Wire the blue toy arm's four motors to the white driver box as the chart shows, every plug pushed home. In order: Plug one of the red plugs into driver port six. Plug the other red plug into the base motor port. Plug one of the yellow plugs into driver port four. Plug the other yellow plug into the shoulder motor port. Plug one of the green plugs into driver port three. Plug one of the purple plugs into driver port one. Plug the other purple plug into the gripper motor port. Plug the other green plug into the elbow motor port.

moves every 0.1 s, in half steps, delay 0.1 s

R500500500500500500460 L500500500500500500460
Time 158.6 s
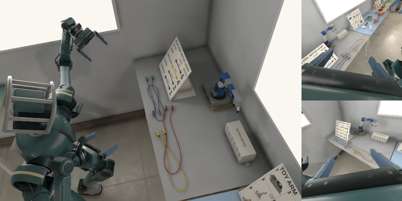C550 R432736395554545571582492443110e393763302 L412727523570548447429535439110e346770554

R504524505497494503460 L516508485501498502460
R508564512492486509460 L539522463500496506460
R514596517489480512460 L560532442499492511460
R514608519487478512460 L568536435497490511460
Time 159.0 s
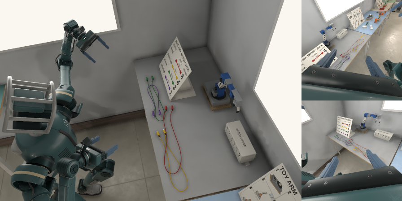C550 R433747397545551573587493451078e394769302 L419731516569551449430532436081e347769554

R512610519489480512460 L568538435495486512460
R512610519489482512463 L568540435495484512460
R514610519490482509500 L569538433495482512500
R514610519490484507500 L569538433495480512500
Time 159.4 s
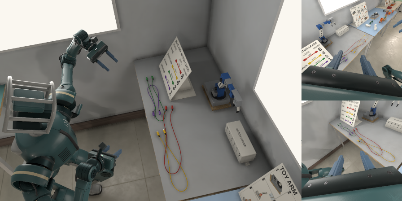C550 R436771401530560574593497464042e394780304 L434739503570556455435524428045e356765555

R516610518492488507500 L567538433493476513500
R515608516494490506500 L567540433493474513500
R515608516495492504500 L567540433493472513500
R516608518495492504500 L567538433491472511500e634514465
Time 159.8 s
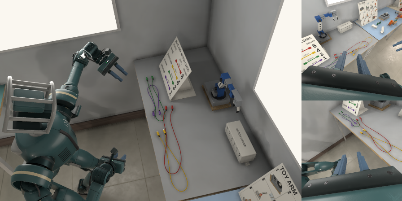C550 R439794405522565573596499472032e394791306 L449747489572561466447515416032e381766553

R516598518 L568538435491470511500e621508457
R513588515498498501500 L566538436493468511500e616506448
R509562508 L565540434493468511500
L565540434492466509500
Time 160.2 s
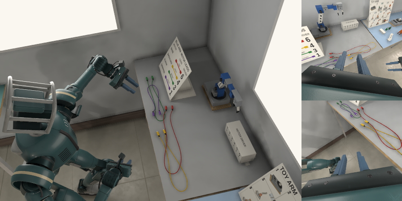C550 R442812408519567572597500475032e393799308 L463755475573565478467506406032e406767542

R503504501 L561536439494468506500
L553532448494472506500
R500500500 L536522466495480504500
L516510485498490501500
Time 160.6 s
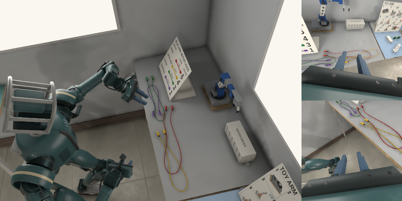C550 R443813408519567572597500474032e393799309 L474762464573567490486500401032e420768530

hold
hold
hold
B502501501
B506505503
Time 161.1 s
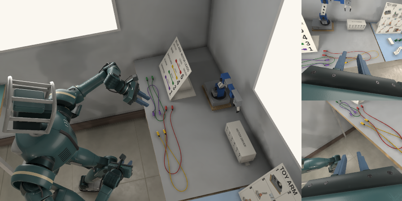C550 R443813408519567572597500474032e393799309 L474762464574567491487500401032e421768529

B511510507
B517516511
B523521514
B528526517
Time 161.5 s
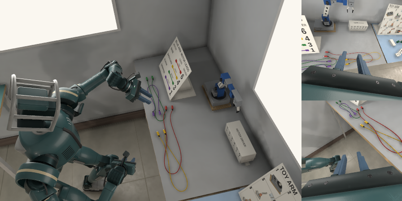C550 R449813414518567572597500477032e403799315 L479762471574567492490500401032e425768537

B532529519
B535532522
B537535523
B540538525
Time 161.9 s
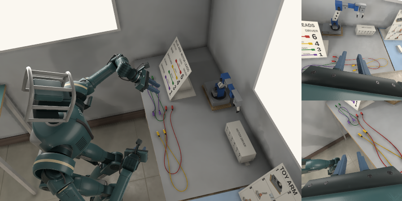C550 R464813432513567573598500483032e426799331 L492762490574567497495500400032e434768553

B541539526
B542539526
B541538526
B541538525
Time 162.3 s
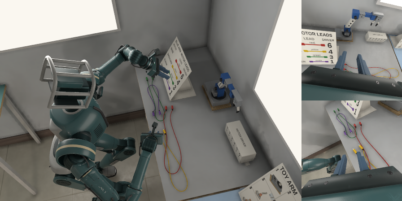C550 R483813455508567574600500490032e452799352 L505762515574567502503500400032e443768574

B539536524
B536534522
B532530520
B528526518
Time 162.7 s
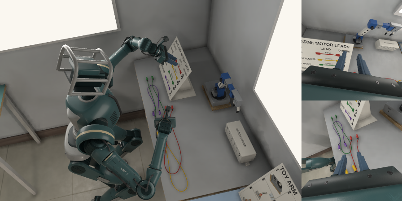C550 R498813478502567574600500497032e473799372 L516762539574567507510500400032e450768593

B524522515
B519517512
B514512508
B508507505
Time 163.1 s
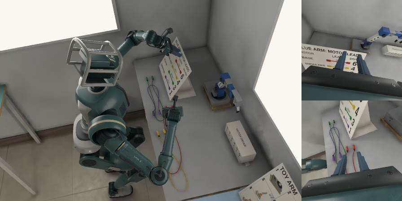C550 R506813492499567574600500501032e485799383 L522762554573567510514500401032e453768603

hold
hold
hold
hold
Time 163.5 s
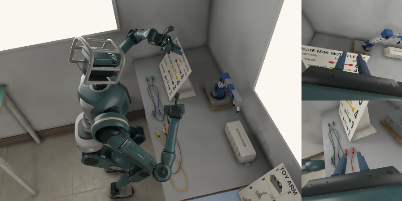C550 R507813493499567574600500502032e486799384 L522762556573567511514500401032e453768604

hold
R498524515502500499500
R499550530504500501500
R497566539504498501500
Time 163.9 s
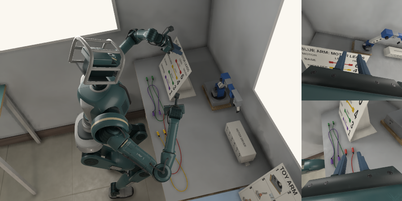C550 R507816496499566575600500502032e485802386 L522762556574567511515500401032e453768604

R497566539504498501500
R498560534504500501500
R498550528504500499500
R499528517
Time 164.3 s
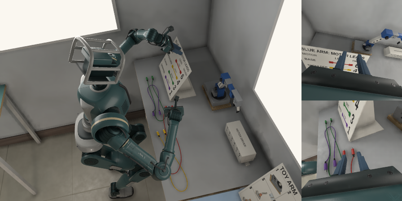C550 R506829503498564577600501503032e484809391 L522762556573567511515500401032e453768604

hold
R500500500
hold
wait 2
R501514518
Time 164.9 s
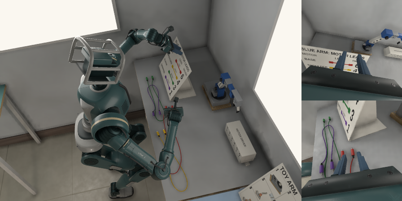C550 R506832505498563577600500503032e484810392 L522762556573567511514500401032e453768604

R502526535501502502500
R500532535
R501528523
R500522513
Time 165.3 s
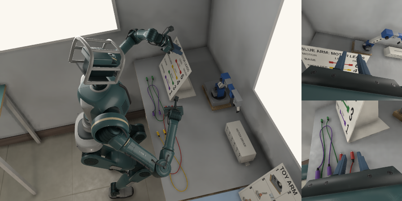C550 R507837510498563578600501502032e484813397 L522762556573567511515500401032e453768604

R500512508
hold
hold
R500500500
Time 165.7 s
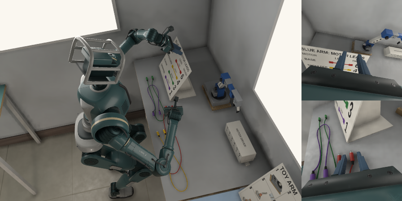C550 R507839512498563578600500502032e484814398 L522762556573567511514500401032e453768604

hold
R500500500500500500468
hold
hold
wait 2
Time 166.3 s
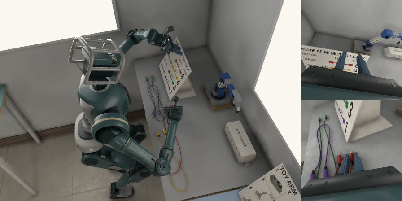C550 R507839512498563578600500502012e484814398 L522762556573567511514500401032e453768604

hold
R500498500
R501488497
R506476492500504500500
R518468478500510500500
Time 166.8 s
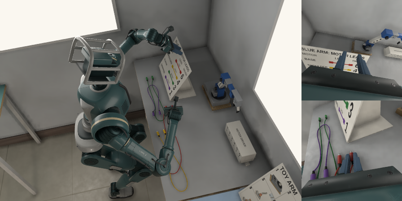C550 R507838512498563578600500502011e485813398 L522762556573567511515500401032e453768604

R532468461500516500500
R546476440501524502500
R560486423499532503500
R565498413499536503500
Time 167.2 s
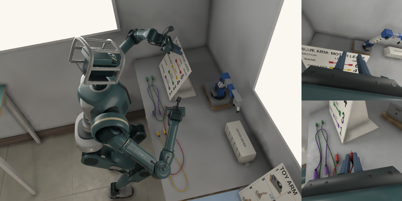C550 R514832502509563577599501487011e482810388 L522762556573567511514500401032e453768604

R567504412499538503500
R567506412501538502500
R567508412498536501500
R567506412498536501500
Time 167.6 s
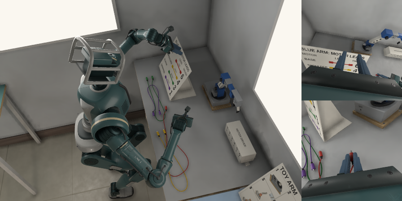C550 R528832483528563572592503461011e475806377 L522762556573567511514500401032e453768604

R567502412498536501500
R567496412497536499500e482476468
R567494410497538499500
R566492409497538499500
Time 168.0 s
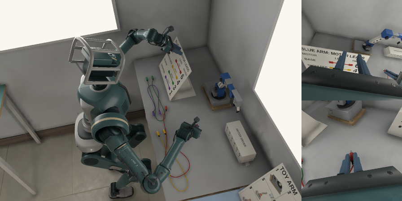C550 R543832464546564561579502438011e471802371 L522762556573567511514500401032e453768604

R565494407497536497500
R564496407497534497500
R561496406499536498500
R559496405499536498500
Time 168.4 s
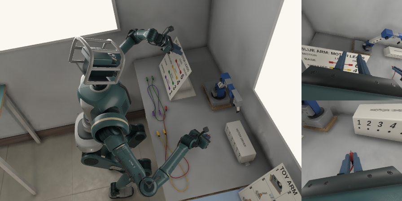C550 R556831445561564546560500420011e468800367 L522762556573567511514500401032e453768604

R559498405499534498500
R559502406499536498500
R559504413499536498500
R560504429499536498500
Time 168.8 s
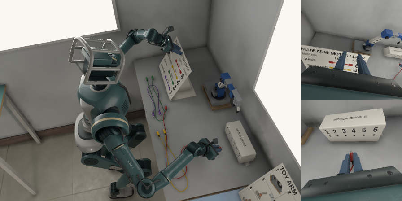C550 R569831425572564529537500407011e468799367 L522762556573567511514500401032e453768604

R557502447500534500500
R537500470500522500500
R514498490499510498500
hold
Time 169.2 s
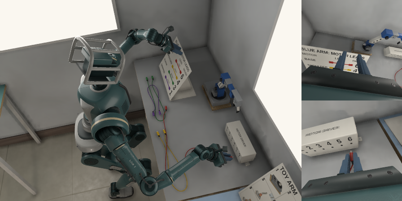C550 R578831415576563515519500402011e471802370 L523762556573567511515500401032e453768604

hold
R509500501e507492502
R518498503e515494508
R521494502
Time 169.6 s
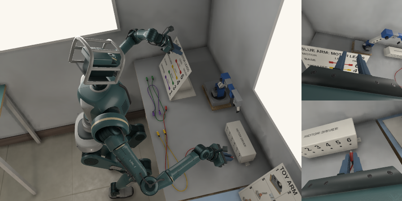C550 R580831415577563514518500402011e472801371 L522762556574567511514500401032e453768604

R520496502
R513496502
R504498501
hold
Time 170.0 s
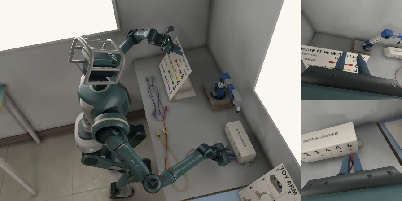C550 R583830416577563514518500402011e474801373 L522762556573567511515500401032e453768604

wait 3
R502502499
R506502500
R507500502
R507500502
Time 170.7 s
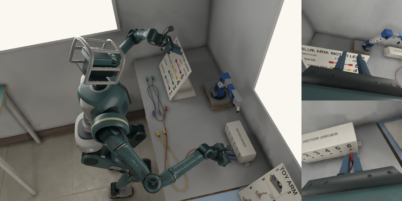C550 R584830416577563514518500402011e475801373 L522762556573567511514500401032e453768604

R506500500
R509500501
R511500501
R511500503500500500500
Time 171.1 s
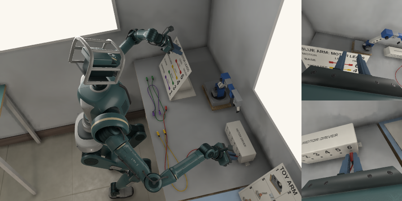C550 R585830416576563514518500402011e476801374 L522762556574567511514500401032e453768604

R511500501
hold
hold
R513500502
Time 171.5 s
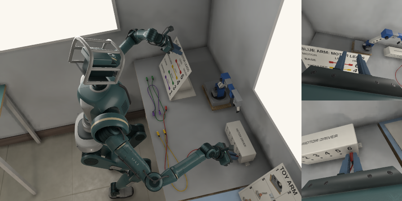C550 R585830416576564514518500402011e476801375 L522762556574567511514500401032e453768604

R520500504
R524500503
R520500504
R518500503
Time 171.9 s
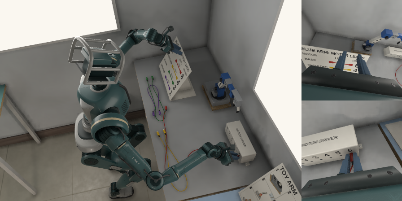C550 R587830416575565514518500402011e478801376 L522762556574567511514500401032e453768604

hold
R511498501
R504498499
R500498500
R496498499
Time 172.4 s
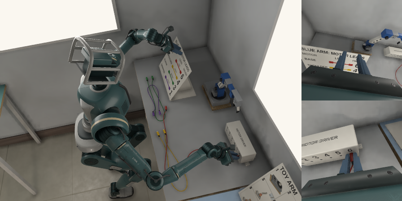C550 R587830416576564514518500402011e477801376 L522762556573567511515500401032e453768604

hold
hold
hold
R496498499500500500512
hold
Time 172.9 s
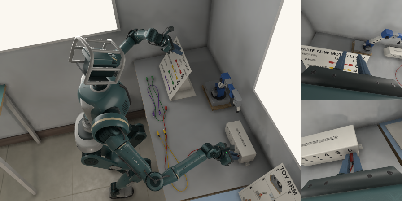C550 R587830416576563514518500402011e477801375 L523762556573567511515500401032e453768604

hold
hold
R483490505500498500500
R454468512498492501500
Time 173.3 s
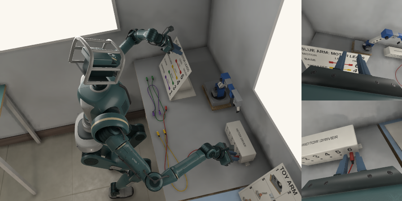C550 R586830416576563514518500402023e476801374 L523762556573567511514500401032e453768604

R429456528497484503500
R420464554495474504500
R421478577493466504500
R425492588494462506500
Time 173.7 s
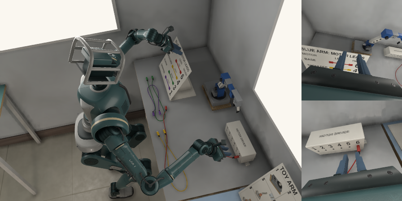C550 R571822424573564523532497405023e471797368 L522762556573567511514500401032e453768604

R428500591494460506509
R428506591495460506500
R426508592497460505500
R423512591498462507500
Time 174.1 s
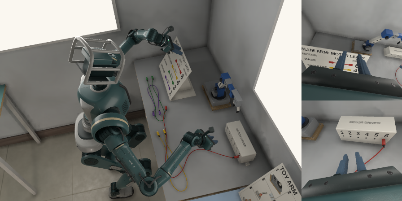C550 R556822443562568539557495418023e471798368 L522762556573567511515500401032e453768604

R423512589497462505500
R420514587499460504500e513506515
R418514588499460504500
R420512585499462504500
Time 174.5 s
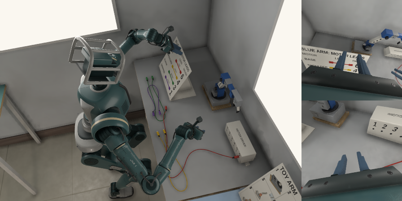C550 R539825462546571553578496437032e474800371 L522762556573567511515500401032e453768604

R419512584497462505500
R419512584497460503500
R417512584497460503500
R417510584497462505500
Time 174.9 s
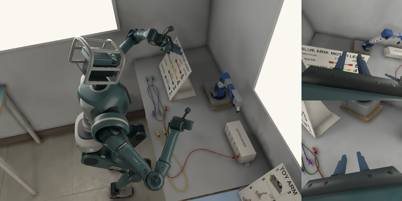C550 R522828480528573562592497462032e479804379 L522762556573567511515500401032e453768604

R418508582497462505500
R418508580497462503500
R422508574497464503500
R433506567497468503500
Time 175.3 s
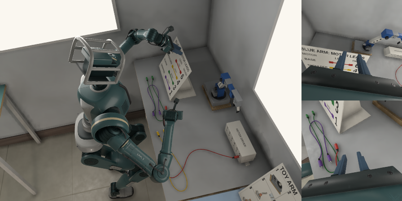C550 R504830497508575565599499489032e485809392 L522762556573567511515500401032e453768604

R452504548497476503500
R475502522498488501500
hold
hold
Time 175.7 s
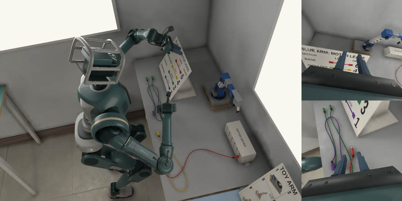C550 R496831505498577564600500503032e488809398 L522762556573567511515500401032e453768604

hold
R502518514500502500484
R503534529
R501538529
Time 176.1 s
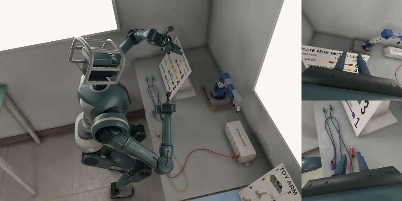C550 R496833507499577564600500502021e488811401 L522762556573567511514500401032e453768604

R500530521
R500522513
R500514506
R501506502
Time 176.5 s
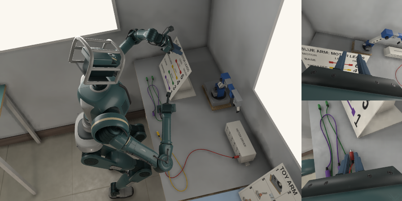C550 R496839511499577564600500502016e487814403 L522762556573567511515500401032e453768604

hold
hold
R500504500500500500484
hold
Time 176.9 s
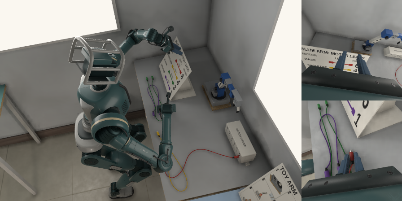C550 R496839511499577564600500502016e487814403 L522762556574567511514500401032e453768604

hold
hold
R503500501
R504486501500502500500
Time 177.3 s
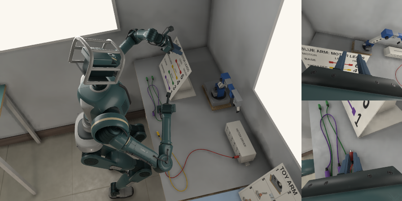C550 R496839511499577564600500502011e487814403 L522762556573567511515500401032e453768604

R511472501501506504500
R523462499505512511500
R538466501507520517500
R549480502509524522500
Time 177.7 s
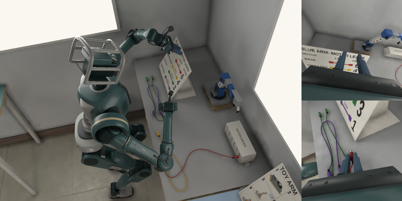C550 R501833511499575567600507494011e488812403 L522762556573567511515500401032e453768604

R554494506510526524500
R559502509510528524500
R564504512510528524500
R567504515508528525500
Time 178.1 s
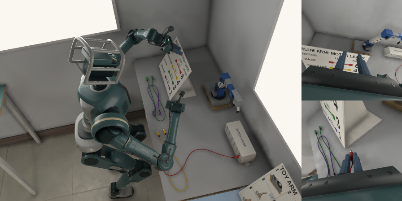C550 R513832513499570572594526476011e488813405 L522762556573567511515500401032e453768604

R572504517508528525500
R578500522507528523500
R582498527505528524500
R583496531505530522500
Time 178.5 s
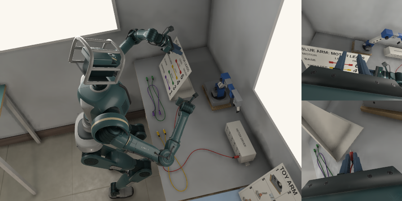C550 R529832518502566575581543460011e491813413 L522762556573567511515500401032e453768604

R580494534504532520500
R573494534503534518500
R563494533503534518500
R552494532504536513500
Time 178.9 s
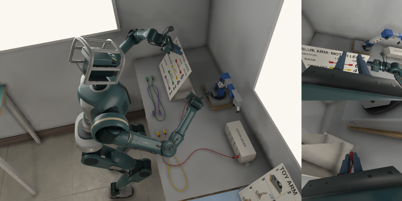C550 R545831525510565576562556445011e494809425 L522762556573567511515500401032e453768604

R539498530505536511500
R523500526507536508500
R511502522506538506500
R501502518508538504500
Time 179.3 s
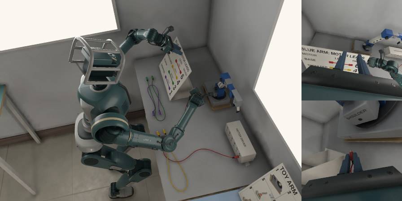C550 R551831530525563574541562433011e494810429 L522762556573567511514500401032e453768604

R496504516509536501500
R493506513511536501500
R493504513513536500500
R499502509515536500500
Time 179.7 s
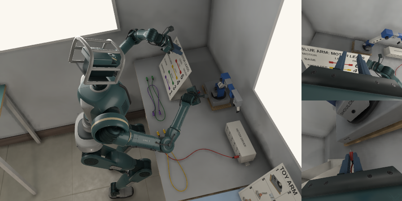C550 R549832533544557569523568430011e489816431 L522762556573567511514500401032e453768604

R504500505513530500500
R503500503508518500500
hold
hold
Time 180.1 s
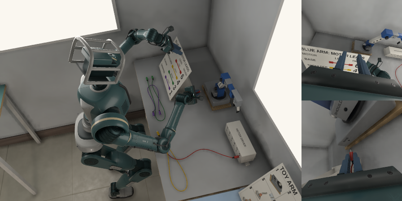C550 R550832534554553566513572432011e486820433 L522762556573567511515500401032e453768604

R509500501
R518500503
R522500504
R522500504
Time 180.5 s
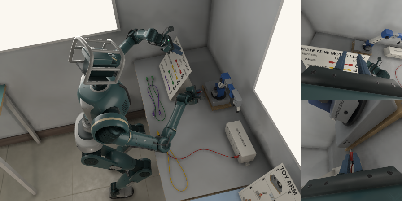C550 R553832535553553566513572432011e487819435 L522762556573567511515500401032e453768604

R522500504
R520500502
R511498503
hold
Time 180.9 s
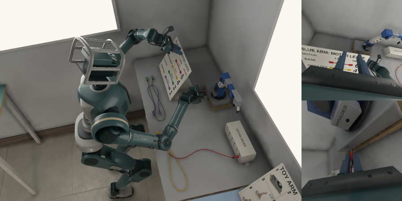C550 R557832535553553566513572432011e488817436 L522762556573567511515500401032e453768604

R500500500
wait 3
R503500501
R504500501
R507500502
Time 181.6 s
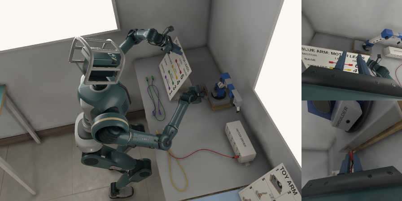C550 R557832536553553566513572432011e488817437 L522762556573567511514500401032e453768604

R507500502
R507500502
R509498501
R511500503500500500500
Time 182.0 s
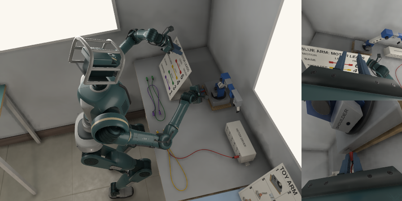C550 R558832536553553566513572432011e489816437 L522762556574567511514500401032e453768604

R516500504500500500500
hold
hold
hold
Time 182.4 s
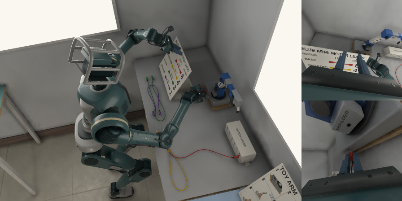C550 R559832536552554566513572431011e489815438 L522762556574567511515500401032e453768604

R517498501
R523498501
R528498502
R530496501
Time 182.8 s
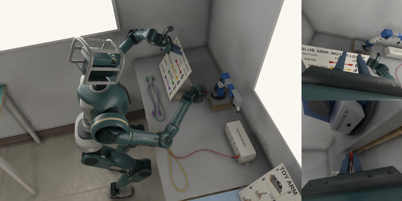C550 R559832536551555567512572431011e490814438 L522762556574567511515500401032e453768604

R527496500
hold
R512496498
R506496498
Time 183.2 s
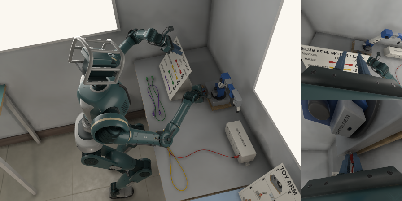C550 R560832537551555567513572431011e490814439 L522762556574567511515500401032e453768604

R501498497
R497498497
hold
R497498499
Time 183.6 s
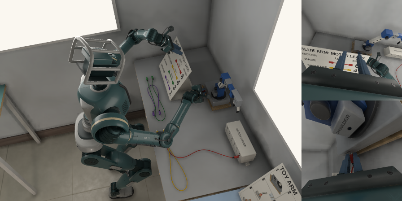C550 R560832536553554566513572432011e489815438 L523762556573567511514500401032e453768604

hold
hold
R502498499499494504500
R499498498499488511500
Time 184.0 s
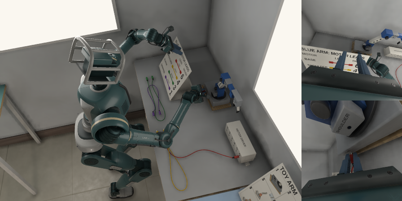C550 R560832536551554567513572432011e490814438 L522762556573567511514500401032e453768604

R499498498498486513500
R500500500498486513500
R502500499498486513500
R502500499498486513500
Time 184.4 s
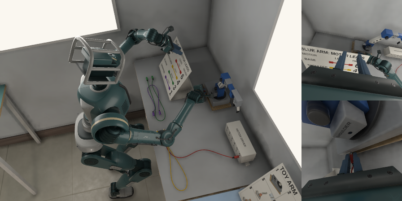C550 R560831536538560570513572432011e493810438 L522762556574567511514500401032e453768604

R503502501
R505502503499498503500
hold
hold
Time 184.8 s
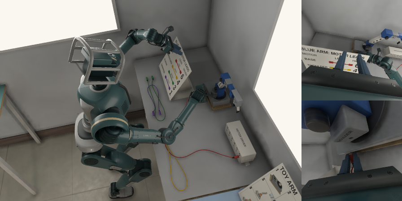C550 R560831536533562571513572432011e494808440 L522762556574567511514500401032e453768604

hold
R507502502
R509502503500500500500
hold
hold
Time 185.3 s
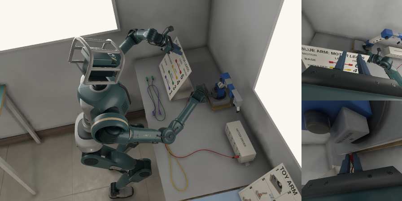C550 R561831536532562571513572432011e494807440 L522762556574567511515500401032e453768604

R507500502
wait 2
R503502501
R501502502501502497510
R501502502501502497506
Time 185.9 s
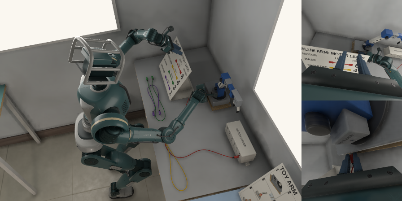C550 R561831536533562571513572432011e494807440 L522762556573567511515500401032e453768604

hold
R498500501500500500500
R498500501
R492504502
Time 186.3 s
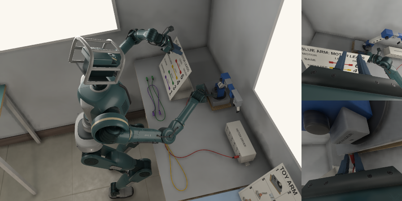C550 R561831536533562571513572432017e494807440 L522762556573567511515500401032e453768604

R486506502
R488504502
hold
hold
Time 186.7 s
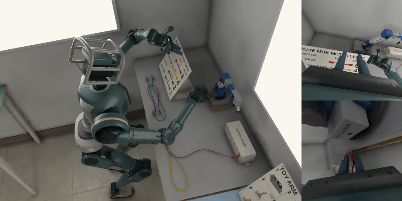C550 R559832536533562571513572432017e493809439 L522762556573567511514500401032e453768604

hold
R500500500500500500483
hold
hold
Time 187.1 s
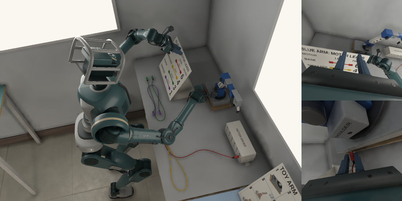C550 R559832536533562571513572432012e493809439 L522762556573567511514500401032e453768604

hold
R500500500499498503500
R502500499498494507500
R502500499500492506500
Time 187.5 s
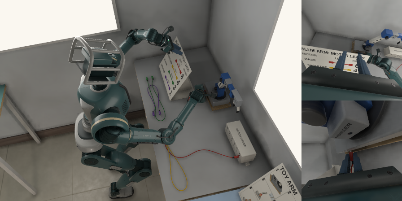C550 R559832536530563571513572431011e493808440 L522762556574567511514500401032e453768604

R506500500
R509502501
R511502503
R513502502
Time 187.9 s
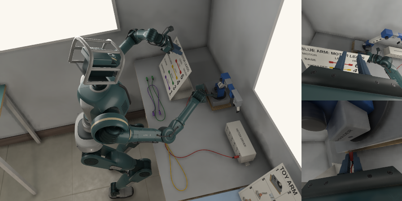C550 R559832536528563572513572432011e494807441 L522762556574567511514500401032e453768604

hold
R511502503
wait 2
R514502504
R518502505
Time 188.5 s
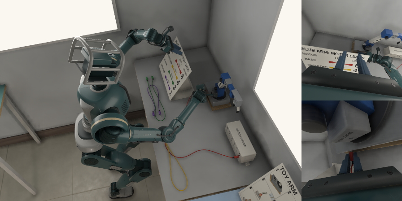C550 R560832536527563572513572432011e494806441 L522762556574567511514500401032e453768604

R518502505
R518502503499502498500
R518502505
R516502504
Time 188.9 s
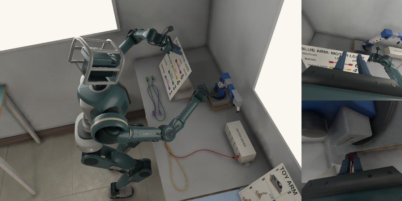C550 R560832536526564572513572431011e494805443 L522762556574567511515500401032e453768604

R511502503
R504502501
R500502500
R496500499
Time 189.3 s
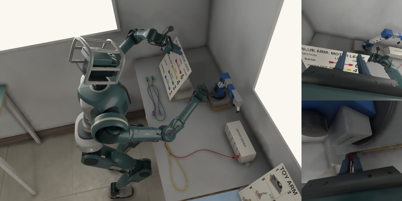C550 R560832536528564572513572432011e494806442 L523762556573567511515500401032e453768604

hold
hold
hold
R496500499501500502512
hold
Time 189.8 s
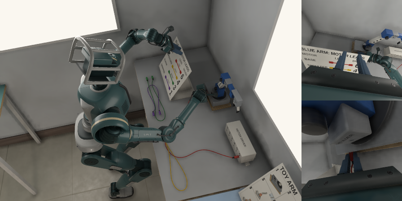C550 R560832537529563572513572432012e494806441 L523762556573567511515500401032e453768604

R499500498500500500500
hold
R491492486499494496500
R477476459500486492500
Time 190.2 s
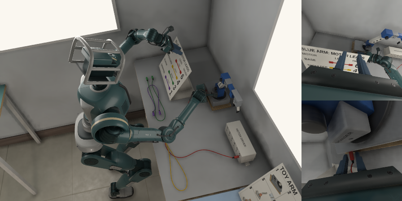C550 R559832536528563572513572432023e494807440 L522762556573567511514500401032e453768604

R465470442500478485500
R460478445499472482500
R459490454498466480500
R462496459497466478500
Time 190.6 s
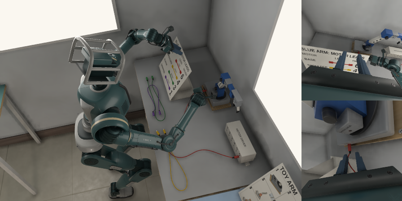C550 R552827525523561576532569435023e493810425 L522762556574567511514500401032e453768604

R463500461499466477509
R462502464499466477500
R462504464497466478500
R461504462497466478500
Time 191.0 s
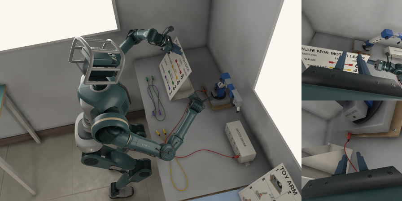C550 R544827517514559579558560445032e491813415 L522762556573567511514500401032e453768604

R460506460499468477500
R458506459499468477500
R455504455497468478500
R449504449497468478500
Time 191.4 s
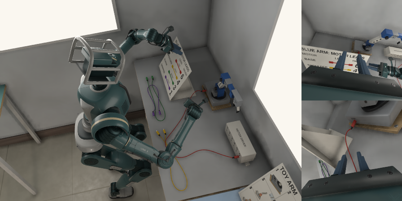C550 R535828509505559581579548460032e487814405 L522762556573567511514500401032e453768604

R441504439499466477500
R431504427498466480500
R427502420498466480500
R426502416497466478500
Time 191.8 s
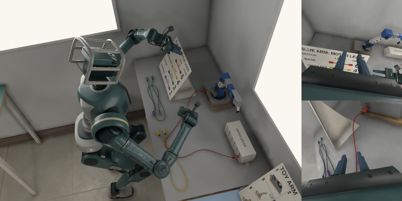C550 R520829493494560579594531483032e480814390 L522762556574567511514500401032e453768604

R426502416497466478500
R430502417497466478500
R434506420497466478500
R439506423497466478500
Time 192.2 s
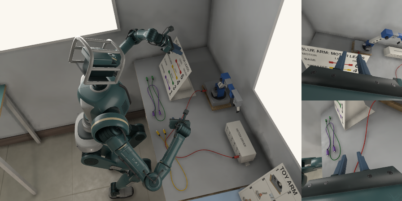C550 R507830477487563576599516503032e469809374 L522762556574567511514500401032e453768604

R442506426498468480500
R445508431499468482500
R459506450500474485500
R480502477
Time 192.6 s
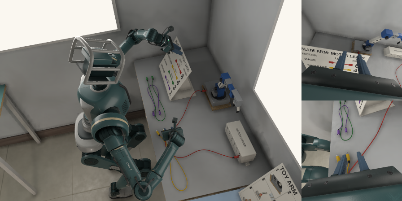C550 R495831462480567572597502526032e459802363 L522762556574567511514500401032e453768604

hold
hold
R496516516
R493530531
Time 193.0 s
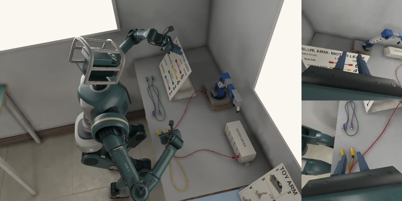C550 R494831461479567571596500529032e459803363 L522762556573567511515500401032e453768604

R493534531
R494530523500502500500
R496522514
R498512507
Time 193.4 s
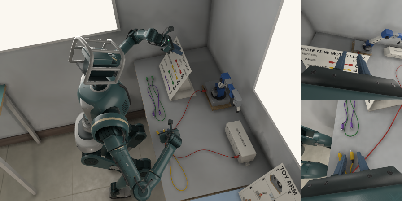C550 R492838467479567571596500528032e460807367 L522762556573567511515500401032e453768604

R501506502
hold
hold
R500500500500500500468
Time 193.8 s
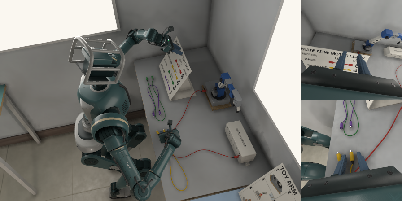C550 R492839467479567571596500528031e460808367 L522762556573567511514500401032e453768604

hold
hold
hold
hold
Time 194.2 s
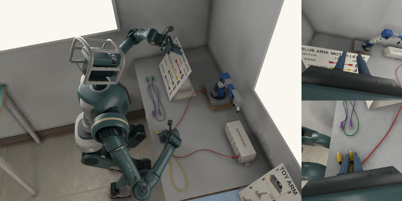C550 R492839467479567571596500528011e460808367 L522762556573567511514500401032e453768604

hold
R500498500
R504486499500502500500
R510474499500506500500
R524468495500518500500
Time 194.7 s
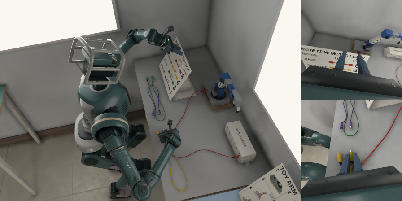C550 R493837467480567572596500527011e461807366 L522762556573567511515500401032e453768604

R535468491498528501500
R545476488498534501500
R550486487500536500500
R552494486500538500500
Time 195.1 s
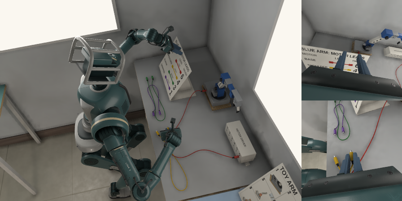C550 R500832465494567574600501507011e460803364 L522762556573567511514500401032e453768604

R552500484498538501500
R552502484498538501500
R554504484497538499500
R555504481497538499500
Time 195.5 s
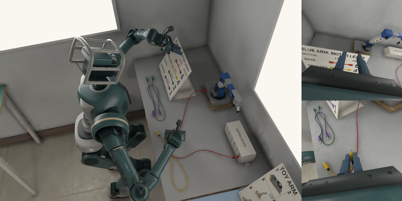C550 R511832462514568572598501480011e459802363 L522762556573567511514500401032e453768604

R555506481500538500500
R559504480500538500500
R560504477497538499500
R565500474497540499500
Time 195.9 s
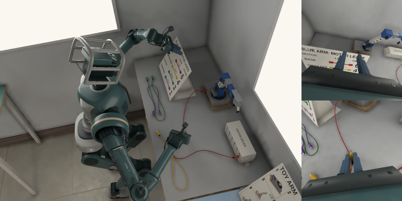C550 R524833458533568565589501454011e459803364 L522762556573567511515500401032e453768604

R570498468499538498500
R580494461499538498500
R588490454499538498500
R591488449499538498500
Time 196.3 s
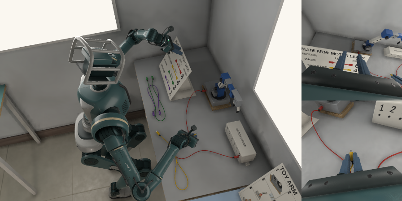C550 R539832451550568553572500431011e462806367 L522762556573567511515500401032e453768604

R590490447501538497500
R585494449501538497500
R578500453499538498500
R574502456499538498500
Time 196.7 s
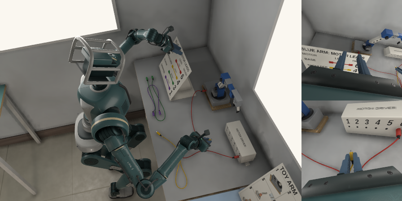C550 R558830440564567538551500414011e467808372 L522762556573567511515500401032e453768604

R570502462499538498500
R566502469500540500500
R559502480500536500500
R535502491500522500500
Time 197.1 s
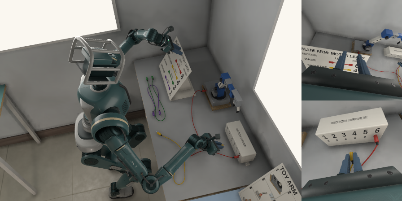C550 R572830432572567518525500403011e474811380 L522762556573567511515500401032e453768604

R511500496
R500500500499502498500
R500500500
hold
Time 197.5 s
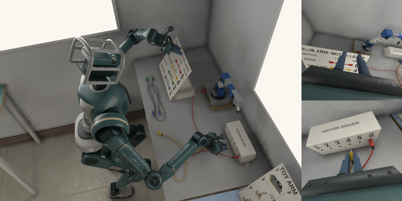C550 R575830432573567513518500402011e475812382 L522762556573567511514500401032e453768604

hold
R509498501
R518498503
R520498504
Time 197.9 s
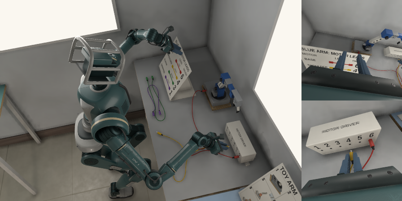C550 R577830432573567513518500402011e476812383 L522762556573567511514500401032e453768604

R518498503
R511498503
hold
hold
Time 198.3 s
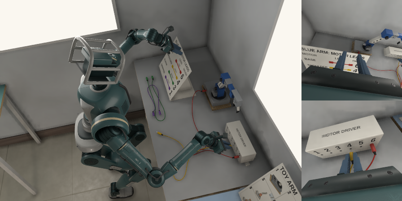C550 R580830433573567514518500402011e478811385 L522762556573567511515500401032e453768604

hold
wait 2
R501500497
hold
R499500498
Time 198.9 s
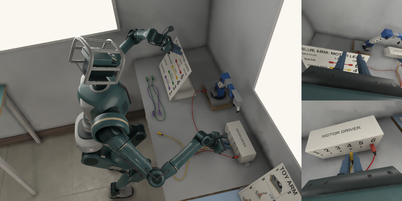C550 R580830432573567513518500402011e478811385 L522762556573567511514500401032e453768604

hold
hold
hold
hold
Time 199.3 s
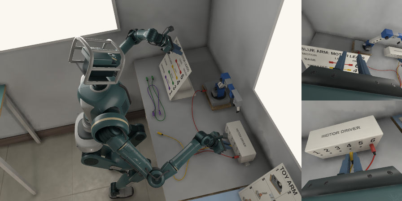C550 R580830432573567513518500402011e478811384 L522762556573567511515500401032e453768604

hold
hold
hold
R503500501
R505500503
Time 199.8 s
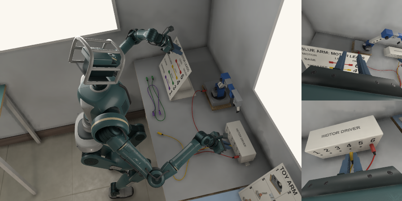C550 R580830432573567513518500402011e478811385 L522762556573567511515500401032e453768604

R507500502
R506500500
R506500500
R507500502
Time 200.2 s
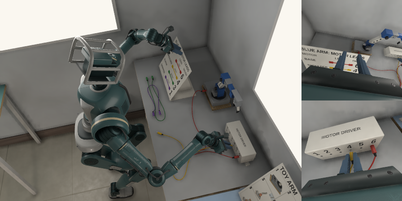C550 R581830433573567514518500402011e479811386 L522762556573567511515500401032e453768604

R511498501
R513498502
hold
hold
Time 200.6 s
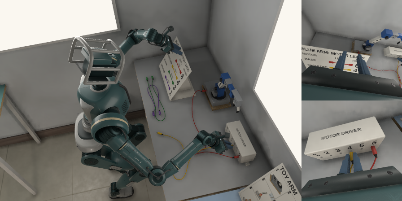C550 R582830433573568513518500402011e480811387 L522762556574567511514500401032e453768604

hold
R513498502
R520498502
R524498503
R522496504
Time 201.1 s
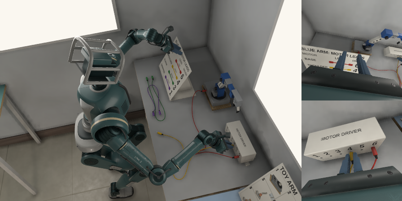C550 R583830433572568513518500402011e481810388 L522762556574567511514500401032e453768604

hold
hold
R511496501
R504498499
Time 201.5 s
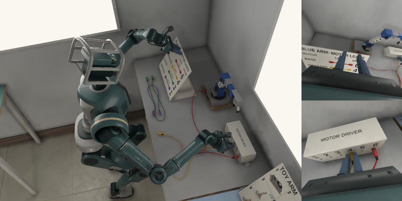C550 R583830433571569513518500402011e481810388 L522762556574567511514500401032e453768604

R500498500
R497498499
hold
R497498499
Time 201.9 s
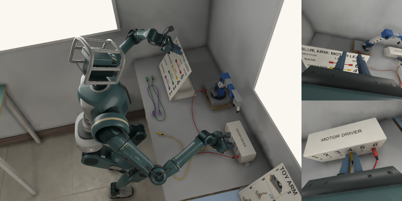C550 R583830433573567513518500402011e480811387 L523762556573567511515500401032e453768604

hold
hold
R497498499500500500512
hold
hold
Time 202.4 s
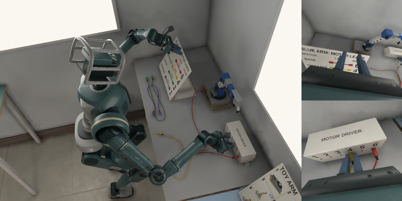C550 R583830433573567514519500402020e480811387 L522762556573567511514500401032e453768604

hold
R485492500500494500500
R463476501497482499500
R451468505497472499500
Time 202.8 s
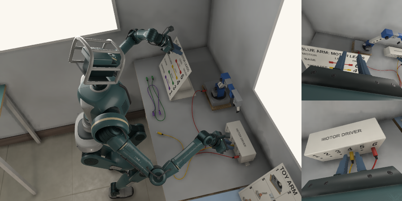C550 R581829433573567516521500402023e478810383 L523762556573567511514500401032e453768604

R454476508496466499500
R460488512496462499500
R465492515496462499500
R467494514496462499509
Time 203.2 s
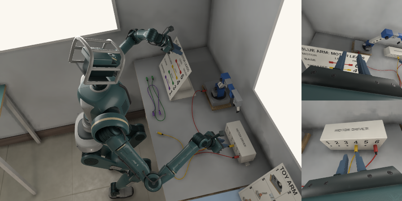C550 R571824435568567531545496411023e473806376 L522762556573567511514500401032e453768604

R469498514496460499500
R469500514496460499500
R469500516496462499500
R467502516496462499500
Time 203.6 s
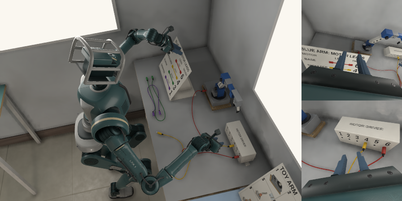C550 R565824438557567546568492427032e471804372 L522762556573567511514500401032e453768604

R467502516496462499500
R467504514496462499500
R467504514496462499500
R465504515494462500500
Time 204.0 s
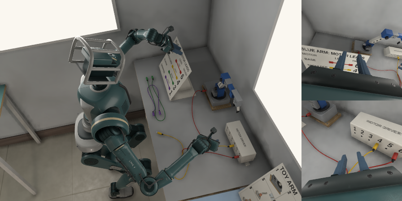C550 R557825441541569559587489452032e471803371 L522762556573567511515500401032e453768604

R464504518494460500500
R460504521496460501500
R456506520496462501500
R450506520496462501500
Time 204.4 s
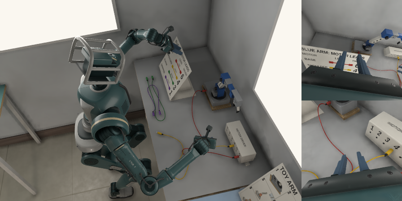C550 R548826445524572566597488478032e472803372 L522762556573567511515500401032e453768604

R446506523496462501500
R441506525497462503500
R435508526497462503500
R430508526497462503500
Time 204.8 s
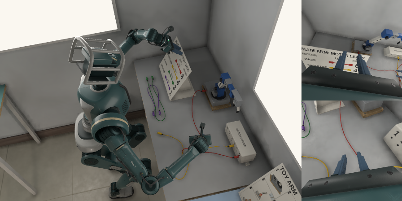C550 R538827450506573568599489503032e472803372 L522762556573567511515500401032e453768604

R430508526497462503500
R430506526497462505500
R430506524497462505500
R431506519497462505500
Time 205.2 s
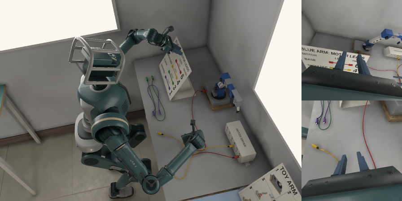C550 R523828455486575565595492530032e473804374 L522762556573567511515500401032e453768604

R434504516499460504500
R440504514499462504500
R442504516497462505500
R445504513497462503500
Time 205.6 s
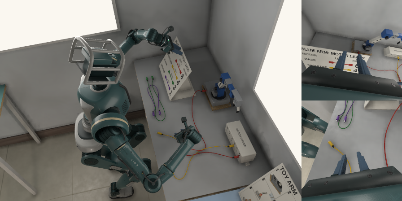C550 R509830459467575557583495555032e475806377 L522762556573567511515500401032e453768604

R449502510497462503500
R450502507497462503500
R452504508497460505500
R454504506499462504500e520500523
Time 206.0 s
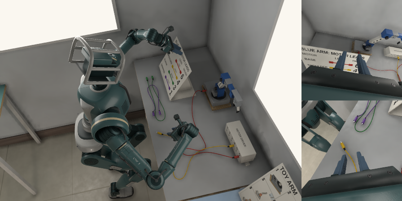C550 R497830461449575542562498579032e479807381 L522762556573567511515500401032e453768604

R456502505499462504500e520490517
R467502502499470503500e518486511
R484500503
hold
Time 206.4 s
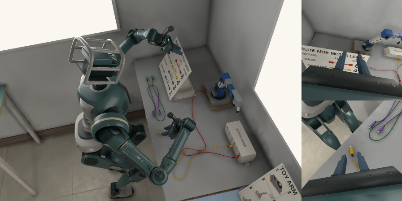C550 R490831462440574530545500589032e482805384 L522762556574567511515500401032e453768604

R500500500
hold
hold
R487516506
R475532514500502500500
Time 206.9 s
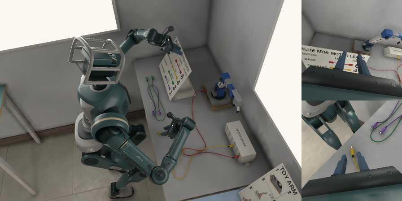C550 R490831462440574530545500589032e482806384 L522762556573567511515500401032e453768604

R475536514
R482530510
R489522505
R493514504
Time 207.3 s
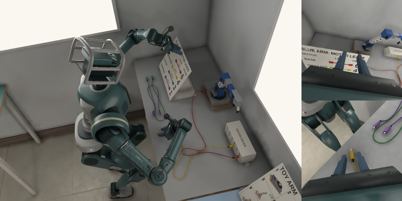C550 R485838464440574530545500589032e479809384 L522762556573567511514500401032e453768604

hold
R500502500
hold
hold
R500500500500500500468
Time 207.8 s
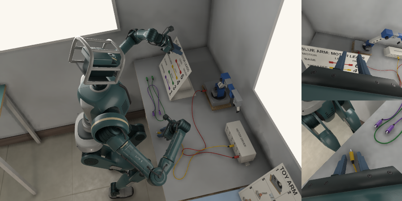C550 R485839465440574530545500589032e479809384 L522762556573567511514500401032e453768604

hold
hold
hold
hold
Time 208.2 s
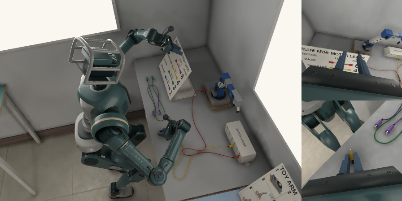C550 R485839465440574530545500589011e479809384 L522762556573567511514500401032e453768604

hold
R500498500
R503486503500504500500
R506472506501510502500
R515464514499520504500
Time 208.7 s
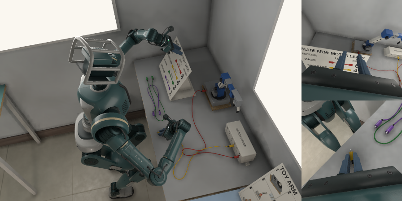C550 R485837465441574532547500588011e480808384 L522762556573567511515500401032e453768604

R524466522497532505500
R529474527498538507500
R529482527500538506500
R529490527500538506500
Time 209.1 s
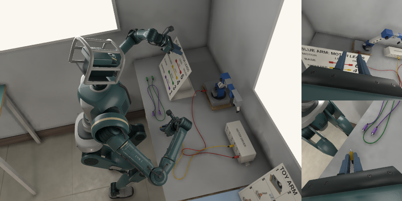C550 R490831470446572544566503575011e480807383 L522762556573567511515500401032e453768604

R530492529500540506500
R532494528499540509500
R532496528498538507500
R534498529498538507500
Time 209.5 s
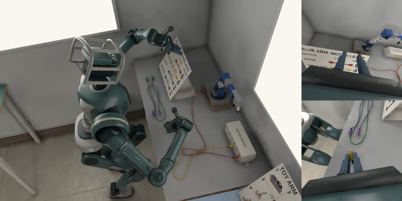C550 R497829475457570557584508554011e480808383 L522762556573567511515500401032e453768604

R534496529500540508500
R536498529500540508500
R536498529499538509500
R539498530499538509500
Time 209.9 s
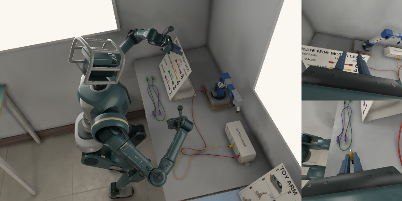C550 R504829482470568567595514528011e480809384 L522762556573567511515500401032e453768604

R544496533499540509500
R549494535499538509500
R554490540498538507500
R567482548498540507500
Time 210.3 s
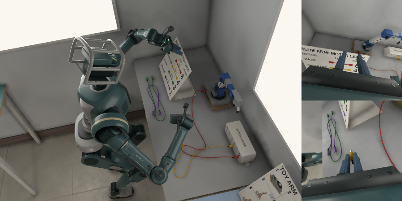C550 R514828489485568572598521501011e483809388 L522762556573567511515500401032e453768604

R576474558500540506500
R574474557499538504500
R566478551499540504500
R555484544499540504500
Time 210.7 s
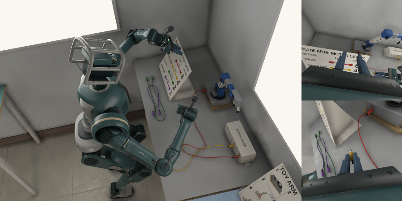C550 R529823500503568573593525473011e490807399 L522762556573567511515500401032e453768604

R547490536499540504500
R540492529499540504500
R537494526499540504500
R535496525501540504500
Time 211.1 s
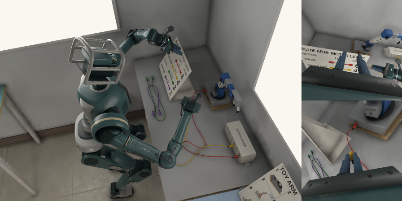C550 R538821508521569570580528448011e493806407 L522762556573567511515500401032e453768604

R532496524501540504500
R532496522501540504500
R532496522499540504500
R531498520499540504500
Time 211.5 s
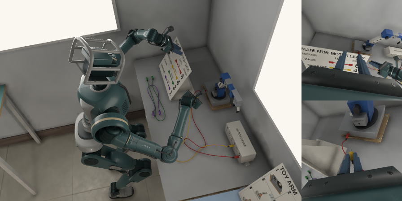C550 R545820512538569561561531427011e495806415 L522762556573567511515500401032e453768604

R531498518501540502500
R532500515501540502500
R531500513501540504500
R533500511503540503500
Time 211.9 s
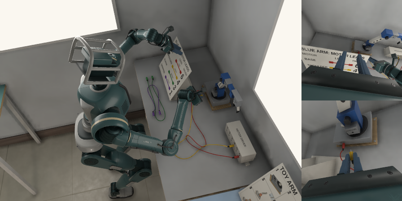C550 R552820516553570548537532413011e496806425 L522762556573567511515500401032e453768604

R530500510503536501500
R521498506502522499500
R507498502
R500500500500502500500
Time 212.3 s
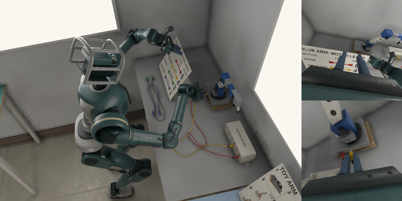C550 R557819518561570537518534408011e496805431 L522762556573567511515500401032e453768604

hold
R500500500
hold
hold
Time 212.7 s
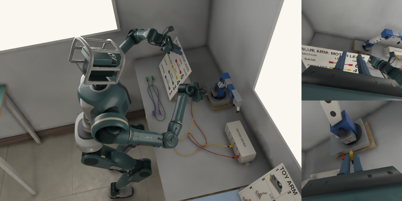C550 R557819518561570537517534408011e496805431 L522762556573567511514500401032e453768604

hold
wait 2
R509500501
R515500502
R520500502
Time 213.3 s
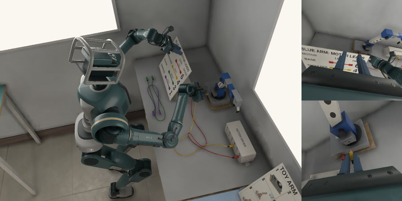C550 R559819518561570537517534408011e496804432 L522762556573567511515500401032e453768604

R520500502
R520500504
R518500503
R511500501
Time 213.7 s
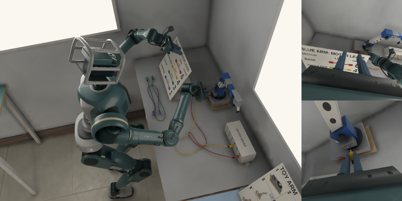C550 R563820518561570537517534408011e497803433 L522762556573567511515500401032e453768604

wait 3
R500500500
hold
R503500501
R505500503
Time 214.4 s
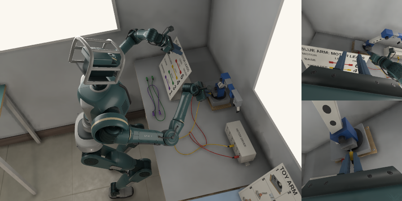C550 R564819519561570537517534408011e497802434 L522762556573567511514500401032e453768604

R505500503
R507498502
R509498501
R509500501
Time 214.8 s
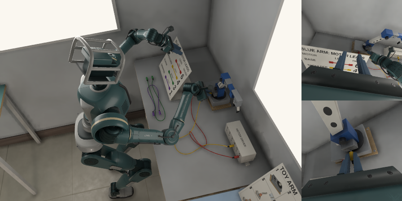C550 R565819519561570537517534408011e497802435 L522762556573567511515500401032e453768604

R511500501
R511500501
R511500501
hold
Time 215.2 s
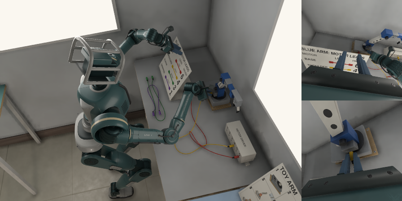C550 R566819519560571537517534408011e497801435 L522762556574567511514500401032e453768604

hold
R515500502
R521500502
R524498503
R521498502
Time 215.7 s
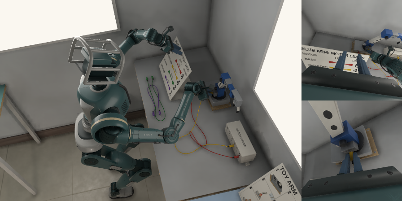C550 R567819519560571537517534408011e498800436 L522762556574567511515500401032e453768604

hold
hold
R513500500
R506500500
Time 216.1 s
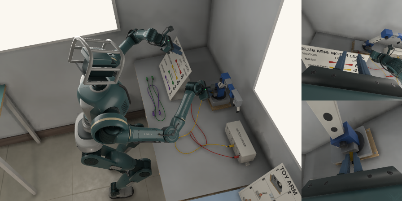C550 R567819519559572537517534407011e498800436 L522762556574567511515500401032e453768604

R500500500
R498502501
hold
R498500501
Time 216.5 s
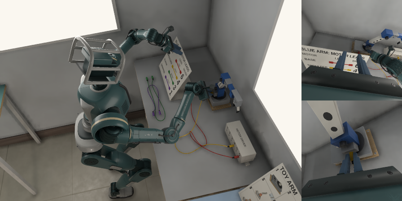C550 R567819519561570537517534408011e498801436 L523762556573567511514500401032e453768604

hold
hold
R497500499500500500512
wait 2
R500500500
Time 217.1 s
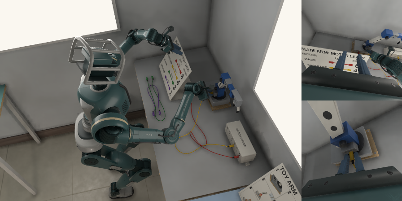C550 R567819519561570537517534408023e497801435 L522762556573567511514500401032e453768604

R484490495500496500500
R451472484499490498500
R423464475501480496500
R408474478500470494500
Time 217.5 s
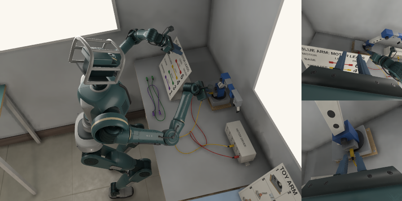C550 R560815517560569540522534409023e497803428 L522762556573567511514500401032e453768604

R404488488500464492500
R405496496500462492500
R408502501500462492509
R410506507500462492500
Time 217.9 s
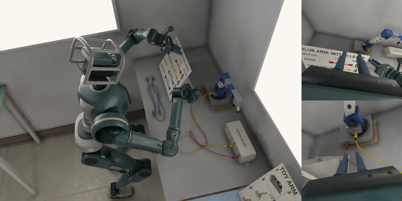C550 R540813515552566555547532417023e494807417 L522762556573567511514500401032e453768604

R410508513500462492500
R408510520500462492500
R405512531500462492500
R404512540500462492500
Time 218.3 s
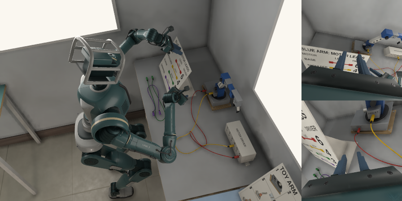C550 R521815518540563567569527433032e492811413 L522762556573567511514500401032e453768604

R403512553500460492500
R406514562500462492500
R411518571500462492500
R417520576499462490500
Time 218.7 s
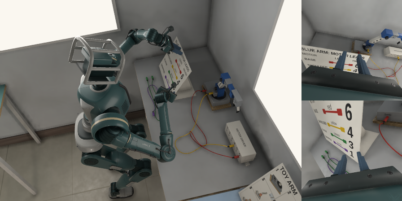C550 R501818530524561575587522455032e491813420 L522762556573567511515500401032e453768604

R424520578499464490500
R429522581499464490500
R435524581498464488500
R438526578500462487500
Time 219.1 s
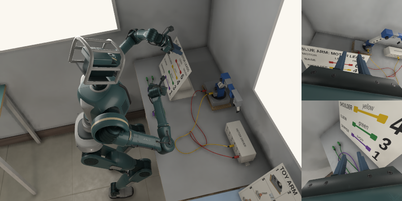C550 R485823547508561579597514480032e491813435 L522762556573567511515500401032e453768604

R444526576500462487500
R447526573500464487500
R450526570501464489500
R454526567501466489500
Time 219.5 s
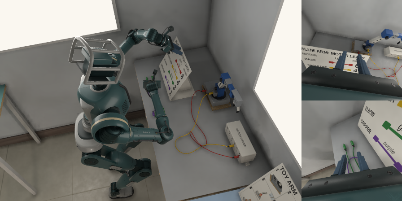C550 R473829562492562578600505506032e490810449 L522762556573567511515500401032e453768604

R467520550501474491500
R484508524
hold
hold
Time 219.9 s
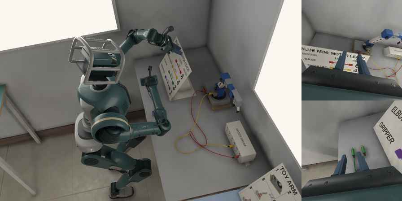C550 R467832571483562577598500521032e488808455 L522762556573567511515500401032e453768604

R502500499500500500500
hold
hold
R500518519
R497534537
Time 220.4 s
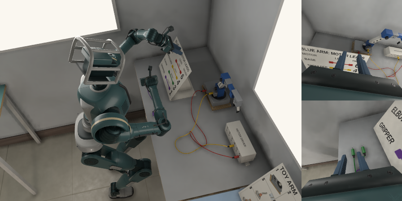C550 R467832571483562577598500521032e487808456 L522762556573567511514500401032e453768604

R494538535
R495530525
R496520514
R498512507
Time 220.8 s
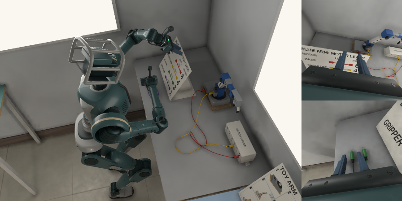C550 R466839578483562577598500521032e484810461 L522762556573567511515500401032e453768604

R499506503
hold
hold
R499506503498500501468
hold
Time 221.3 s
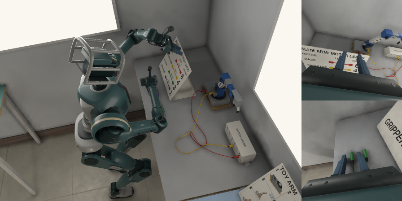C550 R466840578483561577598500521032e483810461 L522762556574567511514500401032e453768604

hold
hold
hold
hold
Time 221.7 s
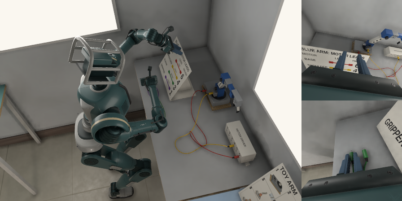C550 R466840578484562577598500521011e483810461 L522762556573567511515500401032e453768604

R498502501
R499490498
R501474491
R509456474501502502500
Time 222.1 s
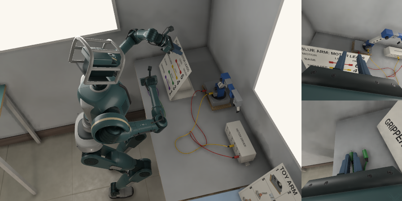C550 R466838578483562577598500521011e484809461 L522762556573567511515500401032e453768604

R516448455
R524450430501504502500
R531454411501506502500e541488416
R536464399499510503500
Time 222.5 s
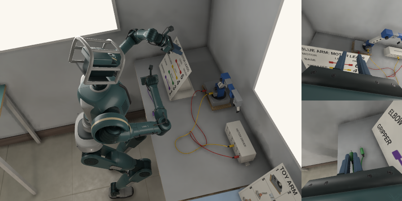C550 R470828567485561577598501519011e492807448 L522762556574567511514500401032e453768604

R537472396499510503500
R537478395499512503500
R536480393497514505500
R538484392497518505500
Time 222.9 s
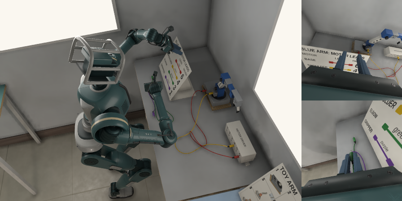C550 R477822545490561578599503510011e496806427 L522762556574567511514500401032e453768604

R539488394497520503500
R540488393497522503500
R542490393497524505500e482482393
R544492392495526506500
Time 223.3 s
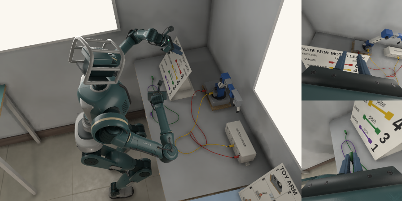C550 R486819522500563578600506495011e493804404 L522762556574567511514500401032e453768604

R547494394495528504500
R549498393495530504500
R553500394495532504500
R557502394494534502500
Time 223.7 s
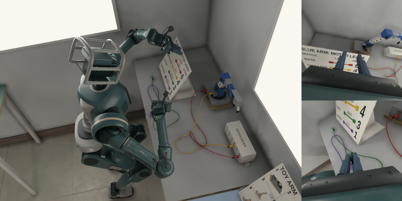C550 R496817499514565575596508474011e485800383 L522762556574567511514500401032e453768604

R562504397492536502500e448466420
R567506400492536502500e450464432
R571510403494536502500e451466442
R576514407494538500500e456474453
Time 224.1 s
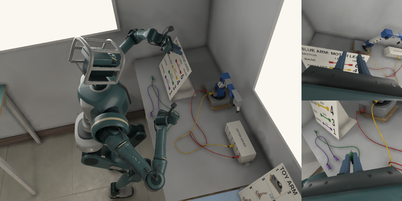C550 R509818478532568566586508450011e474792368 L522762556574567511514500401032e453768604

R581514410493540498500e464480465
R587516415492538496500e475486479
R589518422494538495500e486492488
R595520429496538495500
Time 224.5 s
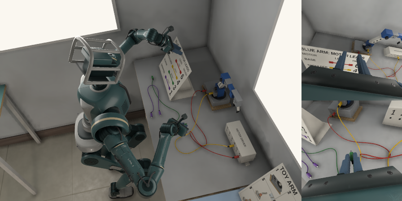C550 R526821459549570552569505428011e468789363 L522762556574567511514500401032e453768604

R600522436498536492500
R604524445500536492500
R607524452501534489500
R610522462501534489500
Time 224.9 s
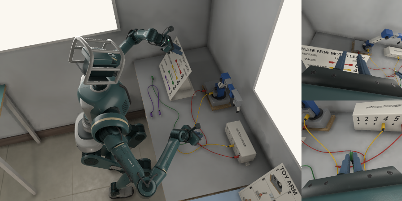C550 R548826446564568536548501412011e470793366 L522762556573567511515500401032e453768604

R608522469501536489500
R600518480501536491500
R584514489502534493500e541526552
R551506497503522495500
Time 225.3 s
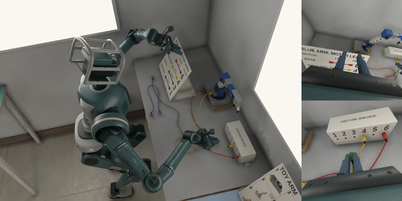C550 R570830440575563519525500403011e478799376 L522762556573567511515500401032e453768604

hold
hold
hold
R500500500
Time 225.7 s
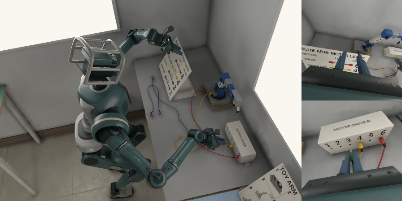C550 R574830440577562515518500402011e480800377 L522762556573567511514500401032e453768604

hold
R504500501
R513498502
R520498502
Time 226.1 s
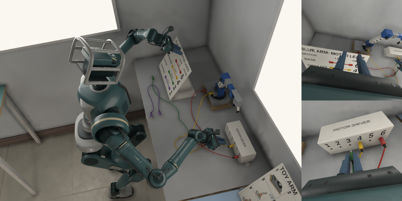C550 R575830440577562515518500402011e480800378 L522762556573567511514500401032e453768604

R520498504499500498500
R515500502
hold
hold
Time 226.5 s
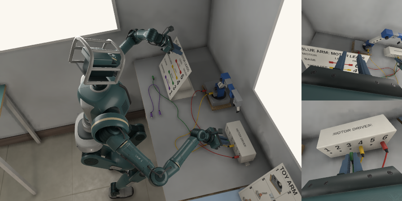C550 R578830440578561514518500402011e482800380 L522762556573567511515500401032e453768604

hold
hold
hold
hold
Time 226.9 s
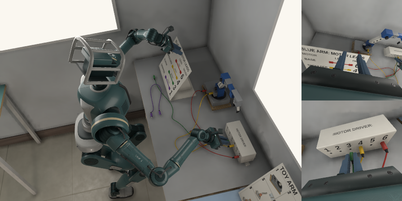C550 R578830440578561514518500402011e482800380 L522762556573567511514500401032e453768604

hold
hold
hold
hold
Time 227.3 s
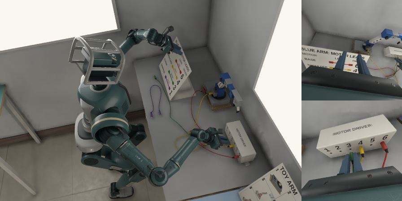C550 R578830440578561514518500402011e482800380 L522762556573567511515500401032e453768604

R503498501
R505498503
R506500505
R507500502
R506500500
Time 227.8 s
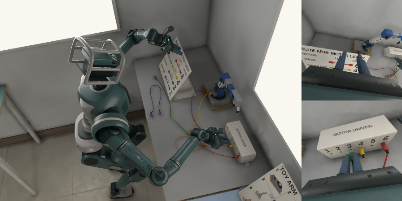C550 R579830441578561514518500402011e482800381 L522762556573567511515500401032e453768604

R508500500
R511498501
R511498503
R511498501
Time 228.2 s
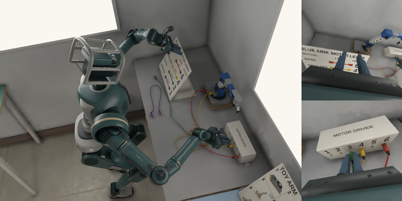C550 R580830441577562514518500402011e483800381 L522762556574567511514500401032e453768604

R509498501
hold
hold
R513498502
R520496504
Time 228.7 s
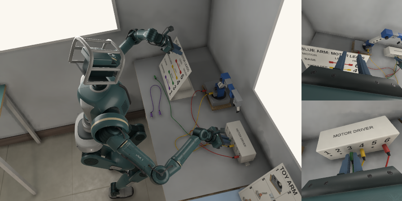C550 R580830441577562514518500402011e483800382 L522762556574567511514500401032e453768604

R524496503
R522496504
hold
hold
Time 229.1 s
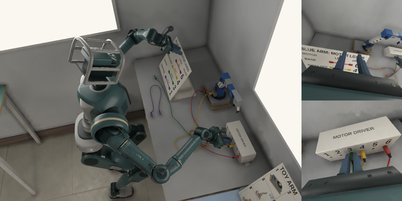C550 R582830441576563514518500402011e484800383 L522762556574567511514500401032e453768604

R511496501
R504498501
R500498500
R497498499
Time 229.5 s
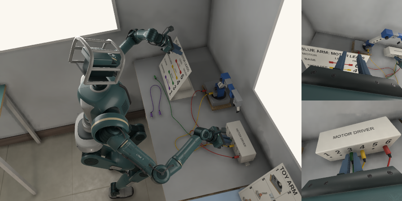C550 R582830441577562514518500402011e484800382 L523762556573567511515500401032e453768604

hold
R498498501
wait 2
R496498499500500500512 L482498474495512506500
R492494496 L466496450491526513500
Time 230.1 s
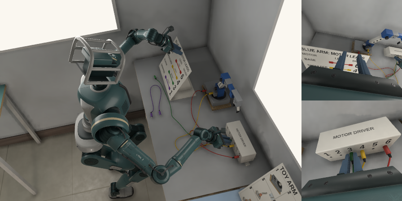C550 R582830441578561514518500402012e484801382 L521762554573568508512499401032e453768604

R471474482 L461498441490534516500
R454456460 L463506442490534514500
R458452431499500503500 L465514446489534512500
R474460410499500504500 L466518450491534511500
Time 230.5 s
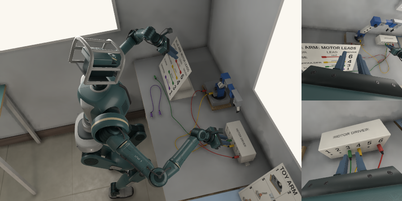C550 R575824436578561514518500402023e478796373 L514763543566574488491493401032e454769603

R483466396500502506500e452450439 L467524454490534509500
R484466394500504506509 L467530454490536509500
R478462396500504506500 L468536458490536507500
R476462401498502507500 L471538459490536507500
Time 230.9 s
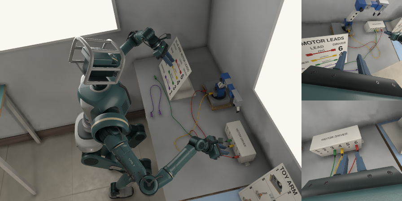C550 R571816414575564513516500401027e467786362 L507768533555577468466485407032e453774604

R478466408497502505500 L469542461489536505500
R484472421499502503500 L467546462489536504500
R492484452501502502500 L468552464490534503500
L469554466492536502500
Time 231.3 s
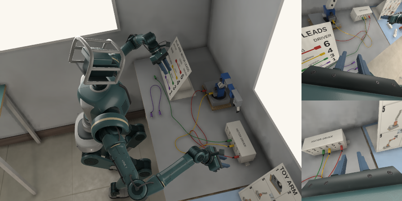C550 R567810396574567511515500401032e459780356 L501778525541575449444477420032e449782606

L467558468492536500500
L465562469491536499500
L463566469492536496500
L461570470492536494500
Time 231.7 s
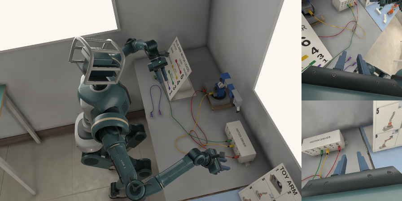C550 R567809395574567511515500401032e459780356 L494791518526572436425473439032e443791606

L462574472493534492500
L460576473495534489500
L457580476496534487500
L455584476499532484500
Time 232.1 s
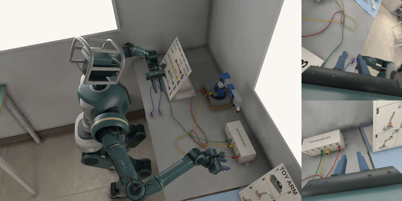C550 R567809395574567511515500401032e459780356 L486806512513568428411477461032e436800606

L454586479502530479500
L452584479503528476500
L455576483503524476500
L460564487504518478500
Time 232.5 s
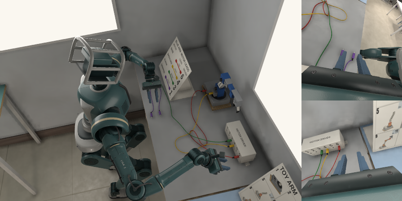C550 R567809395574567511515500401032e459780356 L476825507508567427402491482032e427805606

L475538493504510486500
hold
hold
hold
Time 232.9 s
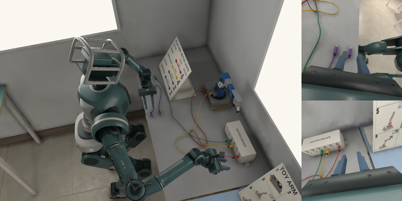C550 R567809395574567511515500401032e459780356 L471831506509568427401500488032e424806606

L506516486
L508530472
L506536471
L504530478
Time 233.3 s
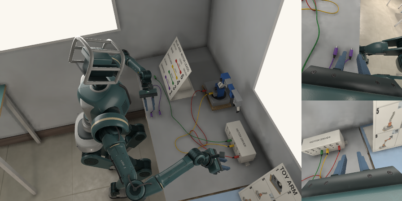C550 R567810395573567511515500401032e459780356 L473835502509568427401500488032e427811603

L502522487
L500512494
L499506498
hold
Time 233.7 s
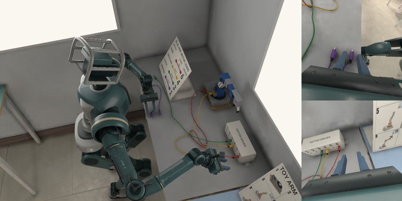C550 R567809395574567511515500401032e459780356 L473839500509568427401500488032e427814601

hold
hold
L500500500500500500468
hold
hold
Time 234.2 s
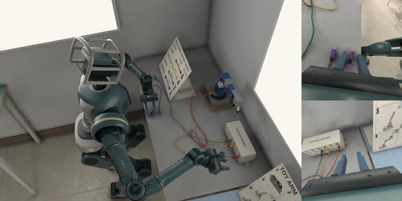C550 R567809395574567511515500401032e459780356 L473840500509568427401500488025e427814601

hold
hold
hold
L502492499
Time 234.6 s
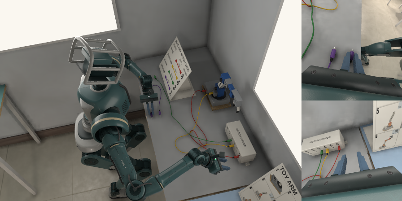C550 R567809395574567511515500401032e459780356 L473840500509568427401500488011e427814601

L506478498500498500500
L517466495499492504500
L534460489497484511500e538498488
L554464484497476518500
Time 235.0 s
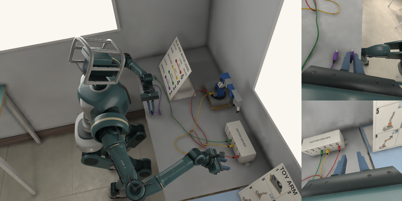C550 R567809395574567511515500401032e459780356 L477833499510568427402496482011e432813600

L564474478496470520500
L568482477496468520500
L570488476496468520500
L570492476496466520500
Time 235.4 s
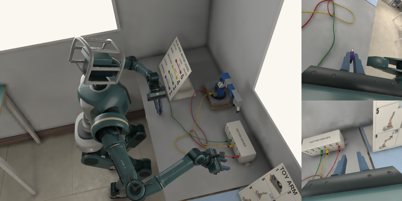C550 R567809395574567511515500401032e459780356 L491829494516568428410481461011e443816592

L572496476496466520500
L573496473496468520500
L576494468496468520500
L581492465496466520500
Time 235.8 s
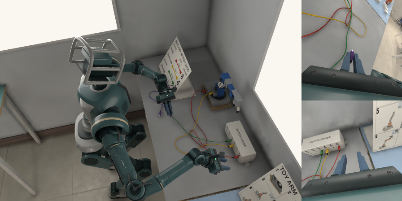C550 R567809395574567511515500401032e459780356 L506828488523568431426466442011e453819582

L586488461497466518500
L590486453496466516500
L593486448498464513500
L592488446497462509500
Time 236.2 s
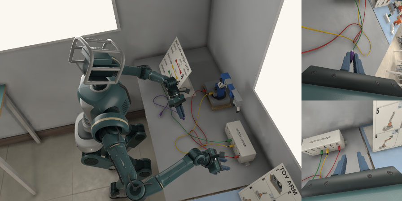C550 R567809395574567511515500401032e459780356 L525825479531570436447456427011e465817567

L588494446495460504500
L579500451492460500500
L572506457491462497500
L568510462490462495500
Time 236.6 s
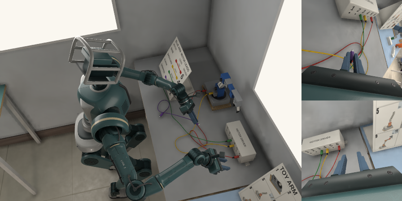C550 R567809395574567511515500401032e459780356 L544825467549567444473451417011e472816553

L564512464490462495500
L559514467489462493500
L558516472487462493500
L555516475487464493500e500502446
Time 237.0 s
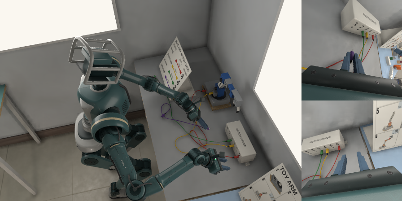C550 R567809395574567511515500401032e459780356 L556828461564561453491445417011e472817540

L554516477487464491500e511484461
L553514482487464491500e533450484
L553512490487464493500e549418495
L544508499490472495500e543422497
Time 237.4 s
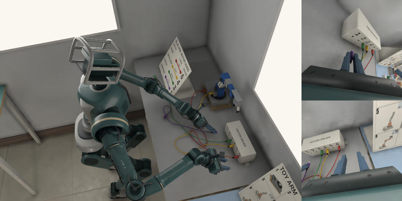C550 R567809395574567511515500401032e459780356 L567831457577554466510438422011e478807534

L522504504495486497500e522458497
L506502505498496501500
hold
hold
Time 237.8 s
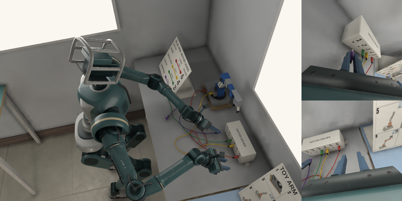C550 R567809395574567511515500401032e459780356 L570831458580552470514436425011e481802534

L500500500
hold
hold
hold
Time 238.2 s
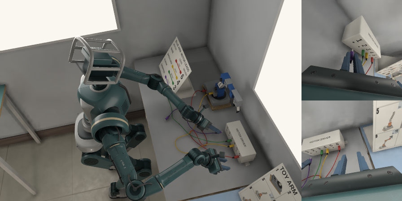C550 R567809395574567511515500401032e459780356 L570831458580552470514436425011e481802534

hold
hold
L509500501
L518498505e507484496
L523498507e509478495
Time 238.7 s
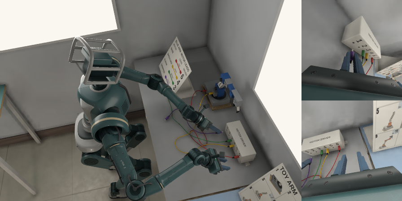C550 R567809395574567511515500401032e459780356 L572831458580552470514436425011e482800533

L523498507e507480496
Le505488496
L504500501
hold
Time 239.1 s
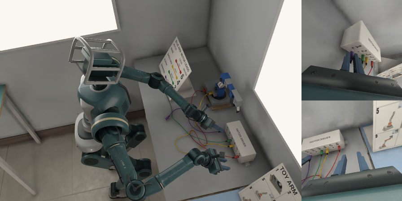C550 R567809395574567511515500401032e459780356 L575831459580552470514436425011e483798533

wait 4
L499500498
hold
hold
hold
L501500502
L503498503e503490503
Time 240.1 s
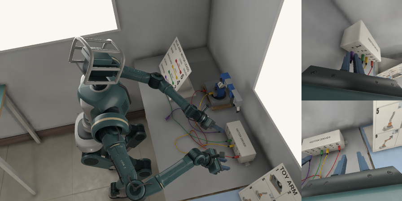C550 R567809395574567511515500401032e459780356 L575831459580552470514436425011e483798532

L505498503e505484503
L505500503e506484500
L507502502
L507500502
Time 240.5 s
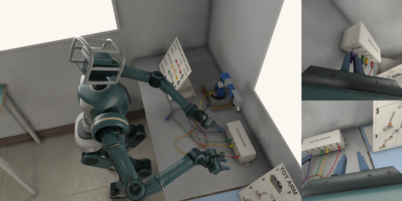C550 R567809395574567511515500401032e459780356 L576831460580552470514436425011e484795533

L509498501
L511498503
L509498503
hold
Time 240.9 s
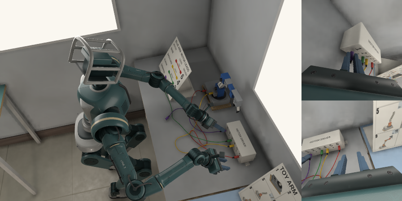C550 R566809395574567511515500401032e459780356 L577831460579553470514436425011e484794532

hold
L514498506
L519498507
L521498508
L524498509
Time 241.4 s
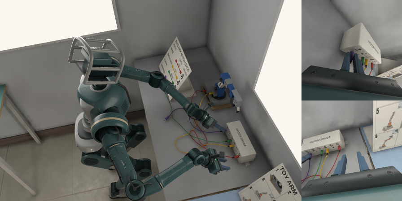C550 R566809395574567511515500401032e459780356 L578831460579553469514436425011e484794531

hold
hold
L508498506
L503498501
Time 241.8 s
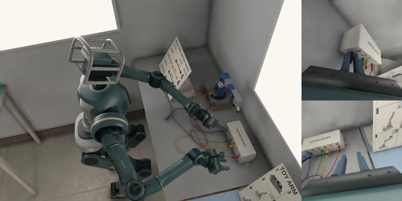C550 R566809395574567511515500401032e459780356 L579831460579553469514436425011e484794531

L498500501
L494500500
hold
hold
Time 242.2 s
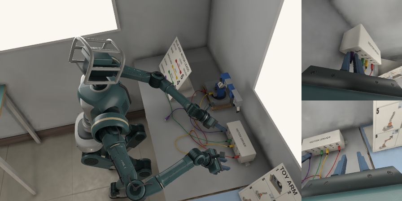C550 R567810395573567511515500401032e459780356 L578831460580552470514436425011e484794531

L493500498500500500512
hold
hold
L501500502
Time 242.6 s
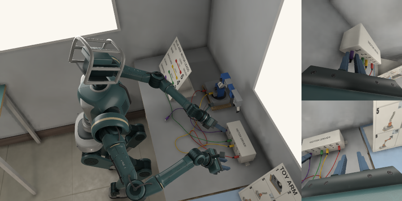C550 R567809395574567511515500401032e459780356 L577831460580552470513436425023e484795532

L497498503
L473486508504510499500
L448474516506520500500
L445476519510530499500
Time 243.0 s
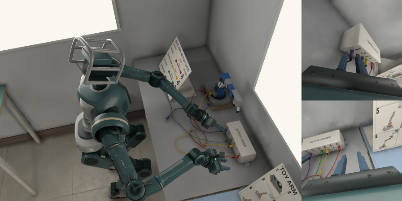C550 R567810395574567511515500401032e459780356 L574829461579552467510437423023e484795540

L452484513511534496500e505474570
L461492508511536496500e503470558
L464494507512538498509e502470547
L467496508514538498500e500468542
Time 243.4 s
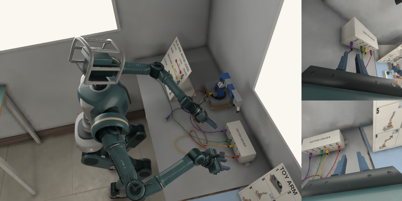C550 R567810395574567511515500401032e459780356 L564826463570554454489443418023e485789552

L467498508513536496500e502462535
L467498508513536496500e501462531
L467500508513536496500e500462527
L467500508513536496500e498464526
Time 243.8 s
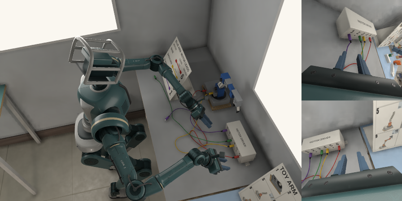C550 R567809395574567511515500401032e459780356 L557825465558557442466452419032e485782559

L466500511513534496500
L461500510515536493500
L455500512514536491500
L452500513512536492500
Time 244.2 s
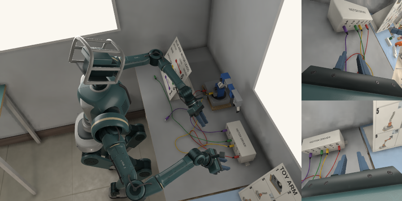C550 R567809395574567511515500401032e459780356 L549825467545561435444462426032e484777564

L446500516512536492500
L445500517510536493500
L443500518510536491500
L443500520510536491500
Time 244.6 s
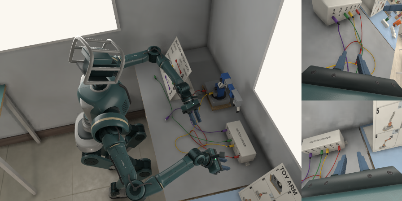C550 R567809395574567511515500401032e459780356 L538825470531565430425472440032e481778572

L448500520512536490500
L452502521512538490500
L455504522510538491500
L457504524508536491500
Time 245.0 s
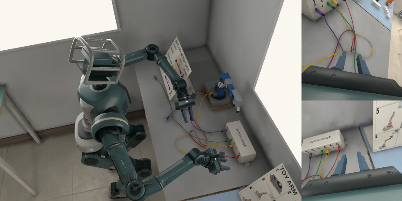C550 R567809395574567511515500401032e459780356 L527825475517569430410482461032e478779577

L459504523510536493500
L463504522510536493500
L465506521510536491500
L465508523508536491500
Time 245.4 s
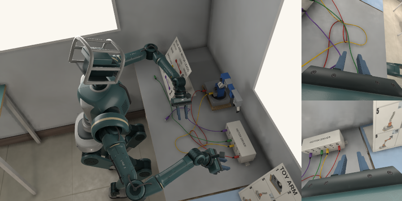C550 R567809395574567511515500401032e459780356 L519826480503573432402490485032e476780580

L467506523508538493500
L469506522508538493500
L471506521508538493500
L471506521506536494500
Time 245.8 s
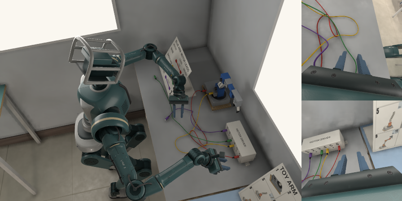C550 R567809395574567511515500401032e459780356 L512827484489577438401496512032e476781580

L474506523506536494500
L474506523506536494500
L475506522505538494500e503492497
L475506522505538494500
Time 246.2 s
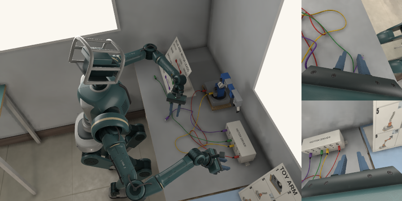C550 R567809395574567511515500401032e459780356 L505829490476581447409499541032e476780580

L476506524505538496500
L476508524505538496500
L479506521503536497500
L488504514501522497500
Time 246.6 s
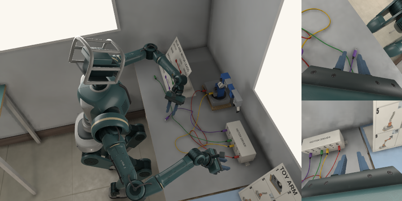C550 R567809395574567511515500401032e459780356 L501830494466583456421500562032e477780579

L495502506502508499500
hold
hold
L495520491
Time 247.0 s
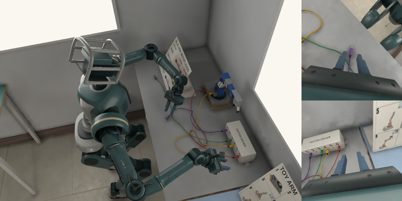C550 R567809395574567511515500401032e459780356 L500830495464584460426500567032e477780578

L486538483
L484544482
L490534486
L493524492
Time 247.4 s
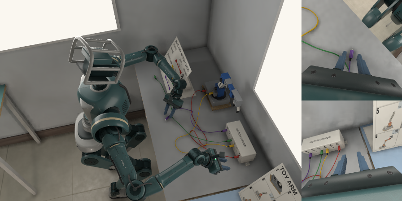C550 R567809395574567511515500401032e459780356 L498837492464584460426500567032e477784577

L497514497
L499506498
L500502500
hold
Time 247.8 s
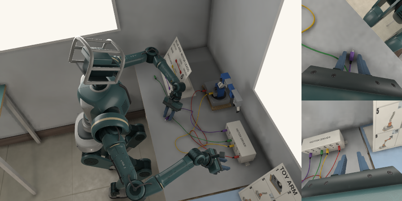C550 R567809395574567511515500401032e459780356 L497840492464584460426500567032e477785576

hold
L500502500500500500468
hold
hold
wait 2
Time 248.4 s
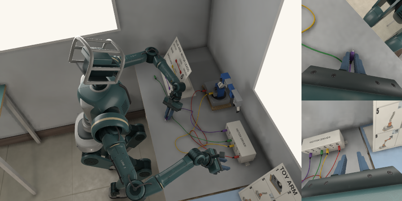C550 R567809395574567511515500401032e459780356 L497840492464584459425500567012e477785576

hold
L500494500500498500500
L501480497500494500500
L506466494498486501500
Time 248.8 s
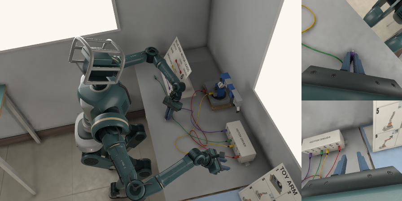C550 R567809395574567511515500401032e459780356 L497838491465584459424500565011e477784577

L512460492497476503500
L517464488495466506500
L519470486494464506500
L519478488494462506500
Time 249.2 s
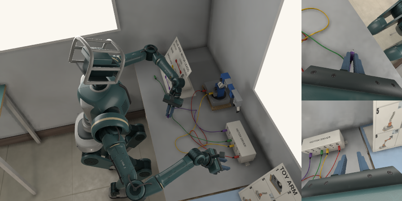C550 R567809395574567511515500401032e459780356 L500831489472582449412499548011e476782580

L521482487494462508500e492490515
L521484487494462508500
L521484487494464506500
L522486489494464506500
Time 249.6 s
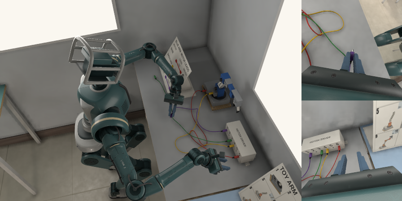C550 R567809395574567511515500401032e459780356 L505827486483578440402496522011e474780583

L522488489494464508500
L522488489492464509500
L521488487492464509500
L523488487492464509500
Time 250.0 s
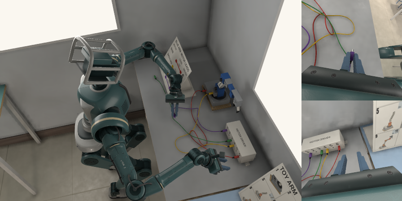C550 R567809395574567511515500401032e459780356 L509825484496574433401490496011e473779585

L524490489492464509500
L524488490490464509500
L524486490490464509500
L526486490491464511500
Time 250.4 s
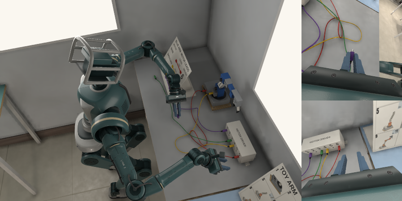C550 R567809395574567511515500401032e459780356 L514822482509569429406483471011e472778586

L526486490491466511500
L528486489490466509500
L528484489492464509500e506476494
L530480489491464511500e510470491
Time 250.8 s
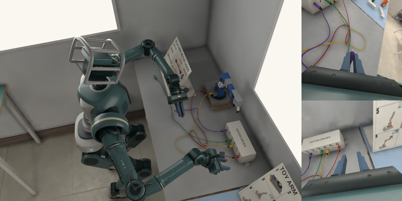C550 R567809395574567511515500401032e459780356 L521818479525565428420472447011e473775585

Re500500500 L532478490491464511500e513476488
L536476489491464511500e510482486
L538470488491464511500
L542470487491464511500
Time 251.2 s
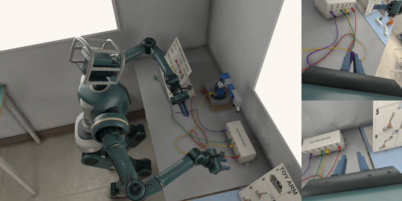C550 R566809395574567511515500401032e459780356 L528814477536563431436463433011e476770582

R500500500 L548460485491466511500
L554452485491466511500
L562444483490464514500
L567438479490466516500
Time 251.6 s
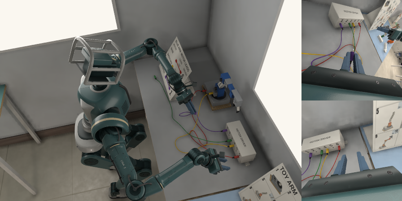C550 R567809395574567511515500401032e459780356 L539804474547562437458453422011e480767575

L572434476490468516500
L576430475490468516500
L576432475490466516500
L575438477490466516500e517462426
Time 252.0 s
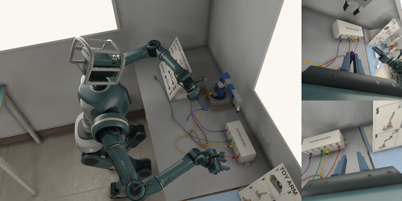C550 R567809395574567511514500401032e459780356 L555790469554564445484444419011e484761561

L571446480490466514500
L565458488490466509500
L559470494489464505500
L542482500492472502500
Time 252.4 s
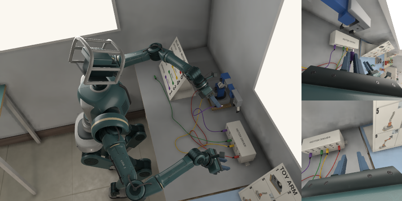C550 R567810395574567511515500401032e459780356 L569780466561565454509437423011e487755547

L519492500496486501500
hold
hold
hold
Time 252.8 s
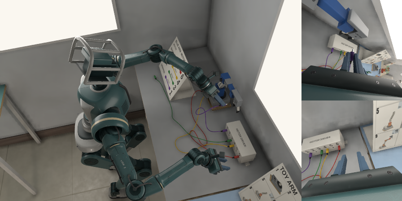C550 R567809395574567511515500401032e459780356 L571779466563564457514436425011e487755545

hold
L513500502
L524500503
L528500504
L528498502
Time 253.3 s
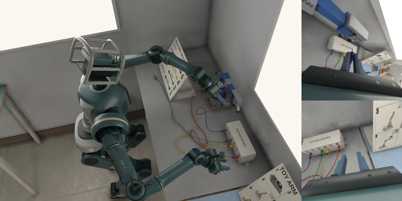C550 R567809395574567511515500401032e459780356 L575780467563565457514436425011e487756542

L528496504
L526498502
L516500504
hold
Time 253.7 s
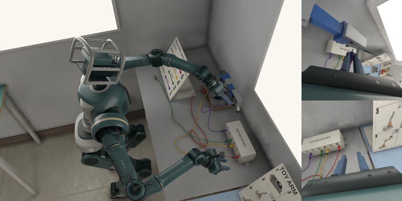C550 R567809395574567511515500401032e459780356 L580779467563564457514436425011e487757537

hold
L500500500
hold
hold
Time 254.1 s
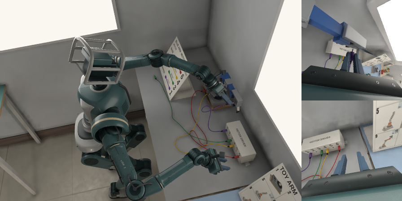C550 R567809395574567511515500401032e459780356 L580779467563564457514436425011e487757537

hold
hold
L503500501
L503500503
L505500503
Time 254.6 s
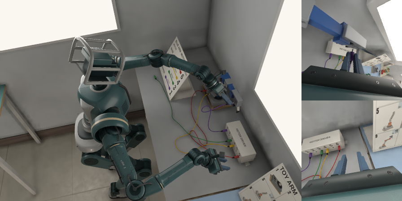C550 R566809395574567511515500401032e459780356 L580779468563564457514436425011e487757537

L507500502
L506500500
L506500500
L509500501
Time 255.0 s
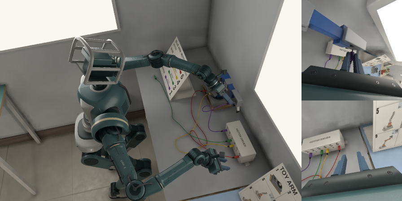C550 R566809395574567511515500401032e459780356 L581779468563564457514436425011e487757535

L511500503
hold
L507500502
L507500502499498498500
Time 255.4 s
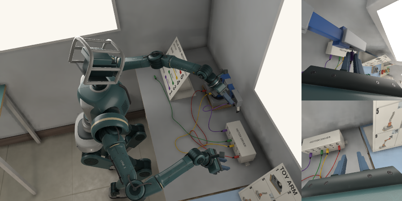C550 R566809395574567511515500401032e459780356 L582779468563565457514436424011e487757534

hold
hold
L514500504
L521500506
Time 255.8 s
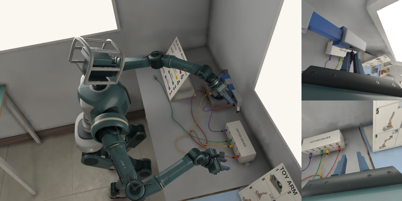C550 R566809395574567511515500401032e459780356 L582779468563565457514436425011e487757533

L523500506
L523500507
hold
hold
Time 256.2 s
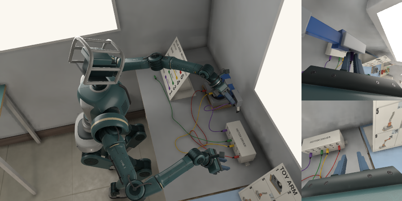C550 R566809395574567511515500401032e459780356 L584779468562565456514436424011e487758530

L509500503
L503500501
L498500501
L496500499
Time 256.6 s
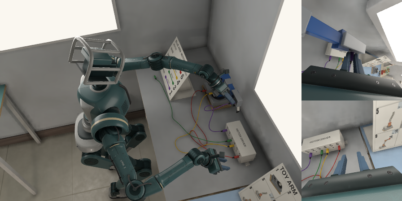C550 R567809395574567511515500401032e459780356 L584779468563564457514436425011e487757533

L495500497
hold
hold
R475504533499490503500 L494500500501500502512
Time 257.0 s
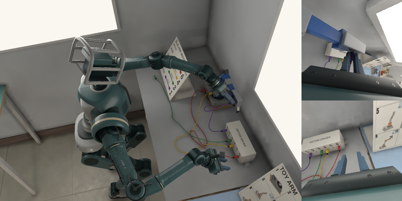C550 R567810395573567511515500401032e459780356 L584779468564564457514436425011e487757533

R449510566497480505500 L490498503501502502500
R435512587498474507500 L476478524503504501500
R434512591500474506500 L460464546504506501500
R433512594500472506500 L453458571510510499500
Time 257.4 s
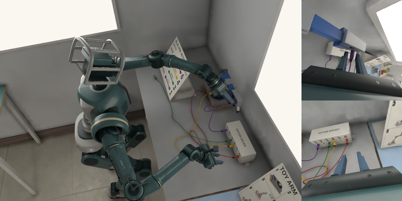C550 R556812409569570520528500404032e457779355 L580777471563565457513437424023e487755542

R433512594500472506500 L453464586514514498500
R435510595502472506500 L458472595516518497500
R438510597504470505500 L464478599518520497540
R438510599503470503500 L470482601519520494540
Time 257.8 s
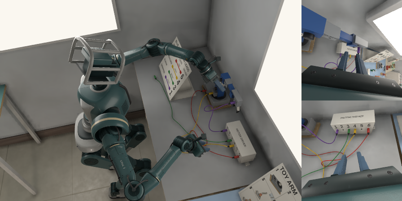C550 R542814429561572533547501412032e459781356 L570770489560568457504444417024e482752562

R438510599503470503500 L475484602520520492540
R441510600503470503500e534518521 L480486605520518490540
R441508600505470503500 L484486605522516489533
R443506601504470501500 L489488606523514487500
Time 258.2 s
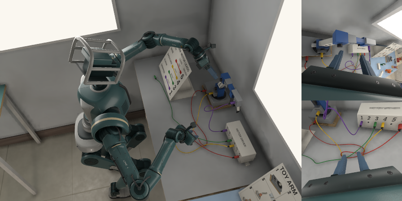C550 R530816450550572547565504424032e465786360 L565766511559570459489457410061e476751578

R445508601504470501500 L493488607522514485500
R448508602504470499500 L494490609522514483500
R448508602506470498500 L493492607524514482500
R450508603506470498500 L493492607526512482500
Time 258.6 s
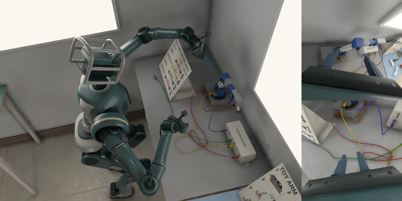C550 R518818472539571559580506440032e475794370 L563764533563569465475475406080e467753590

R452508603506472498500e550534566 L494492604526512484500
R453508605506472498500e549530571 L496494595525512486500
R455506604507470496500 L495496579521512487500
R457508605507470496500 L498498547
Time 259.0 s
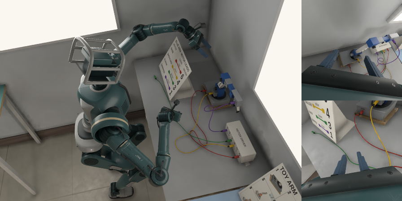C550 R508820494526568569591507459032e485801385 L562762554568567472465496406080e460755597

R459508605505472496500 L499500517503502497500e492494507
R459510605503474497500
R461510604503474495500
R463512605503474495500
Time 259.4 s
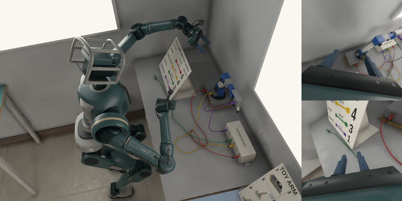C550 R499822516513565575598505479032e492806405 L562762558569567472463500407080e459754598

R465514605503476495500
R465514605503476497500e515500596
R467514604503476497500
R469516604501478497500
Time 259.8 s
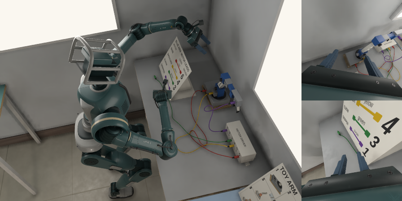C550 R491825538501564577600502497032e495807426 L562762558569567472463500407080e459754598

R470518606499480496500
R472518605497480499500
R474520600497480499500
R478520591498484501500
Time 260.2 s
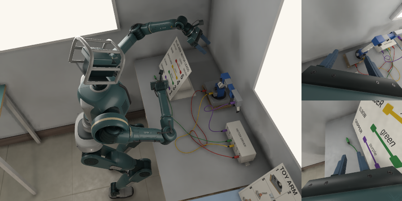C550 R485829561490565576599500513032e493805448 L562762558569567472463500407080e459754598

R479516575498488501500
R489510545
R498504515500498500500
hold
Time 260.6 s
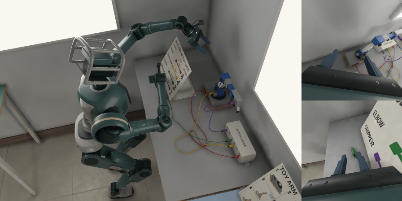C550 R481832574485566574598500520032e489803459 L562762558569567472463500407080e459754598

hold
hold
hold
R503500501
hold
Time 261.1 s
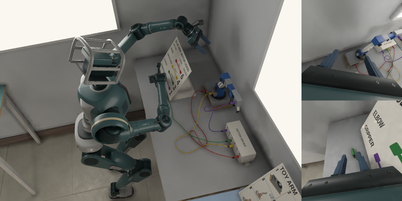C550 R482832574485566574598500520032e489803458 L562762558569567472463500407080e459754598

hold
hold
R501514516
R499528532
R495534531
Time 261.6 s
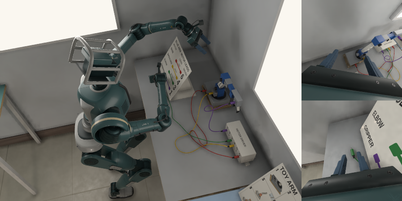C550 R482834576485566574598500520032e487804462 L562762558569567472463500407080e459754598

R494530523
R498522513
R498512507
R499506503
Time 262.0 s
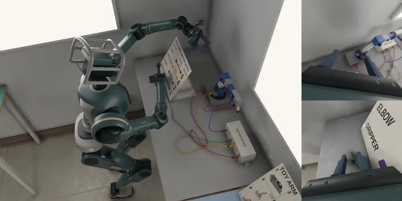C550 R481839580485566574598500520032e484805465 L562762558569567472463500407080e459754598

hold
hold
hold
R502500499500500500468
hold
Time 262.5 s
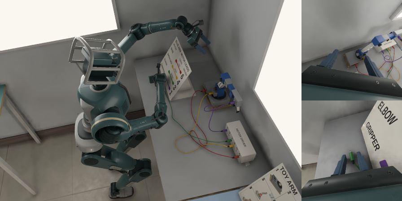C550 R481839581485566574598500520032e484805465 L562762558569567472463500407080e459754598

hold
hold
hold
hold
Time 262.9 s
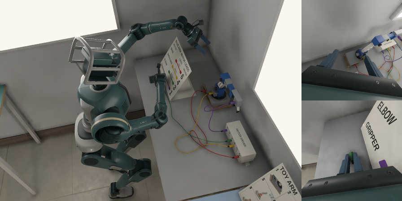C550 R481839581485566574598500520011e484805465 L562762558569567472463500407080e459754598

R499492498
R499478496500502500500
R503462489500506500500
R513448475499512503500
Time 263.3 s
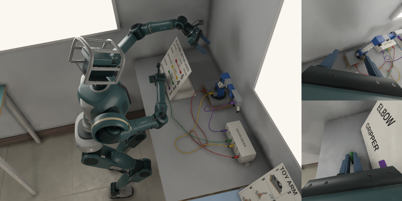C550 R481836580485566574598500519011e486803464 L562762558569567472463500407080e459754598

R526440456499520504500
R539436438500528506500
R550438424498534507500
R555442420498536507500
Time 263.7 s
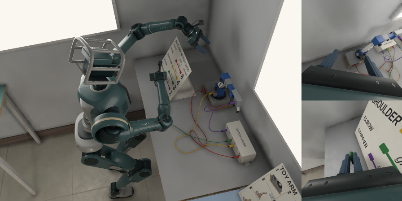C550 R487824570496565576600504503011e494800452 L562762558569566472463500407080e459754598

R559446419498538507500
R558448417497538505500
R558446415497538503500
R558444415497540503500
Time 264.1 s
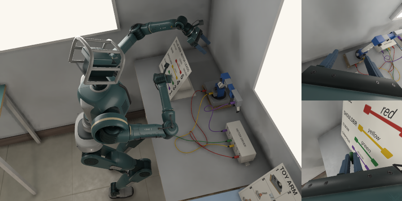C550 R499812552513566574597507476011e499797438 L562762558569567472463500407080e459754598

R558442417497540503500
R558442417496538501500
R561440420497538499500
R564442422497538497500
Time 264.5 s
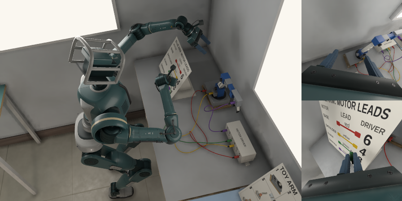C550 R511799535532568566586508449011e502791428 L562762558569566472463500407080e459754598

R571446424497538497500
R580450427497538497500
R586456432497538497500
R591462436497538497500
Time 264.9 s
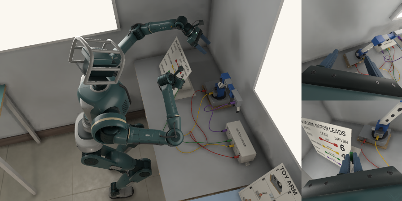C550 R527788519551568553569505428011e503783421 L562762558569567472463500407080e459754598

R596468439496536495500
R599472442496536495500
R601478448497538497500
R602480452497538497500
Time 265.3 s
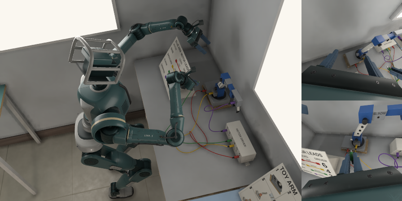C550 R550781505566567534544502410011e504778419 L562762558569567472463500407080e459754598

R598486459497538497500
R591490468499536496500
R566494482499528496500
R529498493499514498500
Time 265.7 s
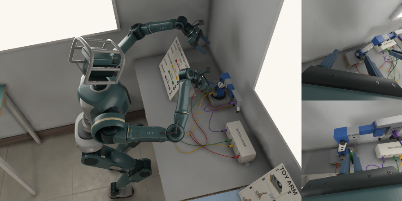C550 R567778498573566517522500402011e505773424 L562762558569567472463500407080e459754598

hold
hold
hold
hold
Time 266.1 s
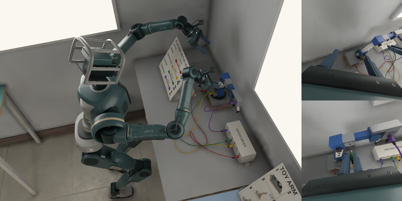C550 R569778498574566514519500402011e505773425 L562762558569567472463500407080e459754598

hold
R499500503
hold
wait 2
R509498501
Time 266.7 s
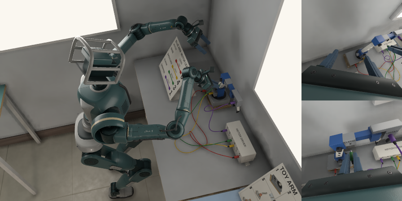C550 R569778498574566514519500402011e505773425 L562762558569567472463500407080e459754598

R518498503
R522498504
R520498502
hold
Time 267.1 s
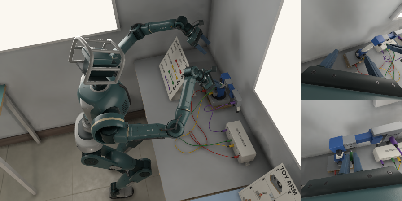C550 R572778498574566514519500402011e505772427 L562762558569567472463500407080e459754598

R503500501
hold
hold
R502500499
R504500501
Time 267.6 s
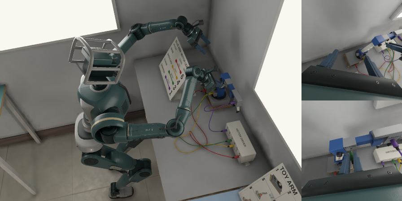C550 R573778499574566514519500402011e505772427 L562762558569567472463500407080e459754598

R507500502
R507500502
R508500500
R509500501
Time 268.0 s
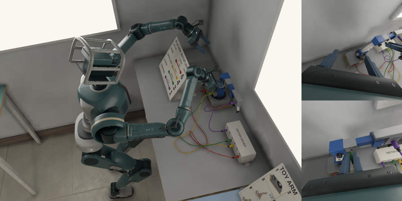C550 R574778498574566514519500402011e505771428 L562762558569567472463500407080e459754598

R511500503
R511500503
R511500503
hold
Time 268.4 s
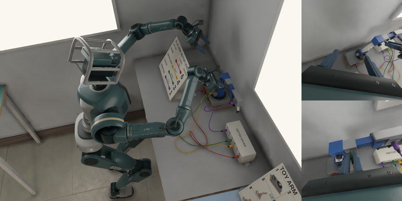C550 R575778499574566514518500402011e505771429 L561762558569566472463500407080e459754598

hold
R513498502
R520498504
R524498503
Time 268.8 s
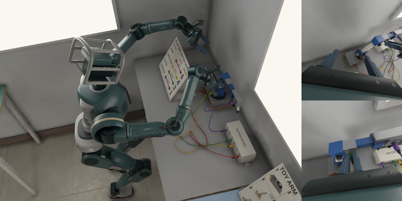C550 R576777499573567514519500402011e505771430 L561762558569566472463500407080e459754598

R522498504
hold
hold
R513498502
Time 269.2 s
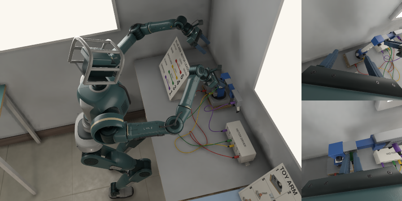C550 R577777499572568514519500402011e505770431 L561762558569566472463500407080e459754598

R504500501
R501500502
R498500501
R496500501
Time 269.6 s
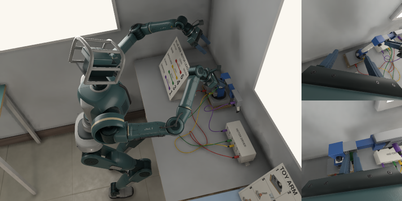C550 R577778499574566514519500402011e505771429 L562762558569567472463500407080e459754598

hold
hold
R498500501500500500512
hold
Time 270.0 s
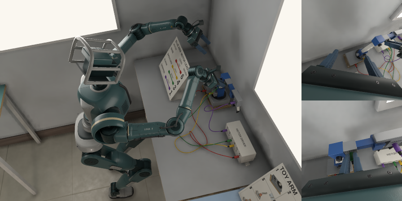C550 R577778499574565514519500402011e505771429 L562762558569567472463500407080e459754598

hold
hold
R495496497
R469478489500496500500
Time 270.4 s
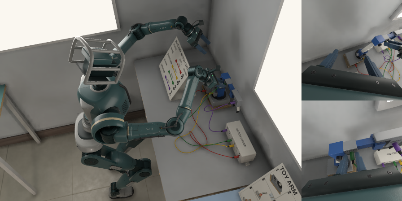C550 R575777499574565514519500402023e505771429 L562762558569567472463500407080e459754598

R440458475500490500500
R423458455498482501500
R419468439499474503500
R418476431499468503500
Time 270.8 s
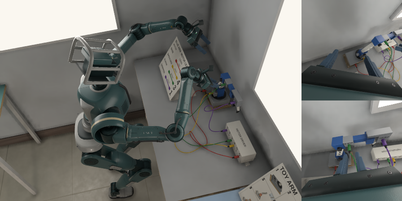C550 R561770491572566523531500405023e504771415 L562762558569566472463500407080e459754598

R417478429501466502540
R414476432501468502540
R415474436499468503540
R422476443499470503540
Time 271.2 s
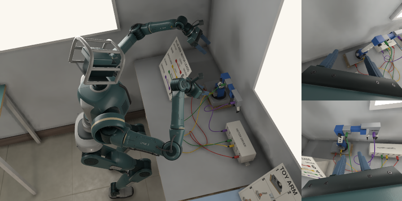C550 R544765477564566539552500415045e498773395 L562762558569567472463500407080e459754598

R434482449499474503535
R461490468499484503500
R486498488
hold
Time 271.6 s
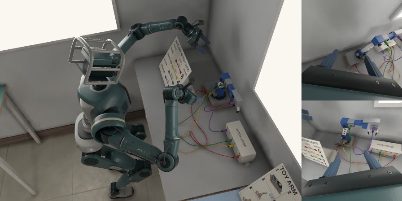C550 R535762470558567546562500422080e494774387 L562762558569567472463500407080e459754598

hold
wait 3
R502498499
hold
R500500500
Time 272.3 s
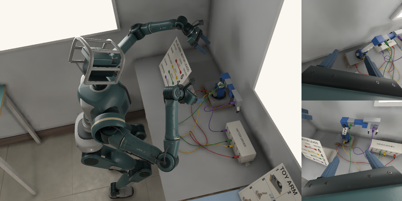C550 R535762470558567546562500422080e494774387 L562762558569567472463500407080e459754598

hold
hold
hold
hold
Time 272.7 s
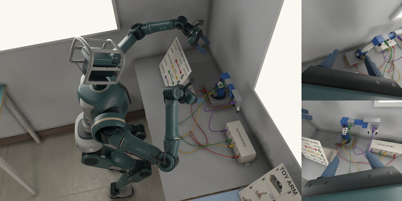C550 R535762470558567546562500422080e494774387 L562762558569567472463500407080e459754598

hold
hold
hold
hold
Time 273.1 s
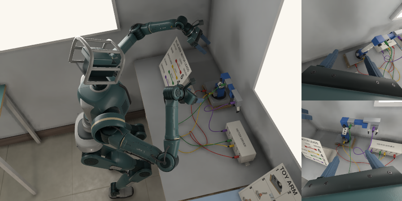C550 R535762470558567546562500422080e494774387 L562762558569567472463500407080e459754598

done
